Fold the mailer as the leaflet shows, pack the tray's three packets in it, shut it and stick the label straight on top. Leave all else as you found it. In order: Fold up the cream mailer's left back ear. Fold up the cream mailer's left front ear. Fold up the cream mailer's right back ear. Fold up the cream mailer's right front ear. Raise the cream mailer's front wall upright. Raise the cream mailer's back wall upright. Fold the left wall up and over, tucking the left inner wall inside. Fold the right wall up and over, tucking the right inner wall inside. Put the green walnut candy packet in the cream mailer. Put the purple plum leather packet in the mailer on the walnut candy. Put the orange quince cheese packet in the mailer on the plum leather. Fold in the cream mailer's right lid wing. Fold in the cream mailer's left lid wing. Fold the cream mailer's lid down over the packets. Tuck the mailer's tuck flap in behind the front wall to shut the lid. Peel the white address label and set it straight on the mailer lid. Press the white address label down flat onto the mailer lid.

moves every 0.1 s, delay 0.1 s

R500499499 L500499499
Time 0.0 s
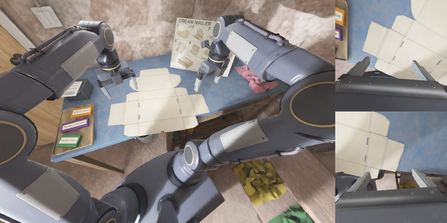C556 R546598348500600500587500549110e560535271 L449598337500600500587500549110e434539260

B500502494
B500508479
R499499498 B500515461
B500519451
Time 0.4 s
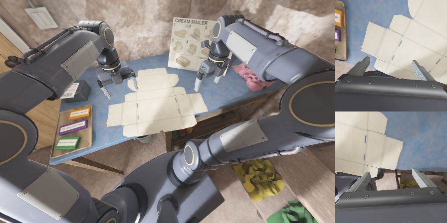C557 R546598348500600500587500549110e559535272 L449598337500600500587500549110e434539259

B500519451
B500515462
B500508480
hold
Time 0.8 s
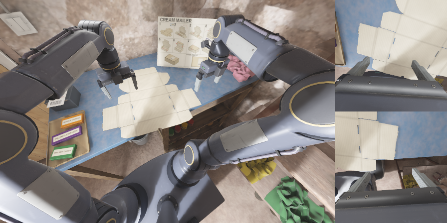C556 R546598349500600500587500549110e560535272 L449598337500600500587500549110e434539261

hold
hold
hold
hold
R484507499500488500500 L493506505500502499460
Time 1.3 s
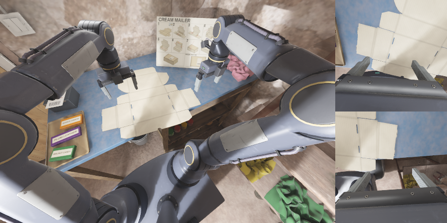C556 R546598348500600500587500549110e560535271 L449598337500600500587500549110e434539260

R469514500500476500500 L487513511501503499460
R461518501500470500500 L484517514501504499460
R461518500500470500500 L485516513501504499500
R461518499501470500500 L485516513501504498460
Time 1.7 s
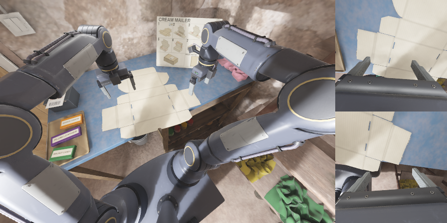C556 R533604349500600499566500575110e560535277 L444603342501600500589499545093e432542265

R462517499501470500500 L485516513501504498500
R462517499500471501500 L485516514501504499500
R461518500500470501500 L485516514501505499500
R463518500500471500500 L485516513501505499500
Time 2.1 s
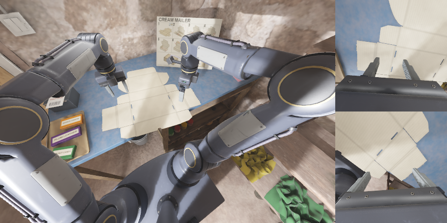C556 R517612349500600500529500596110e558536286 L438610348504600501592496539061e429546270

R462517500500471500500 L485516513501504499500
R463517500500471501500 L486516513501504498500
R464519500500472501500 L487516512501504498500
R472529499501479500500 L490519508
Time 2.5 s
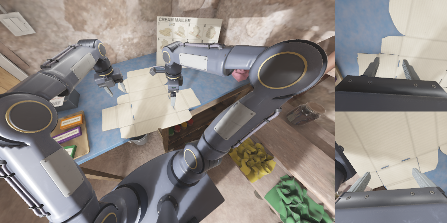C557 R501620350500600499485501599110e553537298 L432617354506600502594493533061e426551276

R483537500501487500500 L494521505501501500500
R494531499 L497524502
R499521499 L499523500
R500515499500500500500 L500515498
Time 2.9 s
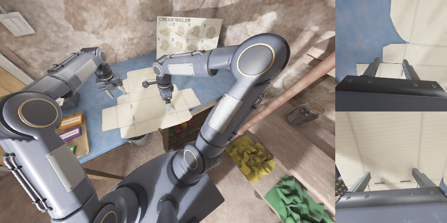C557 R495633350500600500469500595110e549539305 L430627357507600502595493531061e425553278

R500512499
R500511499
hold
hold
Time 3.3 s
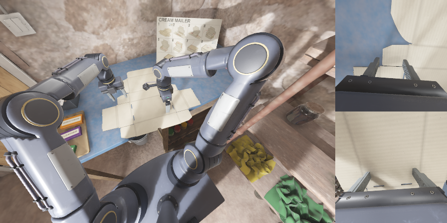C556 R495634350500600500469500595110e548539307 L430630357506600503595493532061e424554279

hold
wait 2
L500498500
hold
hold
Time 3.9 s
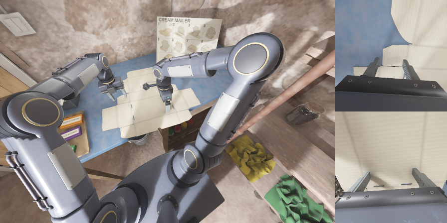C556 R495634350500600500469500595110e548539307 L430629357507600503595493532061e424554279

hold
L500506500
L500512501500501500500
L500513500
L501509500
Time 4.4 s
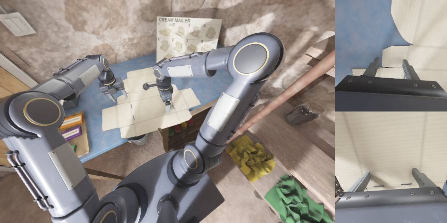C556 R495634350500600500469500595110e548539307 L430633357507600502595493531061e424555280

L505505501
L509501503
L509497503
L505492501
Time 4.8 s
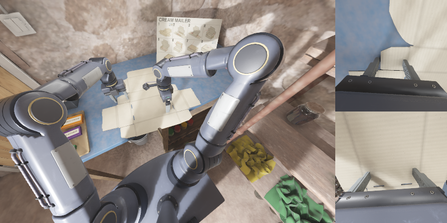C556 R495634350500600500469500595110e548539307 L431634358506600502595494531062e425555281

L506484502
L509478502
L514475504
L520473506
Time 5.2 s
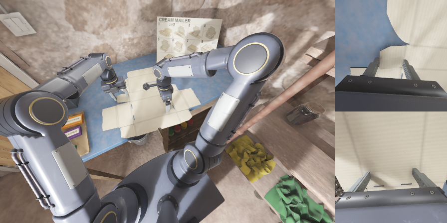C556 R495634350501600500469500595110e548539307 L433628358505600502595494531062e427554280

L528476508
L534482510
L540493512
L543504513
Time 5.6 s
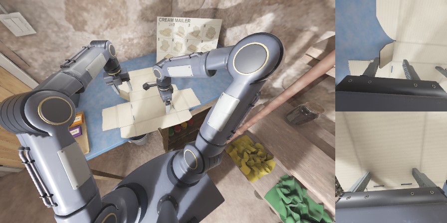C556 R495634351500600500469500595110e548539307 L441618361505600502595495531061e432554282

L540519513
L535531511
L524538508
L514537505
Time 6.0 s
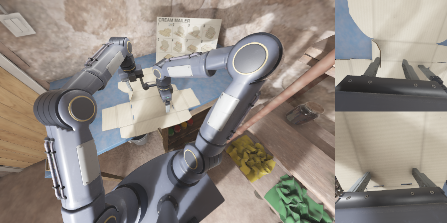C556 R494634351500600500469500595110e548539307 L457620366505600503595494530061e440559288

L510522503
L503513500
L490494493
L479478483
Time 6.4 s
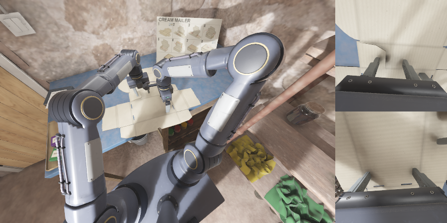C556 R495634350500600500469500595110e548539307 L462632367506600502595493531060e442562290

L484477465
L495486449
L495495443
L486500445
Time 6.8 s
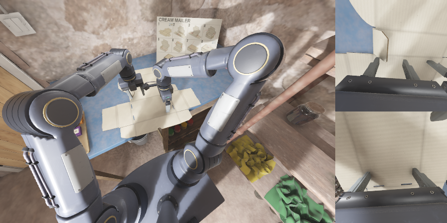C556 R495634350500600500469500595110e548539307 L456624351507600503595493531061e434546273

L481502445
L481502445
L481502445
L484503447
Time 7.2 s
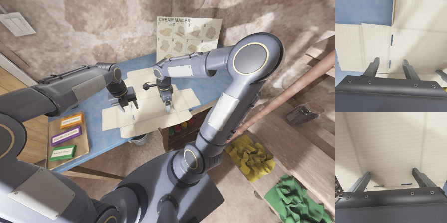C556 R495634351500600500469500595110e548539307 L449625328507600503595493531061e427537253

L492509447
L500514452
L503516471
L502516490499500500500
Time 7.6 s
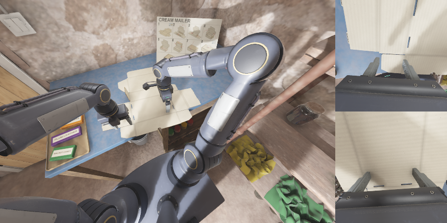C556 R495634351500600500469500595110e548539307 L446629307507600503595493531061e424534239

L500514499
L500511501
L505506502
L509501503
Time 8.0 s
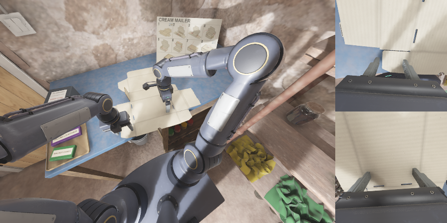C556 R495634351500600500469500595110e548539307 L446634306507600502595493531061e424535241

L508497503
L504492502
L505485502
L508479503
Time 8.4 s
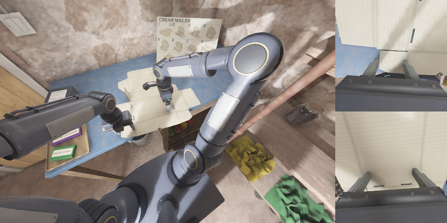C556 R495634351501600500469500595110e548539307 L448633307506600502595494531062e425535242

L513474505
L519472507
L526476509
L533482511
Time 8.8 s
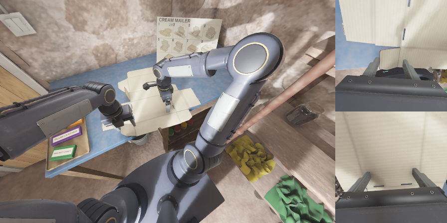C556 R495634351501600500469500595110e548539307 L453622308505600502595494531062e427534240

L539493513
L542504514
L540519513
L534531512
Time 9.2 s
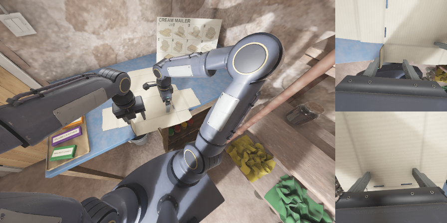C556 R495634351500600500469500595110e548539308 L468617313505600502595495531060e433534247

L523538508
L513536505
L510522503
L503513502
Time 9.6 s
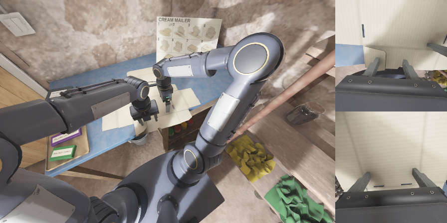C556 R495634350500600500469500595110e548539307 L478630316506600502595494531061e438537256

L488494500
R501508499 L473478502
R503492499 L466478520
R507476501500502500460 L469487536500502500540
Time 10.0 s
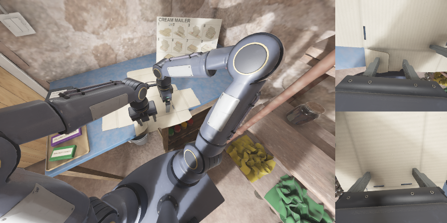C556 R495634350500600500469500595110e549539306 L471626317507600502595493531061e434536253

R514473507500515501460 L480495532500515501540
R522483510500530500460 L491499518501530501540
R526491511500537500500 L496501509501537502540
R525493513500539500500 L495502508501539502531
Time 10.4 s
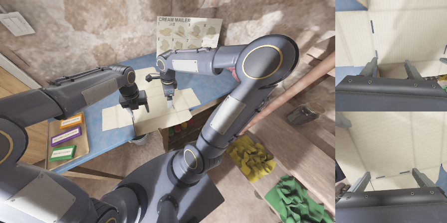C556 R502626353500600500497500600102e552537300 L464624329506600501600494503086e431540261

R519494517500538500465 L496502508501538502500
R513496523499538500500 L496502509501538501500
R506499530499539501500 L496502509501539501500
R500501535498538502500 L495502509501538502500
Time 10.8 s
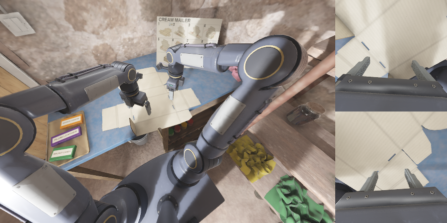C556 R509624362499600499552501586070e551538303 L462625333504600499586496449110e428543266

R497501535498537502500 L495501509502537502500
R498502536498537502500 L495502509502537502500
R498510530499531502500 L496510507501532501500
R498517524499525501500 L498518505500526501500
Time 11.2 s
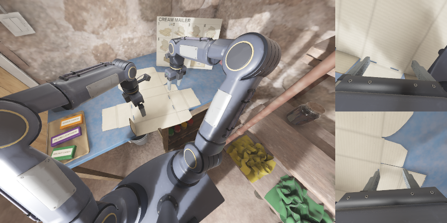C557 R509625377495600497588506547060e546542314 L460626337501600500547500412110e426547270

R498513512500514501500 L498520502500514501500
L499518500
L499515498
R500499498 L500513498
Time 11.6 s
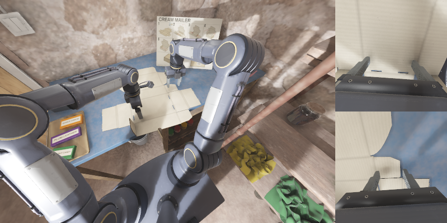C557 R508629382493600498595507530060e544544317 L460633338500600500531500405110e425549273

L500510498
hold
hold
hold
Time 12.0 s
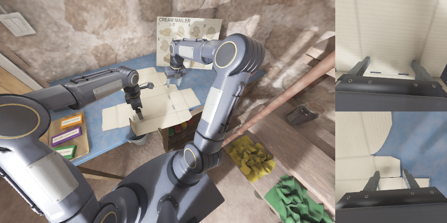C556 R508629382493600498595507531060e544544317 L460634339500600500531500405109e425549274

hold
hold
hold
R500498499
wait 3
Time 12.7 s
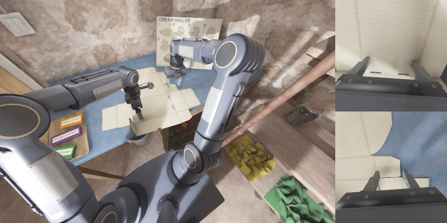C556 R508629382493600498595507531060e544544317 L460634339500600500531500405109e425549274

R499506500
R499512500500499500500
R500514500
R499510499
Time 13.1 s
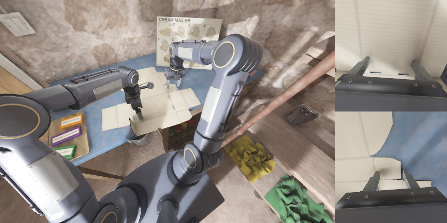C556 R508633383493600498595507532060e544544318 L460634339500600500531500405109e425549274

R495504498
R491500496
R492497497
R493492497
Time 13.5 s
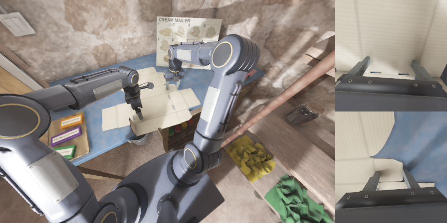C556 R507634382494600498595506531061e543545319 L459634339500600500531500405109e425549273

R492484496
R490478495
R485474494
R479473492
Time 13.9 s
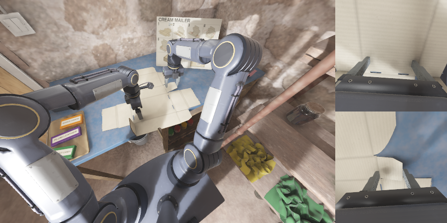C556 R505626382495600499595505531061e542543317 L459634339500600500531500405109e425549273

R471475489
R465482487
R460493485
R458505484
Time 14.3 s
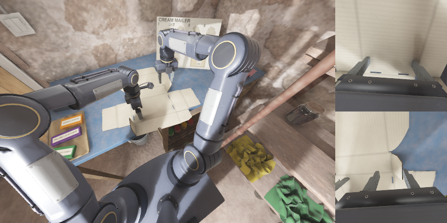C556 R493617378495600499595505531060e539542316 L459634339500600500531500405109e425549274

R460519485
R467530487
R478536491
R485533495e493508512 L499510498
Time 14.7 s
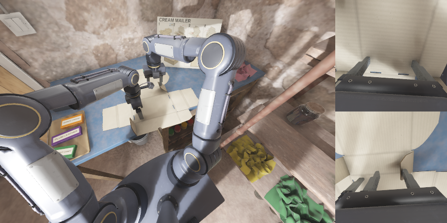C556 R480624373495600498595506532060e534543318 L460634339500600500531500405109e425549274

R490521496
R498512498
R512494500
R527478498
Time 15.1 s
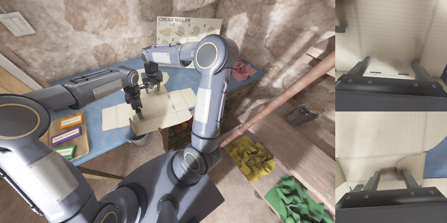C556 R478631372493600498595507532060e533545321 L460634339500600500531500405109e425549274

R534476480
R534486461
R538495457
R543500464
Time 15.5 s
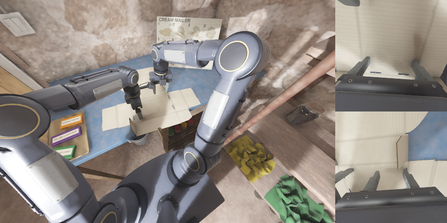C556 R493624360493600498595507532060e546538306 L460634339500600500531500405109e425549274

R546502467
R546502467
R546501466
R546502465
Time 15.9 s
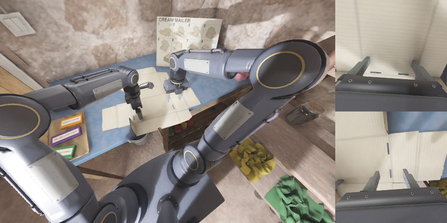C556 R512625346493600498595507532060e557536288 L459634339500600500531500405109e425549274

R539508462
R528514462
R516516474498500503500
R505515490497500506500
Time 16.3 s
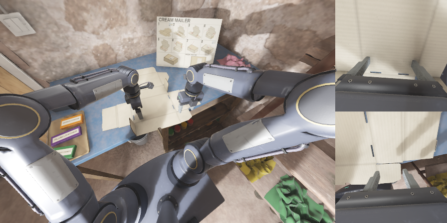C556 R525630332491600498594510532060e563537272 L459634339500600500531500405109e425549274

R500512499497500506500
R499510500498500505500
R495504499
R491500497
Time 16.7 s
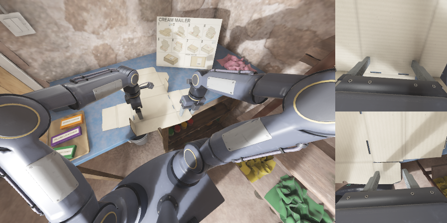C556 R524634332484599495593517531060e563536274 L459634339500600500531500405109e425549274

R492495497
R494491498501500498500
R494485498501500496500
R491480497502500495500
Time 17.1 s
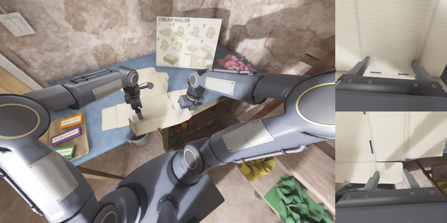C556 R523631331488599496594513531061e563537273 L459634339500600500531500405110e425549274

R486476496502500496500
R481475494501500497500
R473477491
R467482489500499500500
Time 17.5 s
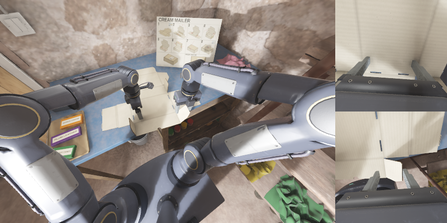C556 R516621329494600498595506531060e565537272 L459634339500600500531500405110e425549274

R463491488
R461500487
R464511487
R469520489
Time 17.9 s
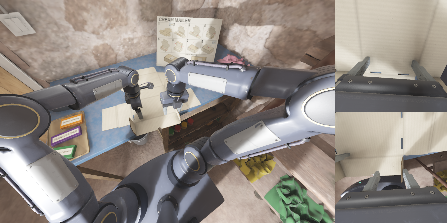C556 R501620324494600498595506532060e563537279 L459634339500600500531500405110e425549274

R475525492
R482526494
R490522496
R498514498500500500530
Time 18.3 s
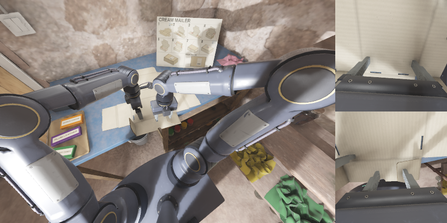C556 R493631321494600498595506532060e557536289 L460634339500600500531500405110e425549274

R509498501501501497500
R521485504502498494500
R535482508502486495500
R545487510501473498500 L501508498
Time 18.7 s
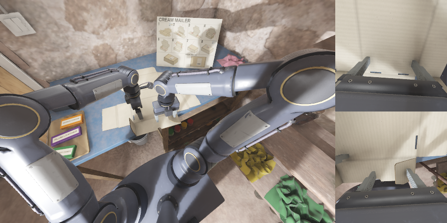C556 R501627323500600500592500539090e560536284 L460634339500600500531500405110e425549274

R542492510500460500500 L503499499500499500500
R530497508500452500500 L509489502
R516499505501449500500 L525487510
R507500501501448499500 L538492515
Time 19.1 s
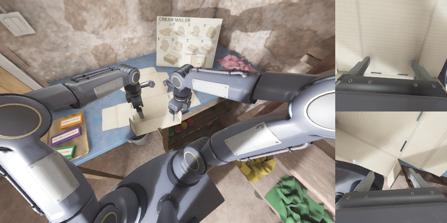C556 R514625327499600500550500587090e565537274 L464631340500600500531500405110e428549275

R503500499500448499500 L534503513
R501500499500452500500 L520510507
R499503500500461500500 L508516502
R498506501501470500500 L502519499
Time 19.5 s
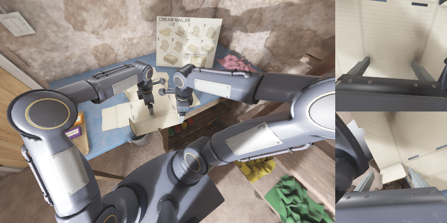C556 R515626327500600500484500599090e566538275 L474634345500600500531500405110e434553281

R499505501500482500500 L500516499
hold
hold
hold
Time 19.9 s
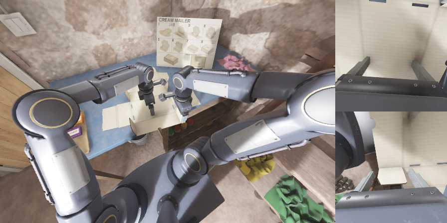C556 R515627328500600500468500595090e565537277 L474634345500600500531500405110e435553282

hold
hold
R500500501
hold
R500500501
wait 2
R498500503
R497499505
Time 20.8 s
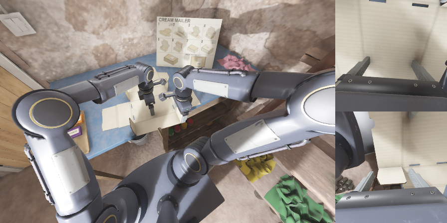C556 R515627328500600500468500595090e565537278 L474634345500600500531500405110e434553282

R497493506
R498485507
R496480512
R494479517
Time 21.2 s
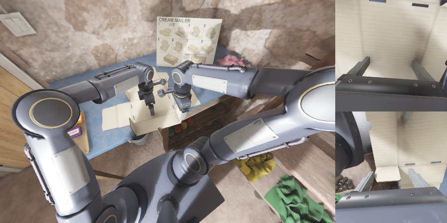C556 R513622332500600499468500595090e564537279 L474634345500600500531500405110e434553282

R492482523
R491485529
R489492533
R488499535
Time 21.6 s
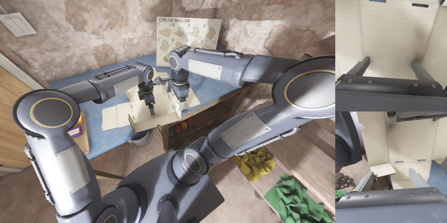C556 R511615340500600498468502595091e561536284 L474634346500600500531500405110e434554282

R489505533503501501500
R491511529
R493515524
R494517520
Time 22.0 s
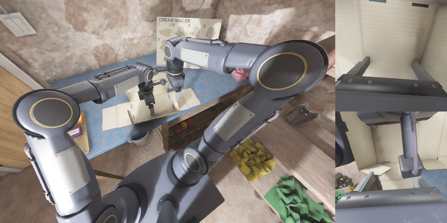C556 R507614352501600497469503595090e554536293 L474634345500600500531500405110e435553282

R496516515
R497515510
hold
hold
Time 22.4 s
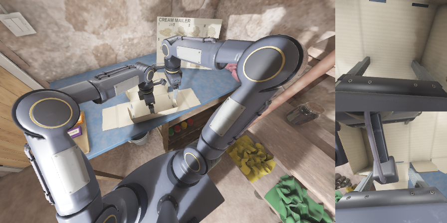C556 R505616357500600498469502595089e550536299 L474634345500600500531500405110e435553282

R501510499
hold
R502510499502500500477
R502511498
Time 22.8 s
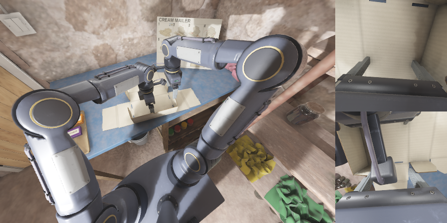C556 R505616357501600498469502595089e550536299 L474634345500600500531500405110e435553282

R502512498
R501512499503500501500
hold
hold
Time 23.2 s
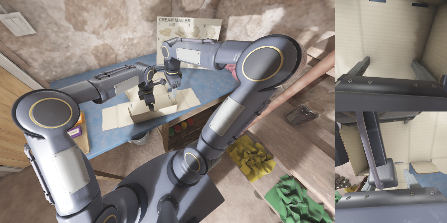C556 R505618357500600499469501595065e550536299 L474634345500600500531500405110e435553282

hold
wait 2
L500490498
L500465498
L500445497
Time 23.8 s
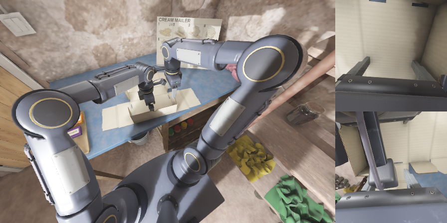C557 R505618357500600499469501595066e550536298 L474631344500600499531499405110e435552279

L501446492
L506461479
L510481468
L508511474498500499500
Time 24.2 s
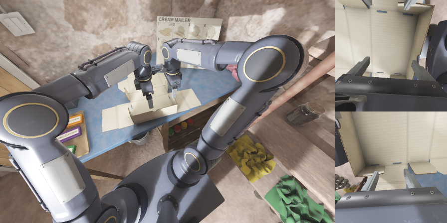C556 R505618357500600499469501595065e551536298 L476612339500600500531500405110e435545271

L504533488496500499500
L499546500492500498500
L498546505491500497500
R501504499 L498538504494500497500
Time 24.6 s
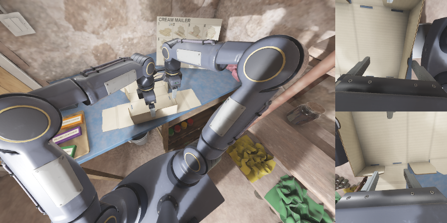C556 R505618357500600499469501595066e550536298 L477626335502600492531492405110e434550277

R501502499 L499527501
R501492497 L499515500500500500500
R503482498501500500525
R511483511503500501500
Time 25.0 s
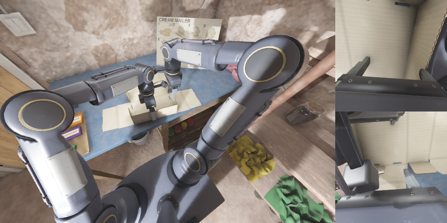C556 R505617357500600499469501595066e551536298 L477633336504599491531490405109e433552280

R518495527504500502500 L499511499
R510512543507500502500
R495526551509500503500
R483534549510500503500
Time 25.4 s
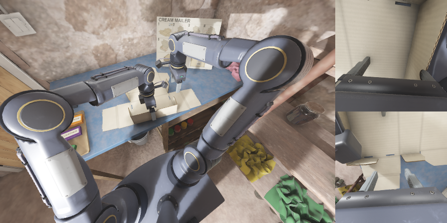C556 R509616369497600507469492595085e548537303 L477633336503600492531492405109e433551279

R478535541508500502500
R483523524505500501500
hold
hold
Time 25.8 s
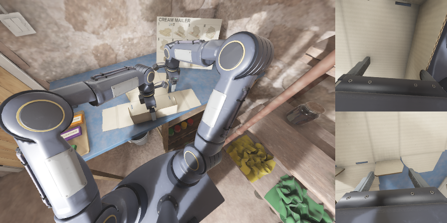C556 R503627383495599516469483594090e543540311 L477633336503600493531492405109e434551279

R499500499
hold
hold
R499501499
hold
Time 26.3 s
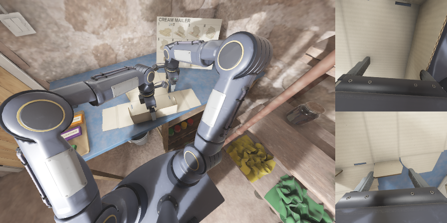C556 R503627383495599516469483594090e543540312 L477633336503600493531492405109e434551279

hold
hold
R490503493
R482506486
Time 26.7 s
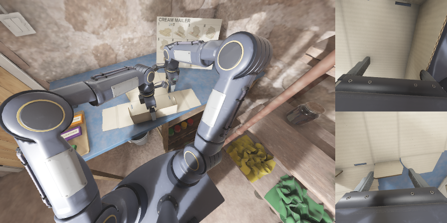C556 R502628383495598516470483594090e543540312 L477633336503600493531492405109e434551279

R487505486
R497501490
R502492492498500500500
R503484491496500499500
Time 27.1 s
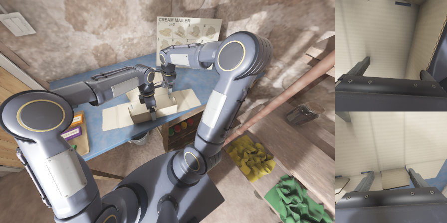C556 R498628377495599516469484594090e543539310 L477633336503600493531492405109e434551279

R505479486495500498500
R506477481494500498500
R508480475493500498500
R509484471492500497500
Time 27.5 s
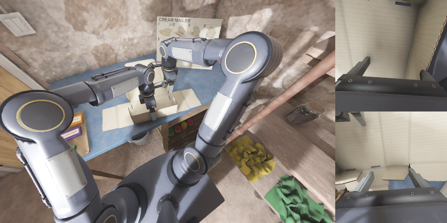C556 R500619371497600509469490595091e546538305 L477633336503600493531492405109e434551279

R510489467491500497500
R511495467491500497500
R511500469490500497500
R509504472489500496500
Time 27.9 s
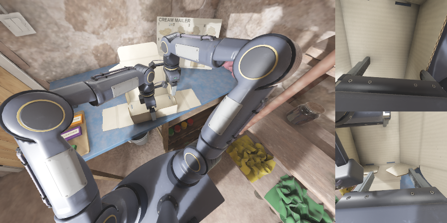C556 R504614361499600501469499595091e549537300 L477633336503600493531492405109e434551279

R508508476491500497500
R507511479495500498500
R505513486501500500500
R502513492505500502488
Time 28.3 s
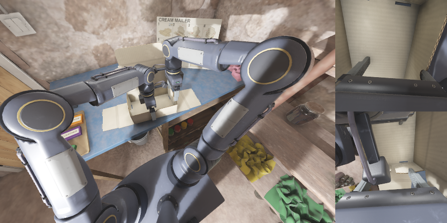C556 R507616352501600497469504595090e552536295 L477633337503600493531492405110e434551279

R501510496504500502500
hold
hold
hold
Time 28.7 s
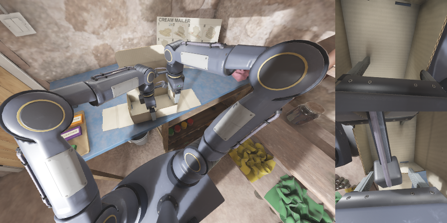C556 R507617350500600499469501595079e554536293 L477633337503600493531492405109e434551279

hold
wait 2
L500489497499500500500
L500466496502501501500
L501446496505501501500
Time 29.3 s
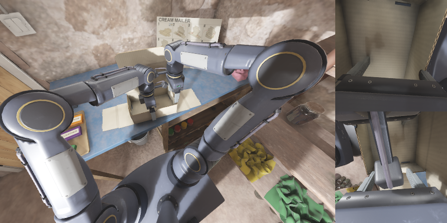C556 R507617350500600498469502595079e554536293 L477630336502600494531494405110e434549276

L496444497505498502475
L474461494503488502500
L449482490501477500500
L436493486500472499500
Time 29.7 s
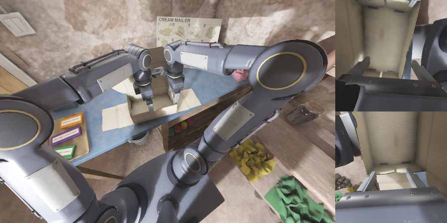C556 R507617350500600498469501595079e554536293 L473612335500600500537500407110e432544268

L434494486500470500500
L436495487500471501500
L438498488500471502500
L441503489500470505500
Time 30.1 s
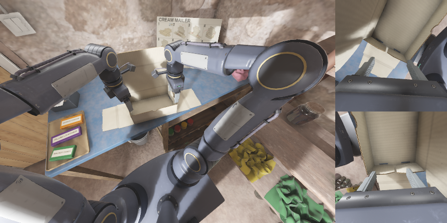C556 R507617350500600498469501595079e554536293 L443609328500600501576501435085e421539252

L446508490500469508500
L447511490500468509500
L448511489501469509500
L448511489501468510500
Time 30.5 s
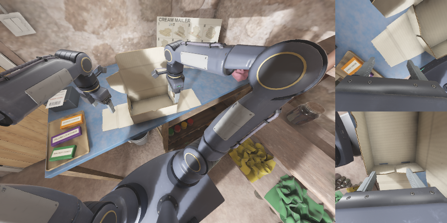C556 R507617350500600498469501595079e554536293 L422612325491600499595508470085e419538249

L450513489501468510500
L462525488501469511500
L476537488502473512500
L489535492501483509500
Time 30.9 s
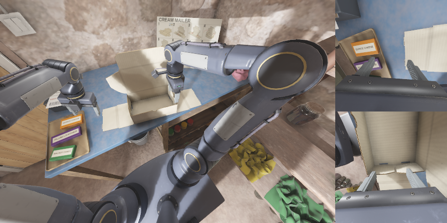C556 R507617350500600499469501595079e554536293 L402619320479597494596522515085e418539249

L497523497
L500514499
L501509500
L506504502
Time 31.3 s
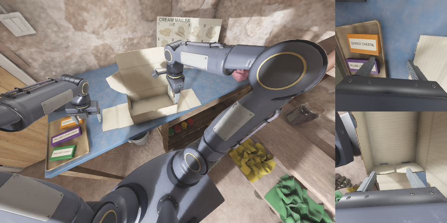C556 R507617350500600499469501595079e554536293 L399630318472596491591530530085e419540254

L509501503
L508499503501500499500
L505497501501500497500
L505493501502501494500
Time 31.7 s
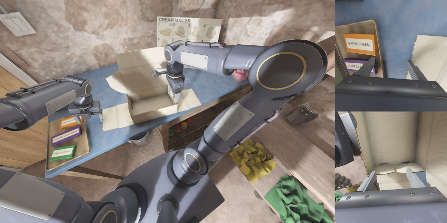C556 R507617350500600499469502595079e554536293 L401631319472596491591529530084e420540254

L505488501503501491500
L508481502505500487500
L512475504506500482500
L519472506507501479500
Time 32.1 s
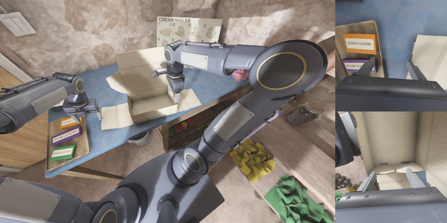C556 R507617350500600499469501595079e554536293 L402625319486599495594515531084e416539248

L525472508508500477500
L534473511508500476500
L542474513508500476500
L550479516508500477500
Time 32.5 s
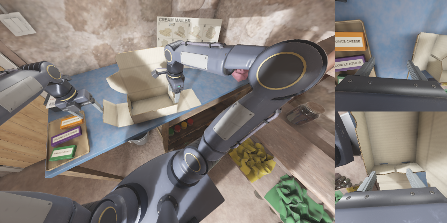C556 R507617350500600498468502595079e554536293 L413614323518598506593481530085e413539244

L556486518508500477500
L560498519507500477500
L561507520507500477491
R501507501 L550516516506500481500
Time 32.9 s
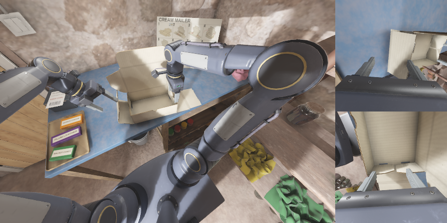C556 R507617350500600499469501595078e554536293 L437610330549585516581448527085e412540246

L537519511505500486470
L519514505503500492500
hold
L501501500
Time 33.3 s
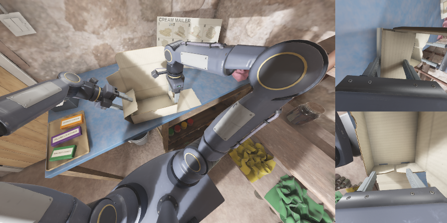C556 R507617350500600499469501595078e554536293 L450616335564574521570433523055e409543250

L502501500500500501500
L508503502498500507500
L513506504495500514500
L513509504492501523500
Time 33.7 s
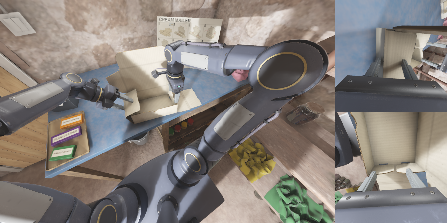C556 R507617350500600499469501595078e555536293 L451617335561577520573436524055e411542251

L508511502490501530500
L504512501489500535500
L502517500491499535500
L497517504506497531500
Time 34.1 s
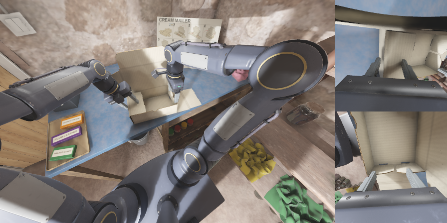C556 R507617350500600499469501595079e554536293 L455621336522597507593477530055e428540260

L492515507521497526500
L489515508531498519500
L489514507531500513500
L492512503520501507500
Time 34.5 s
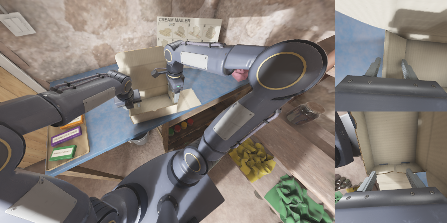C556 R507617350500600499469501595078e554536293 L452627339490594531595500532055e436536254

L494510499508500502460
L496506499501500501460
L498502500500500501460
hold
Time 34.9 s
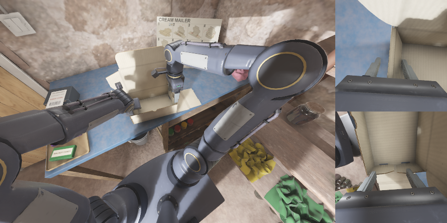C556 R507617350500600499469501595078e554536293 L449631339485586548595500531055e440535250

hold
L498500500499500500460
L495501499499499501469
hold
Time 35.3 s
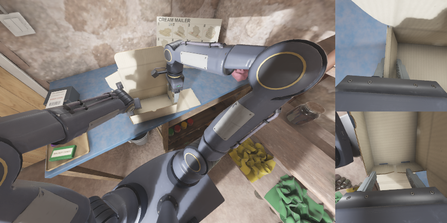C556 R507617351499600499469501595078e554536293 L449630339486587548595499531017e439535250

hold
L501507500
L500512500501500500510
L500513500
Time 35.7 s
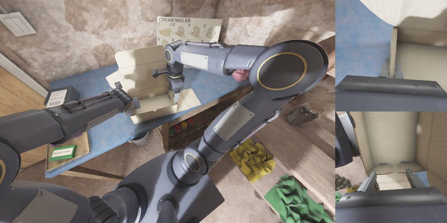C556 R507617351500600500469500595078e554536293 L449630339485587547595500531009e440535250

hold
hold
hold
hold
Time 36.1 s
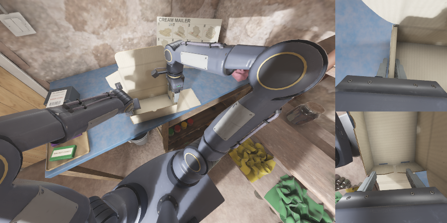C556 R507617351499600500469500595078e554536293 L449632339485587546595500531019e439535251

R502495498
R504484498501502499508
R509482501501512500500
R516488505500524500500
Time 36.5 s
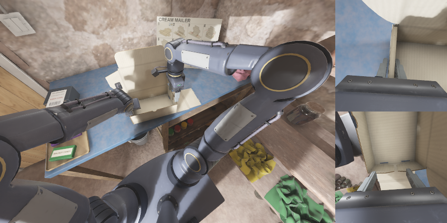C556 R508613350500600500472500596078e556536291 L449632338486588546595499531019e439535250

R520492508500530500500
R521493508501532500500
R525496510501532499500
R529499512502531498500
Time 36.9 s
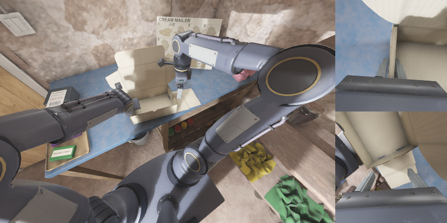C556 R516609353500600501516499599086e557536288 L449632338486588546595499531019e439535250

R535504516504530496500
R541508520505530494500
R545510522506530493500
R545510521506530493500
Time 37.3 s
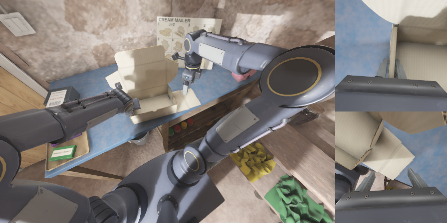C556 R530611360506600504553494585086e558536288 L449632338486588546595499531019e439535250

R547511521506531493500
R544513519506530493500
R534524512508528492500
R524536504509525492500
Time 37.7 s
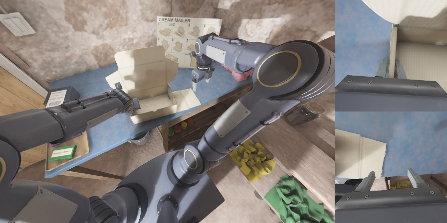C556 R549616368518598507582481553086e556536292 L449632338486588546595499531019e439535250

R512534499506516495500
R503523499
R500514499
R498508499
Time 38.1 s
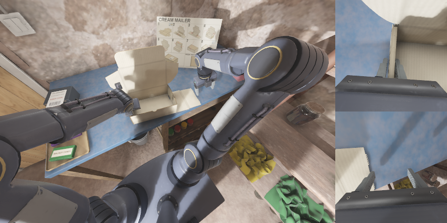C556 R556630370527596509591471530086e554537297 L449632338486588546595499531019e439535250

R494504497
R490501497
R490500497
R493498498499500502500
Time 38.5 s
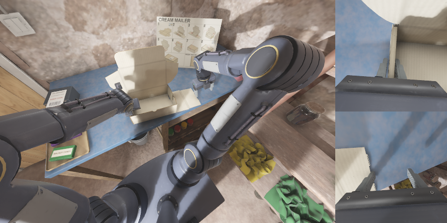C556 R555631369528596510591470530084e553537297 L449632338486588546595499531019e438535250

R494494498497500506500
R493488497497500509500
R490481496496500514500
R486476495494499518500
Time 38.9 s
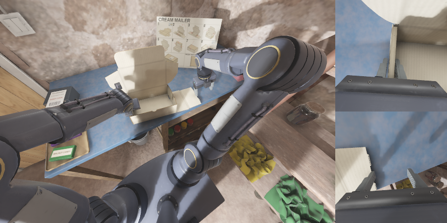C556 R554628369521598507593478530084e554537295 L448632338486588546595499531019e438535250

R479473493493499522500
R473473491492500523500
R465473489492500524500
R458474487493499524500
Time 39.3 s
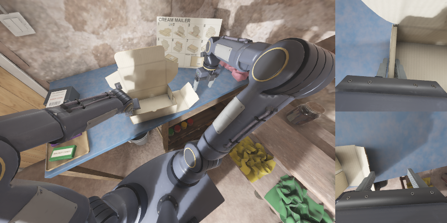C556 R548618367495600498595505531085e555536293 L449632338486588546595499531019e439535250

R450479484493499524500
R442486481492500524500
R438497479492500523500
R438507479493500523490
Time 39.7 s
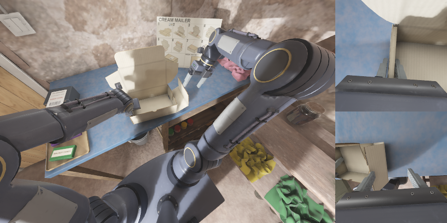C556 R525610359458590486585544528085e556536293 L449632338486588546595499531019e439535250

R448516482494500520500
R463519487495500515470
R481513493497500508500
hold
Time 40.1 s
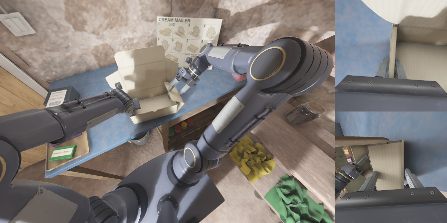C556 R506616353437575479571566523058e555537296 L449632338486588546595499531019e439535250

hold
R498502499500500498500
R492504497502499493500
R487506495505499486500
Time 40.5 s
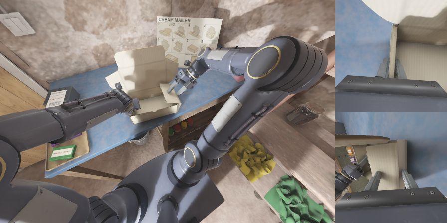C556 R504617353437575479572566523056e554537296 L449632338486588546595499531019e439535250

R489508495508500477500
R493510497510500470500
R497511499511500467500
R499512501513501468500
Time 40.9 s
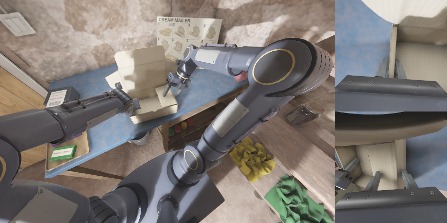C556 R501620351468594489589534530055e554536294 L449632339486588546595499531019e439535251

R501514506522502479500
R503515510532503492500
R504514512535502503500
R504513512532501508500
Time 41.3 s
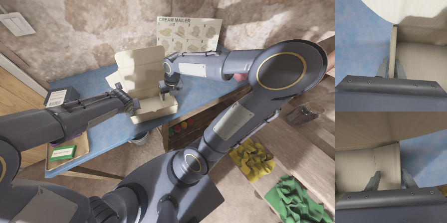C556 R501626354491596525595501531056e557536289 L449632339486588546595499531019e439535251

R504512508521500507500
R504511504509499503460
R504507502502500500460
R502503501500500499460
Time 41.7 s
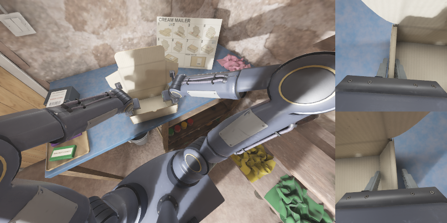C556 R503631357484586548595500532056e559536285 L449632339486588546595499531019e439535251

hold
R501500500500500500500
R501500500500500500460
R503501502500501499469
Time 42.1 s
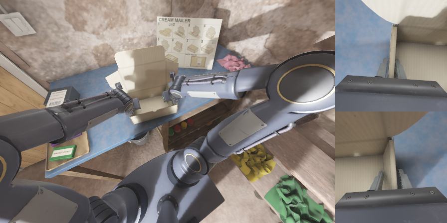C556 R502631357484587547595501532031e560536285 L449632339486588546595499531019e439535251

hold
R500502501
R499507500502499499500 L497508500502500501500
R499512500502499500510
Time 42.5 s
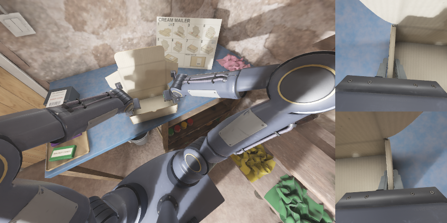C556 R504631357485587547595500531009e559536285 L449632339485588546595500531019e439535251

R499513500
hold
R499513500
hold
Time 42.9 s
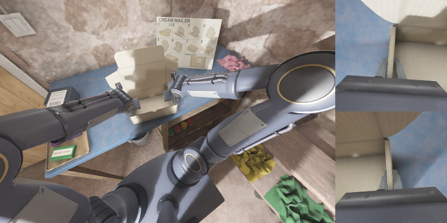C556 R504631357485587547595500531014e559536286 L449632339486588546595500531019e439535251

hold
hold
hold
R502490503498501497500 L497490501497499500500
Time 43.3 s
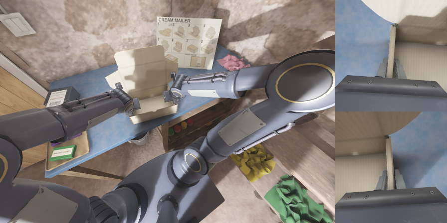C556 R503632357484588545595501532019e559536286 L449632339486588546595500531019e439535251

R503472502491501495500 L497472499490499498500
R502452499483501493500 L500451497483499494500
R502446492477498492481 L502445488476502492540
R506462493483487495500 L493463469481514495540
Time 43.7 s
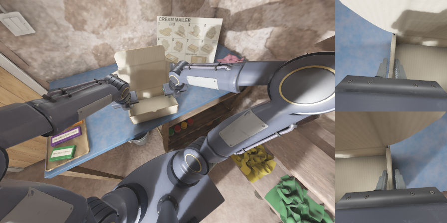C556 R505618356492596527595499531019e559536286 L449618337490596527595501532019e433536251

R511483498494475499500 L481484451490527499540
R515493499500470501500 L475493439495533501540
R515495501501470502500 L475496440496533502528
R516495503501469502500 L473497440496534502500
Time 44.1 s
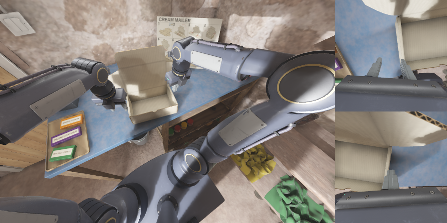C556 R510611356487598514579501562000e561536284 L441611317498599514600503495063e423534232

R516495503501469502500 L472498443497534502500
R516496502501469501500 L465500451497534502500
R517496501501469501500 L456503460496533502500
R517496502501469502500 L446506470496534502500
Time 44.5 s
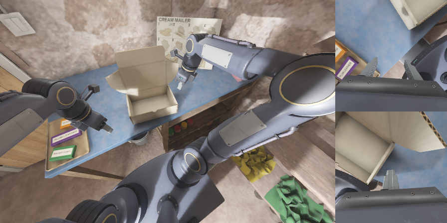C556 R517609357480598508544502590000e561536283 L427610296501599510585504448070e419536212

R516496502501470502500 L443507476496533502500
R517496502501469502500 L439508478496534503500
R517496501501470501500 L441508479496533503500
R517496501501470501500 L440508479497533503500
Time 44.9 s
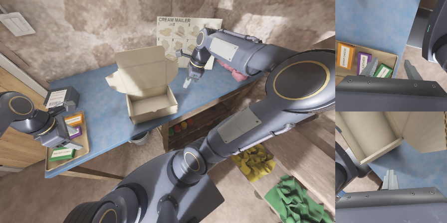C556 R524607358475597499501502600000e559536285 L403613285502600504551502414070e419536209

R516496501501471502500 L443508479497532502500
R511497500501481501500 L463505486498521502500
L487501495
hold
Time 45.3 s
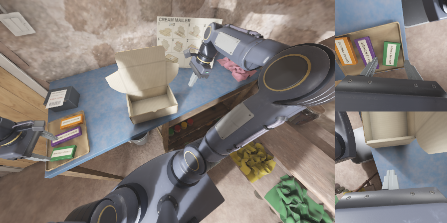C556 R530606359475597492469500595000e558536288 L384616279501600500517500401070e419536212

hold
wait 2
R501499499
L501501499
hold
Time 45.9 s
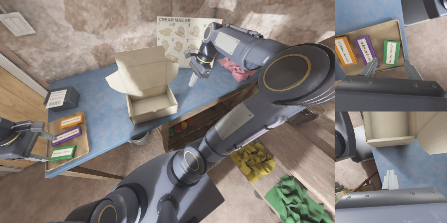C556 R529606359476597492469500595000e558536287 L384616279500600500517500401070e419536212

hold
hold
L501515498
L501530498
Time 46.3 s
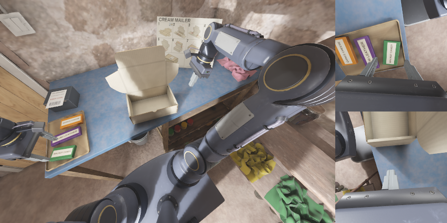C556 R530606359476597492469500595000e558536288 L385618279500600500517500401070e419536213

L501533498
L500526499
L500518499
L500512499
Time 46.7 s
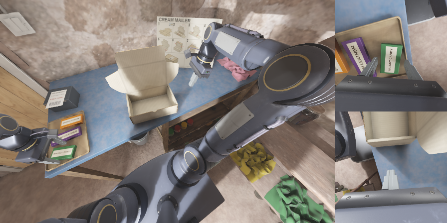C556 R530606359476597492469500595000e558536287 L385630279500600500517500401070e417536217

L500505499
hold
hold
L501499499500500500497
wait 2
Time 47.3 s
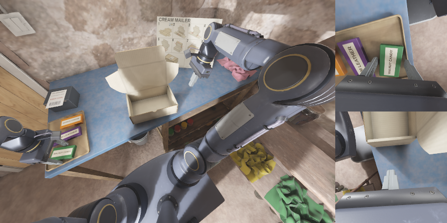C556 R530606359476597492469500595000e558536288 L385632279500600500517500401070e417536218

L500500499500500500497
hold
L500500499500500500497
hold
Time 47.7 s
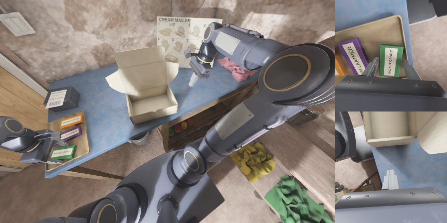C556 R530606359476597492469500595000e558536287 L385632279500600500517500401061e417536218

L501499499500500500497
hold
L500499499501500500497
L500500499
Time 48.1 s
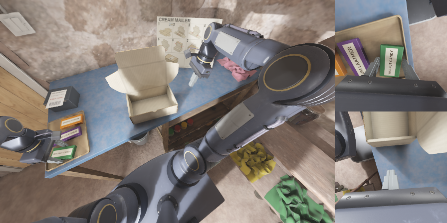C556 R530606359476597492469500595000e558536287 L385632279500600500517500401055e417536218

L500500499500500500497
hold
hold
hold
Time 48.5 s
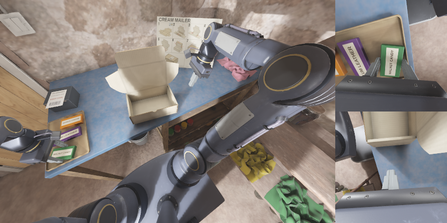C556 R530606359476597492469500595000e558536288 L385632279500600500517500401055e417536218

hold
L510481505500499500500
L521465512500498500500
L535465522500497500500
L547477529500497500500
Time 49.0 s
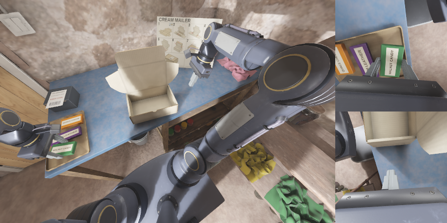C556 R530606359476597492469500595000e558536288 L393621284500600500520500402054e418535215

L553484533500497500500
L553485533500496500500
L554484533500496500500
L554484533500496499500
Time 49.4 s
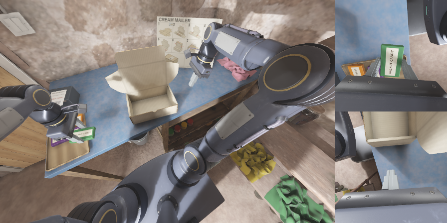C556 R530606359476597492469500595000e558536287 L415615298499600500525500403054e419535223

L554484533500496499500e511497531
L554485534501496500500
L553488535501497500500
L552492537
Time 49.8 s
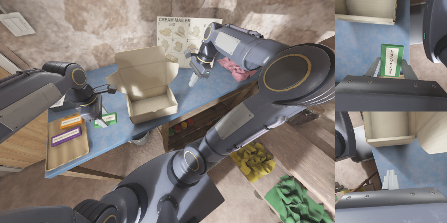C556 R529606359476597492469500595000e558536287 L438609313499600500530500405054e424534237

L550497539
L549499539
L550499540
L548501539
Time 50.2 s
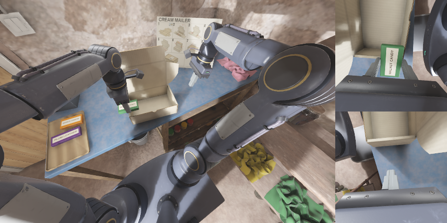C556 R530606358476597492469500595000e558536287 L459608330500600499530500405054e434538257

L542514532
L534529523
R500499498 L520545512e516512521
L508555504
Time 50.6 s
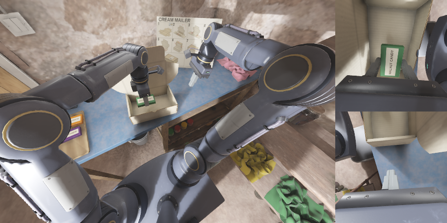C557 R529606358475597492469500595000e558536287 L474619341500600500530500405054e443544270

L501544499
L499524499501500500518
L499508499
hold
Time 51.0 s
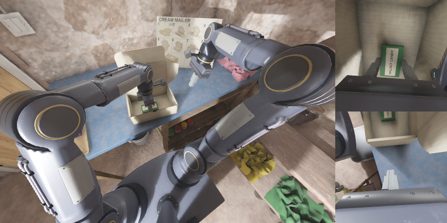C557 R530606358475597492469500595000e558536287 L474632341500600500530500405055e444546273

hold
hold
hold
L499495498
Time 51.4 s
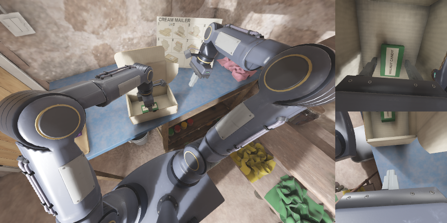C557 R530606358475597492469500595000e558536287 L474632341500600500530500405072e444546273

L498473498
L494451497500500500497
L480447493500499500500
L464460487
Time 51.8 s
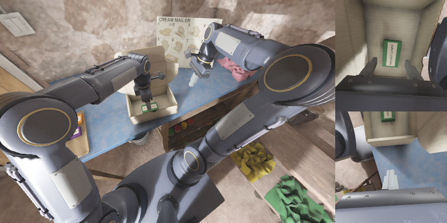C556 R530606358475597492469500595000e558536287 L470617340500600500530500405072e441543268

L450476483500498500500
L443491480500497500500
L439499478499496500497
L440501477499496500500
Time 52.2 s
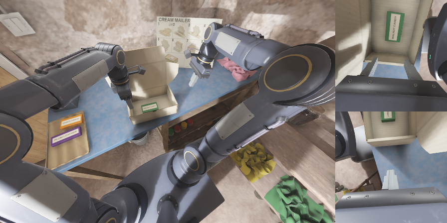C556 R530606358475597492469500595000e558536287 L448611332500600500534500406066e430539257

L441502475500497500497
L441503471500497500500
L443504470500497500500
L443504470500496501500
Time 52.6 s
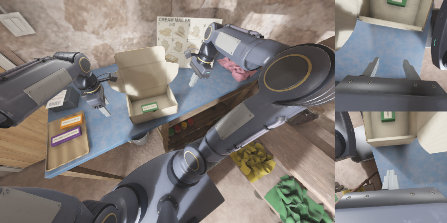C556 R530606358475597492469500595000e558536287 L423612321501600500539500408063e421537244

L444504470500496501500
L443504469500496500500
L444504471500497500500
L443505471500497500500
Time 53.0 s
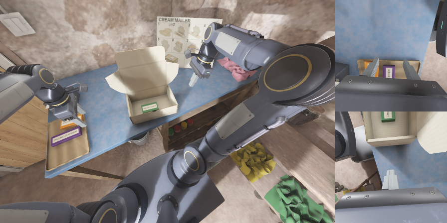C556 R530606358475597492469500595000e558536287 L399614309501600500544500410063e416536235

L443505470500496501500
L448504472500496501500e496501494
L467502482
hold
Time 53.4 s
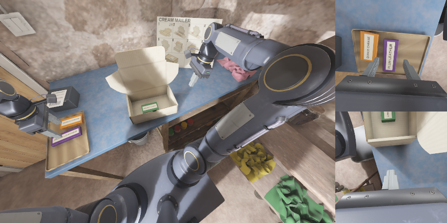C556 R530606358476597492469500595000e558536287 L378616298500600500548500412063e414537231

L500499499
hold
hold
hold
L500515500
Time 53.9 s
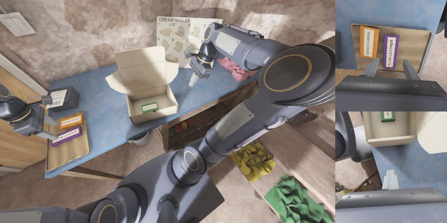C556 R530606358476597492469500595000e558536287 L378616298500600500548500412063e414537231

L500530500
L500533499
L501526499
L501518499
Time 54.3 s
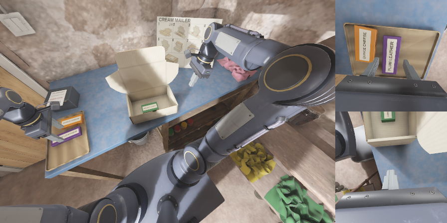C556 R530606358476597492469500595000e558536287 L378627298500600500548500412063e412538235

L500512499
L500506499
hold
hold
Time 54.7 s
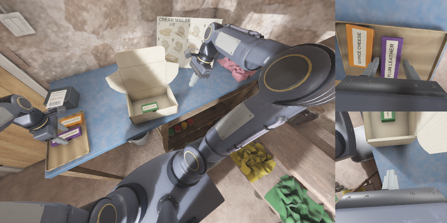C556 R530606358476597492469500595000e558536287 L378632298500600500548500412063e411538236

L500499499500500500497
hold
hold
L500499499500500500497
hold
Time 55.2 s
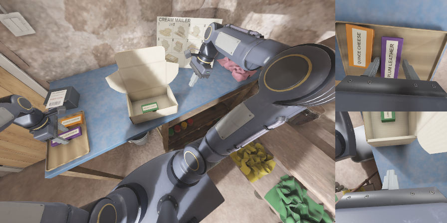C556 R530606358476597492469500595000e558536287 L378632298500600500548500412060e411538236

L500499499500500500497
hold
L501500499500500500497
hold
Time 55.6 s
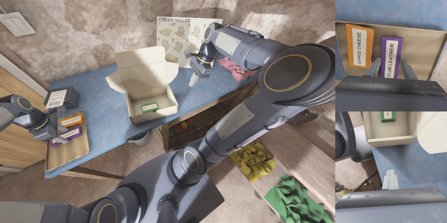C556 R530606358476597492469500595000e558536287 L378632298500600500548500412054e411538236

L500499499500500500497
L500499499
L500499499500500500497
hold
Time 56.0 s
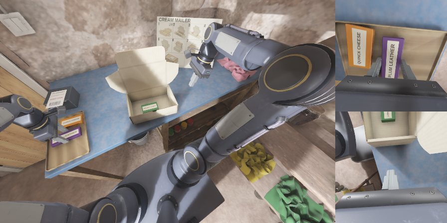C556 R530606358476597492469500595000e558536287 L378632298500600500548500412049e411538236

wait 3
L500499499
hold
hold
L508481503500501500500
L519465507500502500500
L536465514501503500500
L548476519500505500500
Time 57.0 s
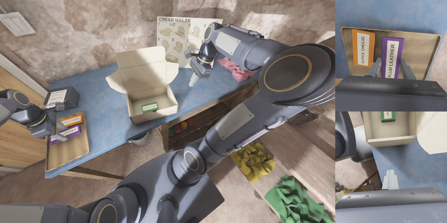C556 R530606358476597492469500595000e558536287 L382625300500600500547500411049e413537234

L555482523500506500500
L555484523500506500500
L556484523500505500500
L555483523500505499500
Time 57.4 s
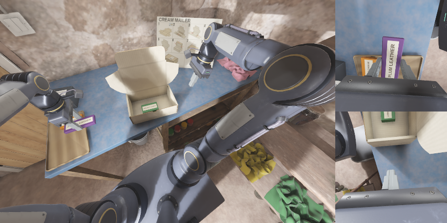C556 R530606358476597492469500595000e558536287 L403616309500600500540500408049e417536235

L554484523500506499500
L554485522500506500500
L554489522500504500500
L556493524e521502527
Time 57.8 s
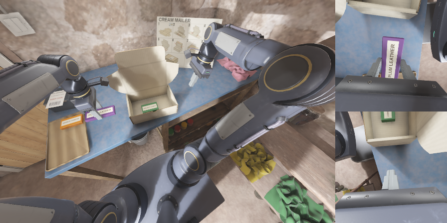C556 R530606358476597492469500595000e558536287 L429609320500600500531500405049e423536245

L554497525
L555499525
L556499525
L555501524
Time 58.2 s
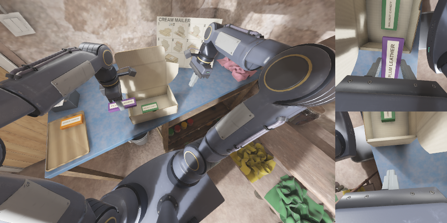C556 R530606358476597492469500595000e558536287 L449608330500600499531499405049e430538255

L549508521
L541519517
L526536511
L513548504
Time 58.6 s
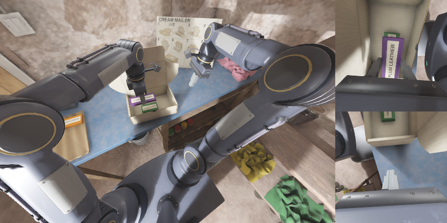C557 R530606358476597492469500595000e558536287 L472614340500600499531499405049e443544269

L503540500
L500522498501500499516
L499507499
hold
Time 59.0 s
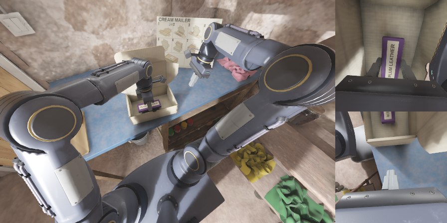C557 R530606358475597492469500595000e558536287 L474628340500600500531500405049e443546272

L500499499
hold
hold
L499496498
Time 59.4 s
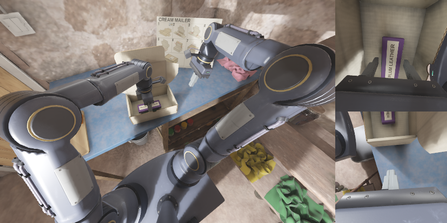C556 R530606358475597492469500595000e558536287 L474628341500600500531500405065e443546272

L495476497
L489457496500500500504
L475455491
L461467486
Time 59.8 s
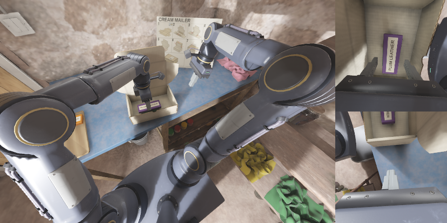C556 R530606358475597492469500595000e558536287 L471617340501600500531500405069e440543267

L449482482500499500500
L443494481e477491475
L441500481500498501500
L443500481
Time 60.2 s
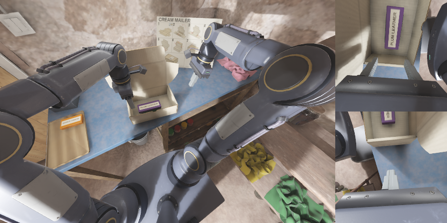C556 R530606358475597492469500595000e558536287 L452610334501600500531500405069e432539259

L442500480500498500500
L442501481
L441502483500498500500
L442503486
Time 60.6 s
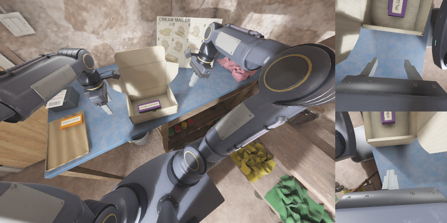C556 R530606358475597492469500595000e558536287 L428611326501600500534500406069e423537249

L440505488500498501500
L441505491
L442506492500499500500
L441506492500498500500
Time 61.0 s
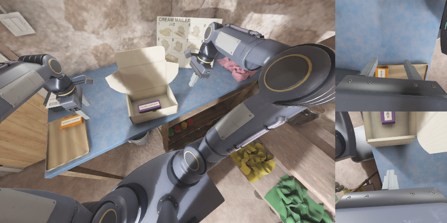C556 R530606358475597492469500595000e558536287 L400613321500600500536500407069e415539246

L440506492
L444505492500498501500
L464504494
hold
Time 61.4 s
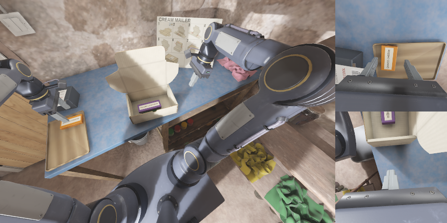C556 R530606358476597492469500595000e558536287 L376616318500600500539500408069e409543248

hold
L501499499
L500502499
L501515499
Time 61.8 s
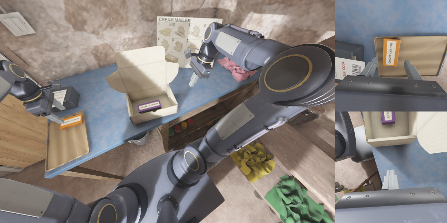C556 R530606358476597492469500595000e558536287 L375616318500600500539500408069e408543248

L503529499
L502531499
L501525499
L500517499
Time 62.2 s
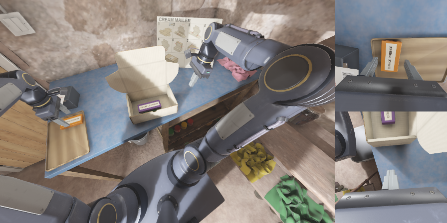C556 R530606358476597492469500595000e558536287 L376627318500600500539500408069e407544251

L500512499
L500506499
hold
hold
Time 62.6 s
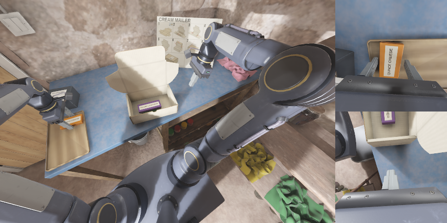C556 R530606358476597492469500595000e558536287 L376632318500600500539500408069e407545251

L501499499500500500497
hold
hold
hold
L500499499500500500497
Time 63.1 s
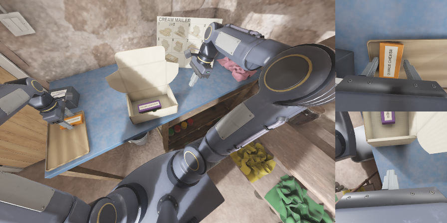C556 R530606358476597492469500595000e558536287 L376631318500600500539500408066e407545251

hold
L500500499500500500497
hold
L500500499500500500497
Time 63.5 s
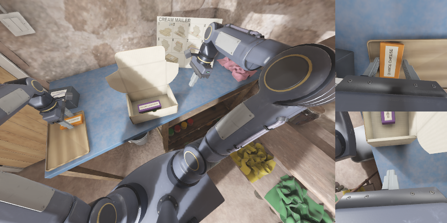C556 R530606358476597492469500595000e558536287 L376632318500600500539500408060e407545251

hold
L500499499500500500497
hold
L500499499501500500497
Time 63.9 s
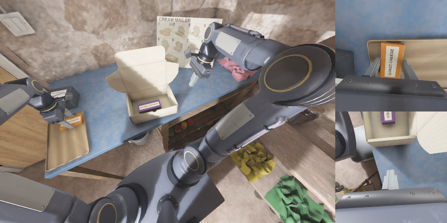C556 R530606358476597492469500595000e558536287 L376632318500600500539500408056e407545252

hold
hold
hold
L511481501500501500500
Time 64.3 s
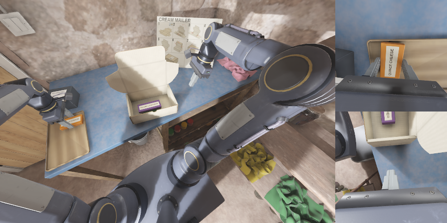C556 R530606358476597492469500595000e558536287 L376632318500600500539500408056e406545251

L524465502500502500500e514490493
L542465505500503500500
L554478506500503500500
L562484507500503500500
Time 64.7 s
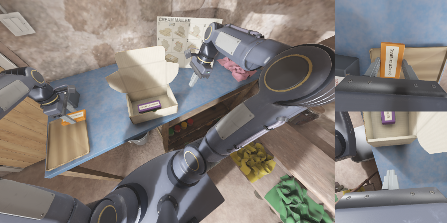C556 R530606358476597492469500595000e558536287 L392620320500600500535500406056e413540247

L562485507500503500500
L561484507500503500500
L561483508500503499500
L560481512500502499500
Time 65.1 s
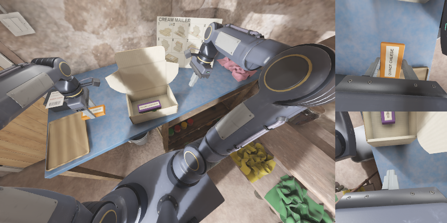C556 R530606358476597492469500595000e558536287 L418613324500600500531500405056e420538247

L559481515
L559487517
L561493518
L560498518
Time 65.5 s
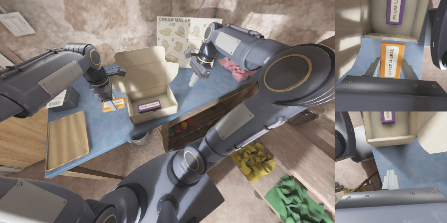C556 R530606358476597492469500595000e558536287 L440608330500600500531500405056e425538252

L561499518e530506527
L559502517
L555508516
L539527512
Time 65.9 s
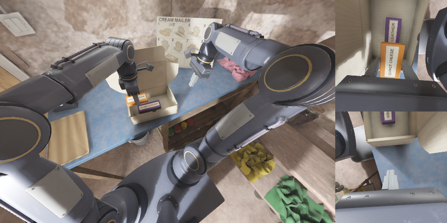C556 R530606358476597492469500595000e558536287 L465609338500600500531500405056e437540263

L524543507
L509537502
L502521499500500500516
L499508498
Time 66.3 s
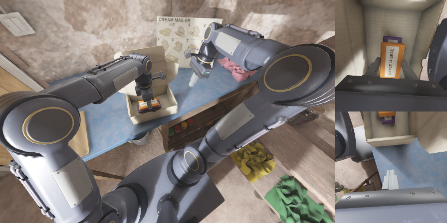C557 R530606358476597492469500595000e558536287 L474624341500600500531500405056e444545271

hold
hold
L499498499
L499487499
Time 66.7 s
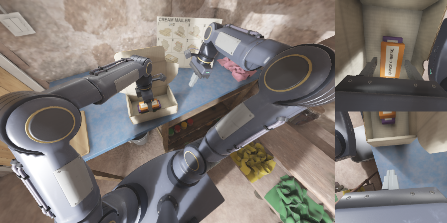C556 R530606358475597492469500595000e558536287 L474624341500600499531500405072e444545271

L499474497502500500497
L498463485508501502500
L496461475513501504500
L497472479510500503497
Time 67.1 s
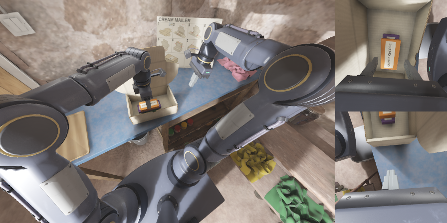C557 R530606358475597492469500595000e558536287 L473611335497599510530510405069e441539260

hold
L499500500500500501497
hold
L500499498500500500497
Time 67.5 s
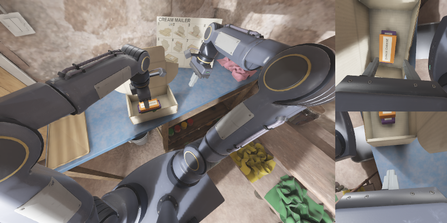C557 R530606358475597492469500595000e558536287 L473609334496599513530514405063e441537257

hold
L500499499500500500497
hold
L500499498501500500497
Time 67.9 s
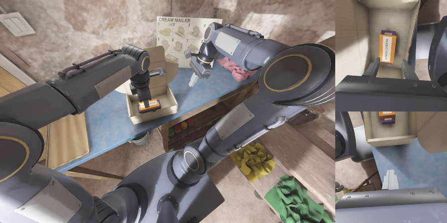C556 R530606358475597492469500595000e558536287 L473609334496599513530513406057e441537257

hold
L499499499500500500497
hold
L500500499500500500497
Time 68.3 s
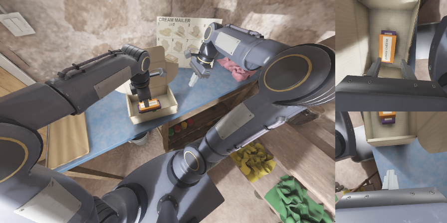C556 R530606358475597492469500595000e558536287 L473609334496599513530514406051e441537257

hold
L500499498500500500497
hold
L499500499500500500497
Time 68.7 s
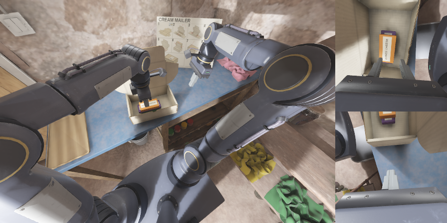C556 R530606358475597492469500595000e558536287 L473609334496599513530514406045e441537257

R499499499 L499500499500500500460
R490497510 L496502484506500501460
R476494526500501500500 L491506462514500504472
R469494539 L490509457515500505500
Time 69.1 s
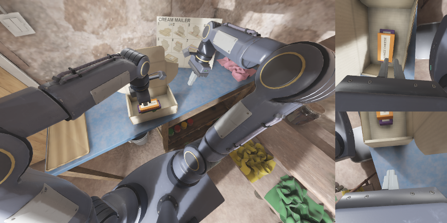C557 R525605364475597492469500595000e554536292 L471610327493597522529523407000e438534247

R473496548501501500500 L494513474509500503500
R472499543 L498516493
R460500521e476506523 L500516500
R461499499500502500500 L500512499
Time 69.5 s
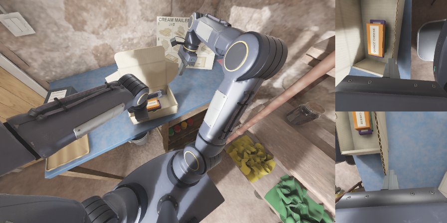C557 R511604380475597492470500595000e543539308 L470616321490595530529532410000e436533240

R484499485500507500500 L500508497
R504499481499514500500
R509499479498524500500
R505499477496531500500
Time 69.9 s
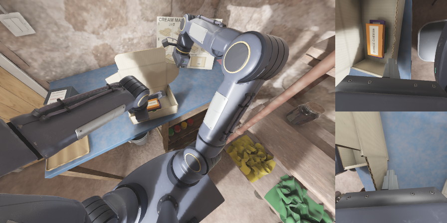C556 R508604374475597494484502599000e544537305 L470616321490595531529532410000e437533241

R500499476496535500500
R495499476496536500500
R489498475498537500500
R483498477500538501500
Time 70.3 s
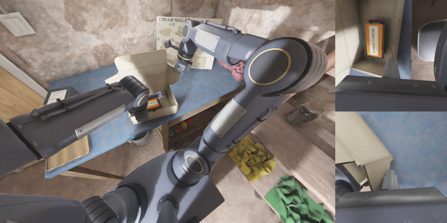C556 R507604364475597505541506591000e554536291 L470616321490595531529532410000e436533241

R479498481502537504500
R476499486504537506500
R474499491506537506500
R474499497507534504500
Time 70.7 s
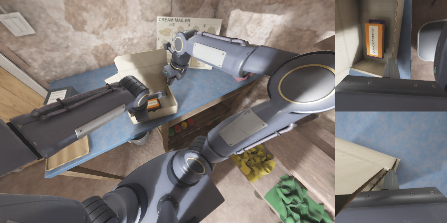C556 R500604359476595522579506562000e560536285 L470616321490595531529532410000e436533241

R475498503509528502500
R477498507509519500500
R481499511507509498500
R486500512504503498500
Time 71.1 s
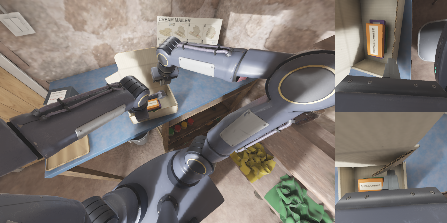C556 R490604361486590541595501530000e557536288 L470616321490595531529532410000e437533241

R491500509
R495499505
R498499502
hold
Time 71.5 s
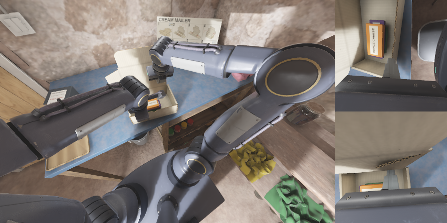C556 R487604364487590542595500530000e554535291 L470616321490595531529532410000e437533241

hold
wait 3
R500499501
hold
R500500500
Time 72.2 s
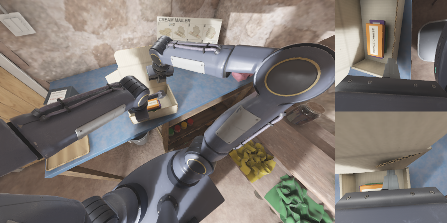C556 R488604364487590542595500530000e554535291 L470616321490595531529532410000e437533241

hold
R500500498 L499507498
R505499488 L496496496
R511499476500499499500 L490484494498500499500
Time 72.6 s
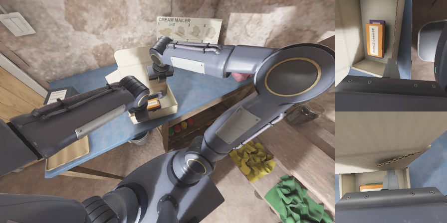C556 R488604362487590542595500530000e556535289 L469615320490595530529532410000e436533240

R512500472500490495500 L472478496495501493500
R508501476500479491500 L452482500492501487500
R506502480500473488500 L440487503490501484500
R506502481500472488500 L440488505490501484500
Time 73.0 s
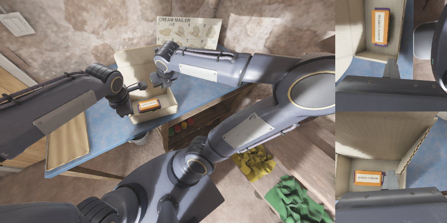C556 R493605352487591539584490553000e562537284 L452608321506598520531518407000e426533236

R507502481500472488500 L447490517492501487500
R507501480500472488500 L455493531494502490500e493509536
R507502481501473488500 L463496540495502493500
R507502481501473488500 L467497543496501494500
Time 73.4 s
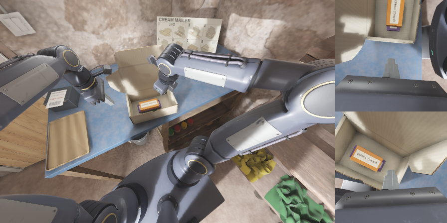C556 R495605345488593534554477581000e567538281 L432604332522597510531503405000e422537248

R505504480501471488500 L473498547
R502506479501470489500 L483499550
R500507479501470490500 L509499543
R500507480502471490500 L532500531
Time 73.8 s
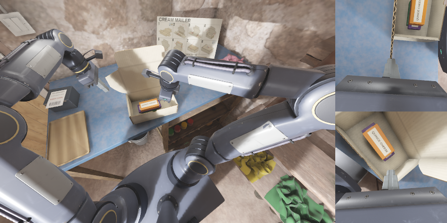C557 R497608336489594531511470595000e570540280 L427604351525597507531499405000e421547269

R501507479502471490500 L530499516
R500508480502471490500 L514499505
R499511487501481493500
R499515494 L499499498500499500500
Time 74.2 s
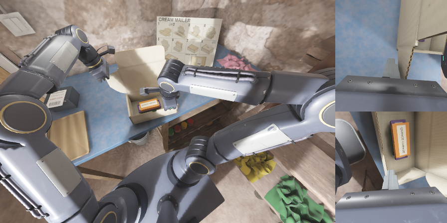C556 R496612329490595530471469591000e572541280 L434604356524597508531500405000e424549273

R500516498 L500499491499496500500
R500515499 L501499482499491499500
R500509499 L503499478499481499500
R500508498499500500500 L506500478497472499500
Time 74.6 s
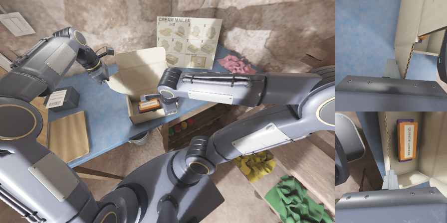C556 R496616329490595531471468590000e571540280 L434604351524597510545498411000e424545266

L511500480496466498500
L515499482497464498500
L521498485498463498500
L525498488500464499500e521487478
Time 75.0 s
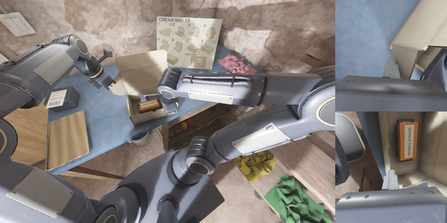C556 R496616330490595530470468590000e571540280 L440604343519597518583494445000e429538255

L527498494502463499500
L527498499505463498500
L525499505507464498500
L525499510509464499500
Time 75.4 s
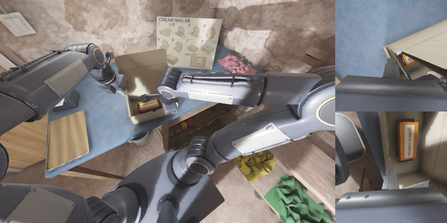C556 R496616329490595530470468590000e571540280 L449604342509595529599494489000e435535249

L522499515509469502500
L517498519509476506500
L510499520506486506500
L506499519503495505500
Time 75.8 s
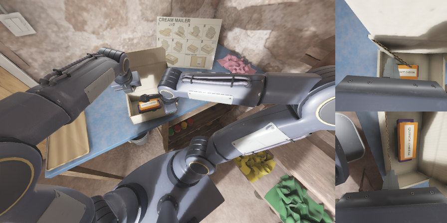C556 R496616330490595531470468590000e570540280 L456604349489590541595498530000e451535250

L502499515501499503500
L500499510
L500500505
L500500500
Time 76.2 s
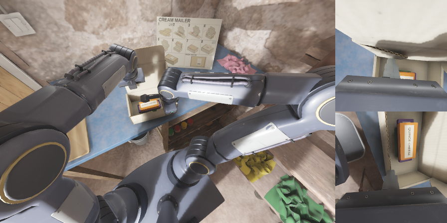C556 R496616330490595531470468590000e571540280 L457604354486590542595500531000e453536254

L502499487
L503499472500501500500
L505498457500512501500
L506497449500525501500
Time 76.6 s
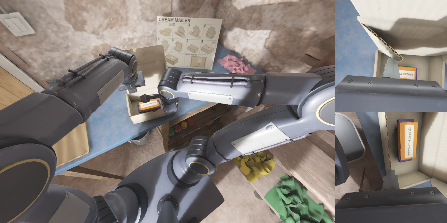C556 R496616330490595531470468590000e570540280 L458604343488590543597501525000e449533244

L496495461501531500500
L484494481502532497500
L476494492502532495500
L476493494502532495500
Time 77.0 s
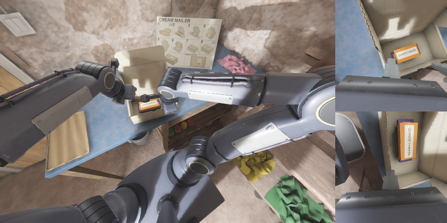C556 R496616330490595531470468590000e571540280 L454602332512588545598497479000e432532232

L476493493503532495500
L476492494504532494500
L477491504505532494500
L479489517506532494500e493506533
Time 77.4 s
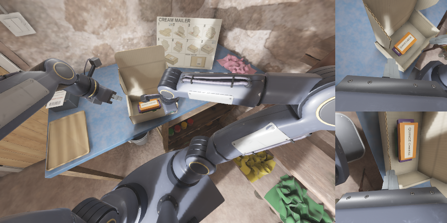C556 R496616330490595531470468590000e571540281 L444598331538584538578492438000e423534232

L479488535508531494500
L481486549510529493500
L487486553510527493500
L495487550510525493500
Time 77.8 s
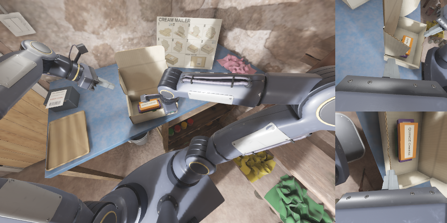C556 R496616329490595531470468590000e571540280 L436593349561575527544496410000e418542258

L519491536507516495500
L540495522
L538496509
hold
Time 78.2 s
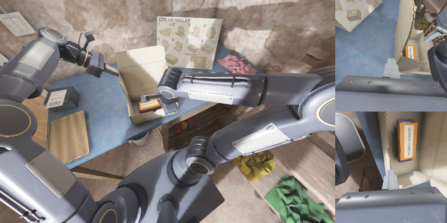C556 R496616330490595531470468590000e571540280 L447590360568571522530500405000e420548270

L502500500
hold
hold
L500500499
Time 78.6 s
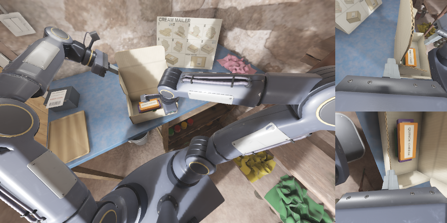C556 R496616330490595531470468590000e571540280 L448590360567571522531500405000e420548270

hold
hold
L500500499
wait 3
L502492493500501500500
L504486486
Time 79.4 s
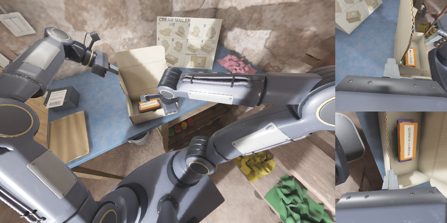C556 R496616329490595531470468590000e571540280 L448589359567571522531500405000e420548269

L506490482
L506498480
L506502480
L506504480
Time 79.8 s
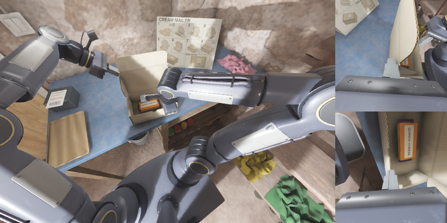C556 R496616330490595531470468590000e571540280 L451587352568570522531500405000e420543261

L505506481
R500505497 L505507482
R499494492 L504507485
R499480484 L504507486
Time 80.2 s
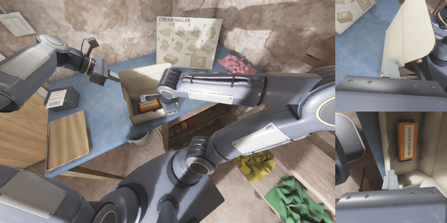C556 R496615328490595530470469590000e571540280 L453590345568570522530500405000e420540254

R503463473e520511497 L503507488e503496493
R508454465 L503507489
R504450470 L503508489
R496450481 L503509489
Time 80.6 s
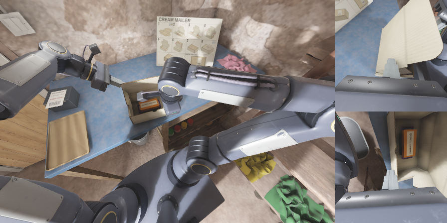C556 R498597317490595530471469590000e579545279 L454593341568571522530500405000e420539251

R490456491 L503512488
R488468497500500500540 L503514487
R487484499500500500540 L503517487
R487499501500500500540 L503519488
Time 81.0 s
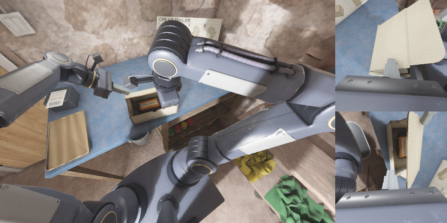C556 R493584315490595529470469590000e574542281 L456598336568570522530500405000e420538247

R489512507500500500540 L502519489
R491519513501501500540 L502519491
R492522515501501500540 L501517493
R491523516501500500540 L501515495
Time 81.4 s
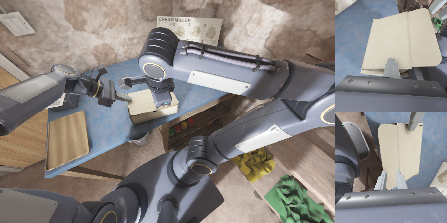C556 R489591319491595530471469590038e570540283 L457606332568570522530500405000e419538246

R492523516501500501540 L500511497
R492521515501501501540 L500509498
R495513509501501500534 L501505498
R498505502
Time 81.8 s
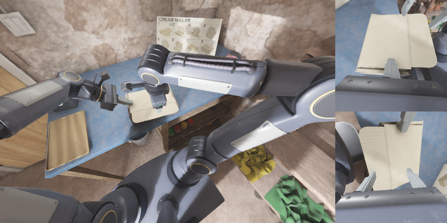C556 R486599325491595531472468590095e566538284 L457610331568570521530500405000e419538247

hold
hold
L500500499
hold
hold
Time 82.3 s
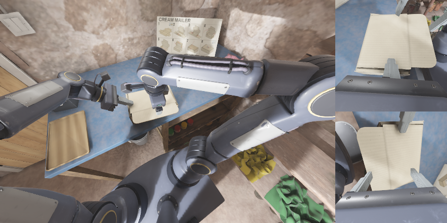C556 R486599325491595531472467590101e566538284 L457610331568571521530500405000e419538247

R501499498
hold
hold
hold
R502513496500499500500
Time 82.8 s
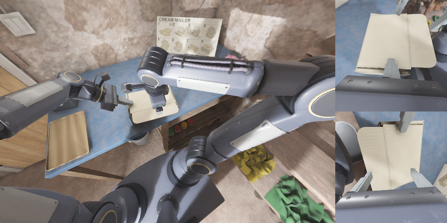C556 R486599325491595531472467590101e566538284 L457610331568571521530500405000e419538247

R503526494
R503528495500499500500
R502523498 L500498501
R501520500503500501500 L497492511
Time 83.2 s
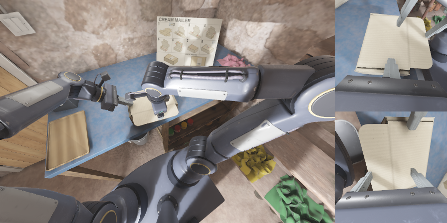C556 R487610324490595531471468590101e566538284 L457610332568571521530500405000e419538247

R500519501506500502500 L495487523500500501500
R499517503508499503500 L500493538498500506500
R498515504508500503500 L509503549496500512500e522513547
R498512504507500502500 L514508555495499514500e530518554
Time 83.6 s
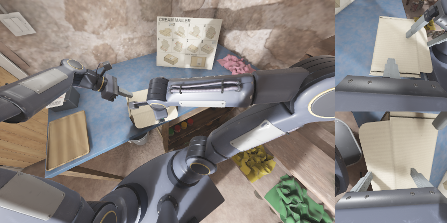C556 R487617325487591540472458586100e566538284 L457608347561577519530499405000e423542260

R499510502506500502500 L514511552496499514500e531523552
R501507496 L507522533498499509500e519520535
R504505491501500500500 L503532513
R504500487496500498500 L499524499
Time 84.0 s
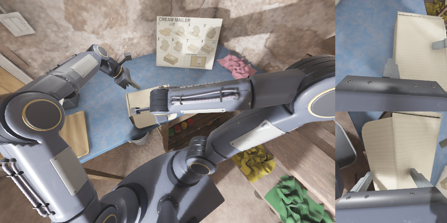C557 R486620325485589544473454584100e566538284 L461615361550585516531499405000e431548274

R503497487491500497500 L500510494
R501496494491500498500 L501501495
R499497502495500498500
R497499507
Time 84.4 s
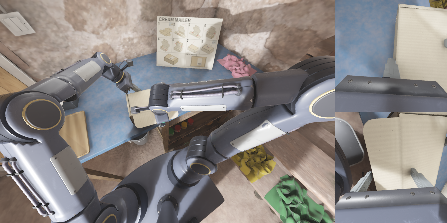C556 R487619322489593535471464589100e566538284 L461620360550585516531500405000e431549275

R497499508
R498496508501500501500
R497493508503500501500
R496490510503500501500
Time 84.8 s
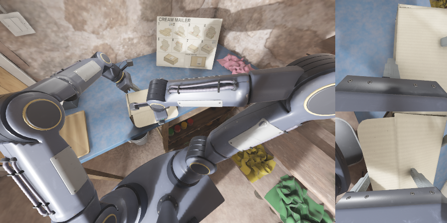C556 R487618325489593535471463588102e565538284 L460620361550585517532500405000e431549275

R495487512503501501500
R494485515501501501500
R493486517498501500500
R493489519496501499500
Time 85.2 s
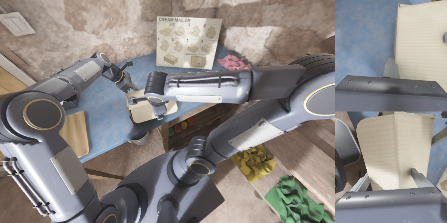C556 R485612329488593536470462588103e564538285 L460620362550585518532501405000e430549275

R492493521494501499497
R492499521493501498500
R493503519491501498500
R495507513489502497500
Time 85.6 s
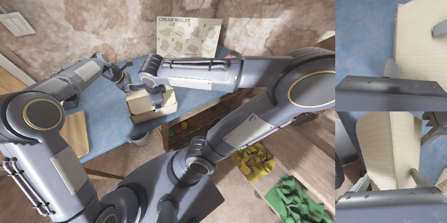C556 R482608337490595530469468590102e558536288 L460620361550585518532501405000e431549275

R497509509488502497500
R498511504486501496500
R500512500485501496500
R501512496485501495500 L503500496
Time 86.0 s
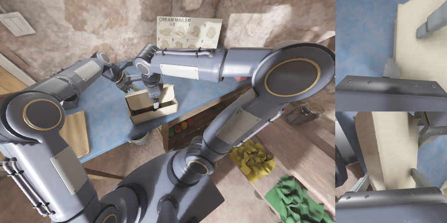C556 R481610341494598520469479593102e552535291 L461620360550585517531500405000e431549275

R502511495485501496500
R503510493487500496500
R503507493489500497500
R502506494
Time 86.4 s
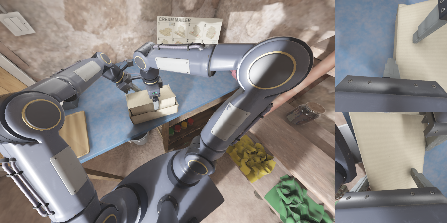C556 R482612339498600504468495595101e546535295 L461620360550585516531500405000e431549275

R502505496495501498500
hold
hold
hold
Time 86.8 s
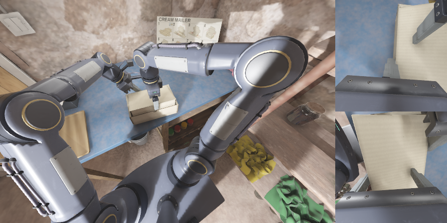C556 R482613339499600502469497595101e546535295 L461620360550585516531500405000e431549275

hold
hold
L500498499
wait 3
R505495488 L498487505
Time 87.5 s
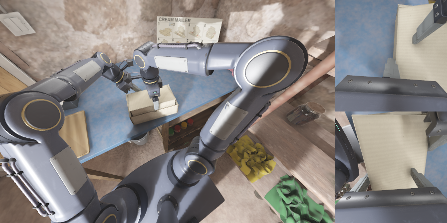C556 R482613339499600502469497595101e546535296 L461619360550585516531500405000e431549275

R508487477 L493475509501500501540
R512485464 L478466506505499505540
R513491458 L462466498509497510540
R510503466 L449476487511496512540
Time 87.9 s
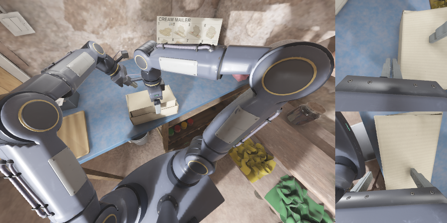C557 R485608328500600501469499595100e551535291 L455609362546586521532506405012e431548274

R506514480 L441490478511496513536
R502521492 L438499474511497513500e488481458
R500520497 L440500473511497513500e490484459
R500513498 L440499472511496513500e489487459
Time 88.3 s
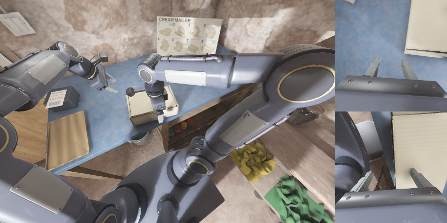C556 R488615321500600500469500595100e556536289 L430605354528588537534527410055e426540258

R500502499 L439499471511496513500e488491460
R501490499 L439499472511496513500e489494462
R502480501499501500460 L439499472511496513500e490496464
R507479515497511501460 L441498473511497513500e492497467
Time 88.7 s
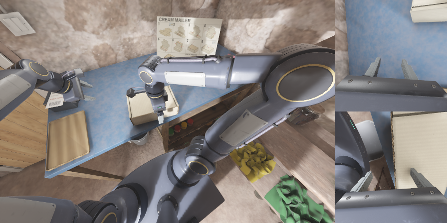C556 R488612322500600500470500595100e557536288 L401605341507584554531550419055e420535237

R513484530495522502460 L439497472511496513500
R516488538494528503460 L440497472511496513500
R517488539493529504460 L439497471511496513500
R517488538493528503460 L441497472511496513500
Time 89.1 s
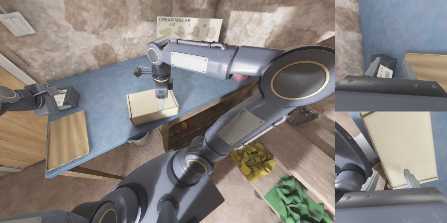C556 R494607336494599492505508600058e555535290 L376604330489573567524568430055e417535225

R518488540494528503460 L443497473510496512500
R517489539494528503460 L465498483506498508500
R516488538494528503471 L488499494
R517488540493529503500 L500499499
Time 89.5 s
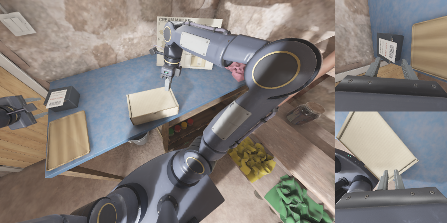C556 R501602353485598486544519588000e551535295 L360603322479564573518576438055e415536221

R515489537494526503500
R510494522497516502500
R504497507
hold
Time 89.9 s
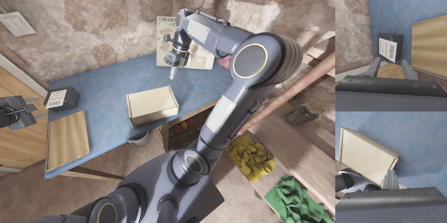C556 R505599363479597485564525572000e547536300 L360603322479565573518576438055e415536220

hold
R500500499
hold
L501500500
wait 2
L501499500
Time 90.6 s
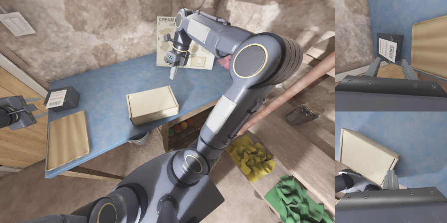C556 R505599363479597485564525573000e547536300 L360603322479565573518576438055e415536221

hold
L501499499
L499507505
L495520518
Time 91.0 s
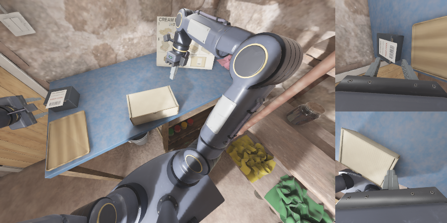C556 R505599363479597485564525573000e547536300 L360604324479565573518576438055e415536222

L492526526
L492521526
L495511520
L497505514
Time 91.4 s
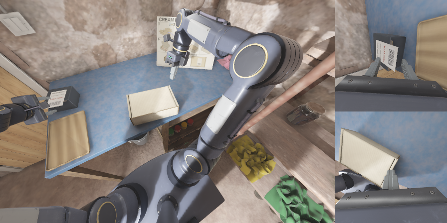C556 R505599363479597485564525573000e547536299 L357613333479565573518576438055e410538232

L498501507501500500460
L499499502501500500460
L500498500500500500460
hold
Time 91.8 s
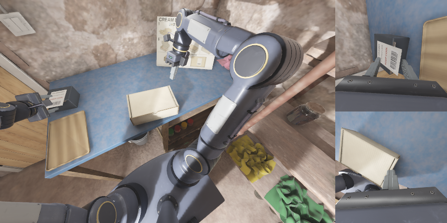C556 R505599363479597485564525573000e547536299 L356614336479564574518577438044e408540236

L501498499500500500460
L500498501501500500470
hold
hold
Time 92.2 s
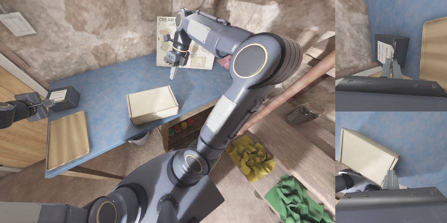C556 R505599363479597485564525573000e547536300 L356613336479564574518577439000e408540236

hold
hold
hold
L501496496
L502489493499500500500
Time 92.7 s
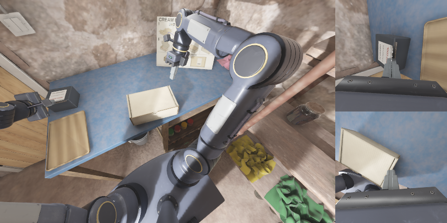C556 R505599363479597485564525573000e547536300 L356613336479564574518577439000e408540235

L504477487
L506467482
L509459478
L516455476499500500500
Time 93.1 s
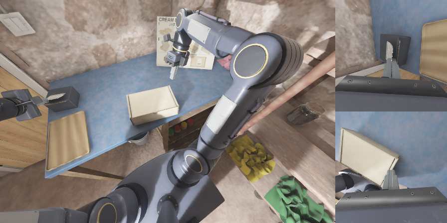C556 R505599363479597485564525573000e547536299 L359600330479564574518577438000e414536226

L532467485
L549482498498499499500
L559495508
L563498511
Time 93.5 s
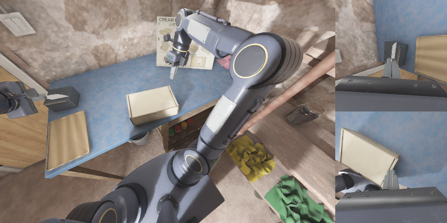C556 R505599363479597485564525573000e547536300 L373591327479566572519575437000e418535216

L566499512499500500500
L564499511
L565499511499499499500
L563499511499499499500
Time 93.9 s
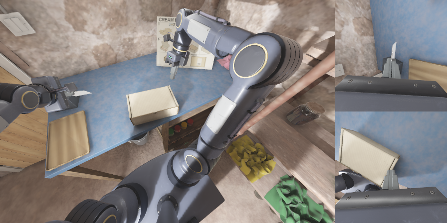C556 R505599363479597485564525573000e547536300 L404591333478567571519574436000e420535214

L564500512
L565500512499500499500e514495522
L566499511e519494524
L565498511499500499500
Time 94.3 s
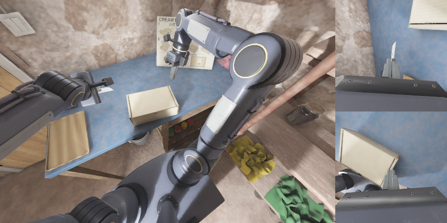C556 R505599363479597485564525573000e547536300 L428591337479568570520573435000e423534220

L563499511
L565500512499500499500
L565500511
L565499511499500500500
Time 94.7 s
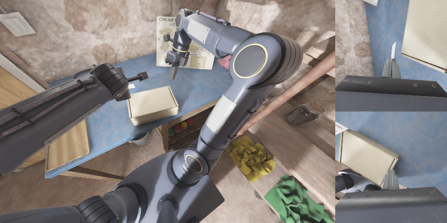C556 R505599363479597485564525573000e547536299 L458591343479569569521572434000e436532235

L564499511498500500500
L561499511
L537499506500500499500
L514499501
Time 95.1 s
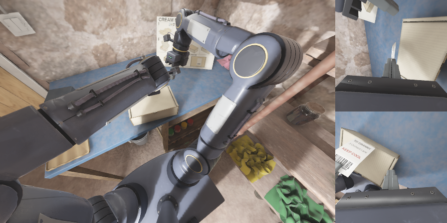C557 R505599363479597485564525573000e547536299 L481591347479571567521571432000e449533245

L499499499
hold
hold
hold
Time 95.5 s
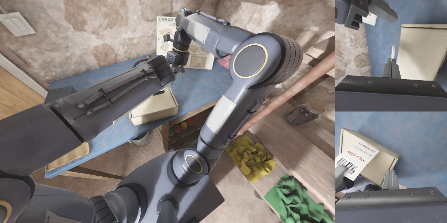C556 R505599363479597485564525573000e547536299 L482591348479571568521571433000e450533245

L499499498
L498499498
L498499498
hold
hold
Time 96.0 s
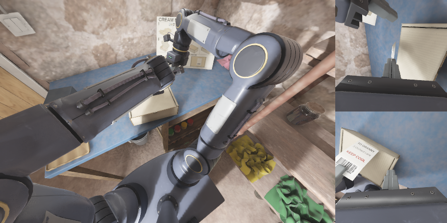C556 R505599363479597485564525573000e547536299 L481591347479571568521571433000e449533245

hold
L500510497
R497500498 L501520494
R486503493 L504523486
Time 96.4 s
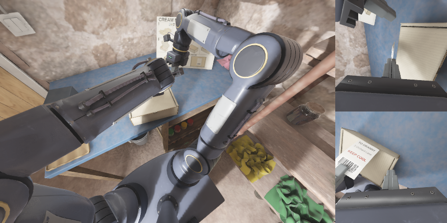C556 R505599363479597485564525573000e547536299 L481595347479571568521571433000e450533245

R474507488500501500500 L506520478
R468508484 L506520476
R468509484e490499500 L506523479
R467509485 L504522485
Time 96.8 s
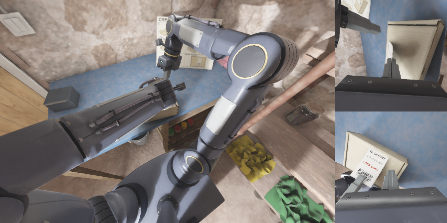C556 R493602358479597485565525572000e544536300 L484604338479571568521571433000e451533242

R468511486 L502519490e509501498
R472518488 L501512494
R477525491 L501507496
R486524494
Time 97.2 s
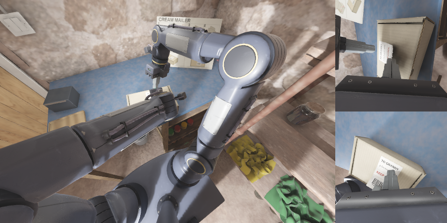C556 R481610354479597485565525572000e539536301 L485610336479571568521571433000e454533241

R495516497
R500508498
R500504499 L500499498500500500512
R500502499
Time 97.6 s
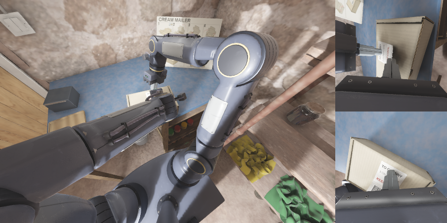C556 R479615353478597485565525572000e538536302 L485610336479571568521571433000e454533241

hold
hold
L500499498
L502495494
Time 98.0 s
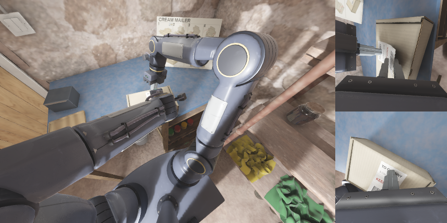C556 R479615353478597485565525572000e538536303 L485610336479571568521571433012e454533241

L504490488
L507484478500500500500
R500500499 L503481474500499500540
R501494496 L484480478500500500540
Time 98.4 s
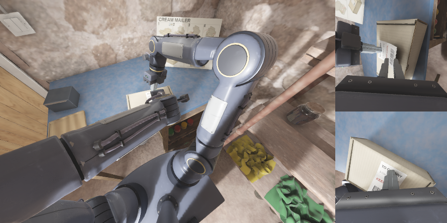C556 R479615353478597485565525572000e538536303 L487605328479571568522571433012e451532236

R503488491 L462480484500500500540
R506490478 L450480486500500500540
R510497467 L449480486500500500540
R508505475 L451480486500500500531
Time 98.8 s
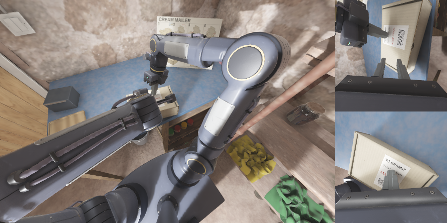C556 R481612347478597486565525572000e542535299 L471597323479571568521571433036e439531227

R503510490 L454481488
R499510499 L470489493
R500505499 L489496497
R501494497
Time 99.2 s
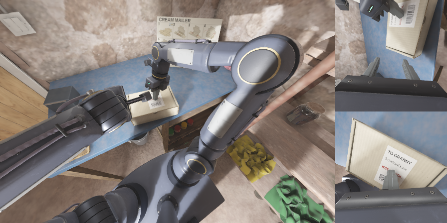C556 R483615343478597486565525572000e546535296 L456592319480571568521571433060e425533217

R503487492
R507490478
R510498467
R508506475
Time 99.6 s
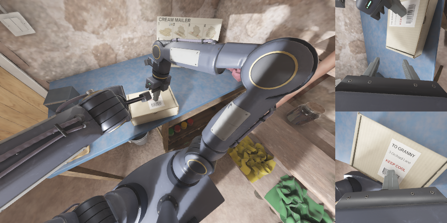C556 R485612337478597486565525572000e550535293 L456591319479571568521571433060e425533216

R503510490
R500510499
L500500499
R500491499
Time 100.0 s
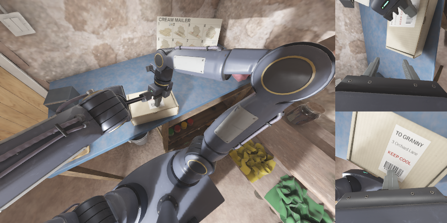C556 R486616333478597486565525572000e553535291 L456591319479571568521571433060e425533217

R504480501500500500540
R525477507500500500540
R548481513500500500540
R559484517500500500540
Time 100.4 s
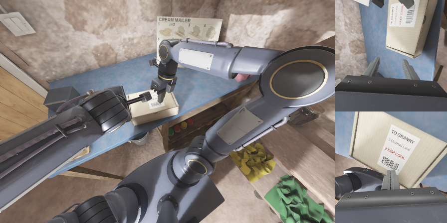C556 R496608336478597486565525572015e560536286 L456592319479571568521571433060e425533216

R561484518500500500540
R561484518500500499531
R558485516
R536491509
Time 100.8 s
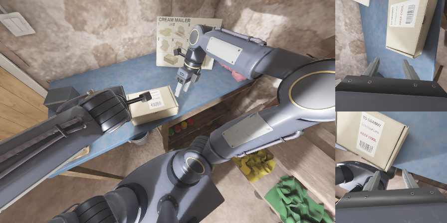C556 R521601343478597485565525572060e565538280 L456591319479571568521571433060e425533216

R513496503
hold
hold
hold
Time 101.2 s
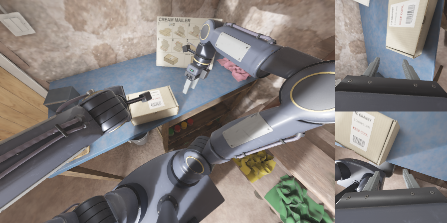C556 R524600344479597485565525572060e565538280 L456591319479571568521571433060e425533216

hold
hold
hold
hold
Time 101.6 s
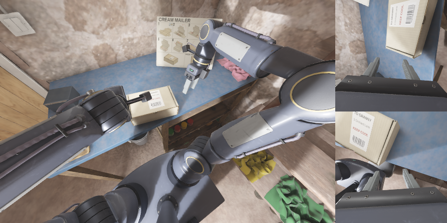C556 R524600344479597485565525572060e565538280 L456592319479571568521571433060e425533216

hold
hold
hold
hold
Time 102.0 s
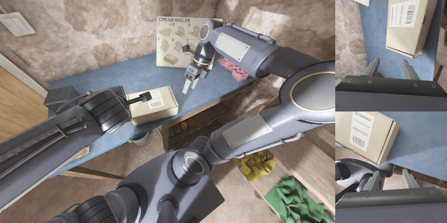C556 R524600344479597485565525572060e565538280 L456592319479571568521571433060e425533216

done
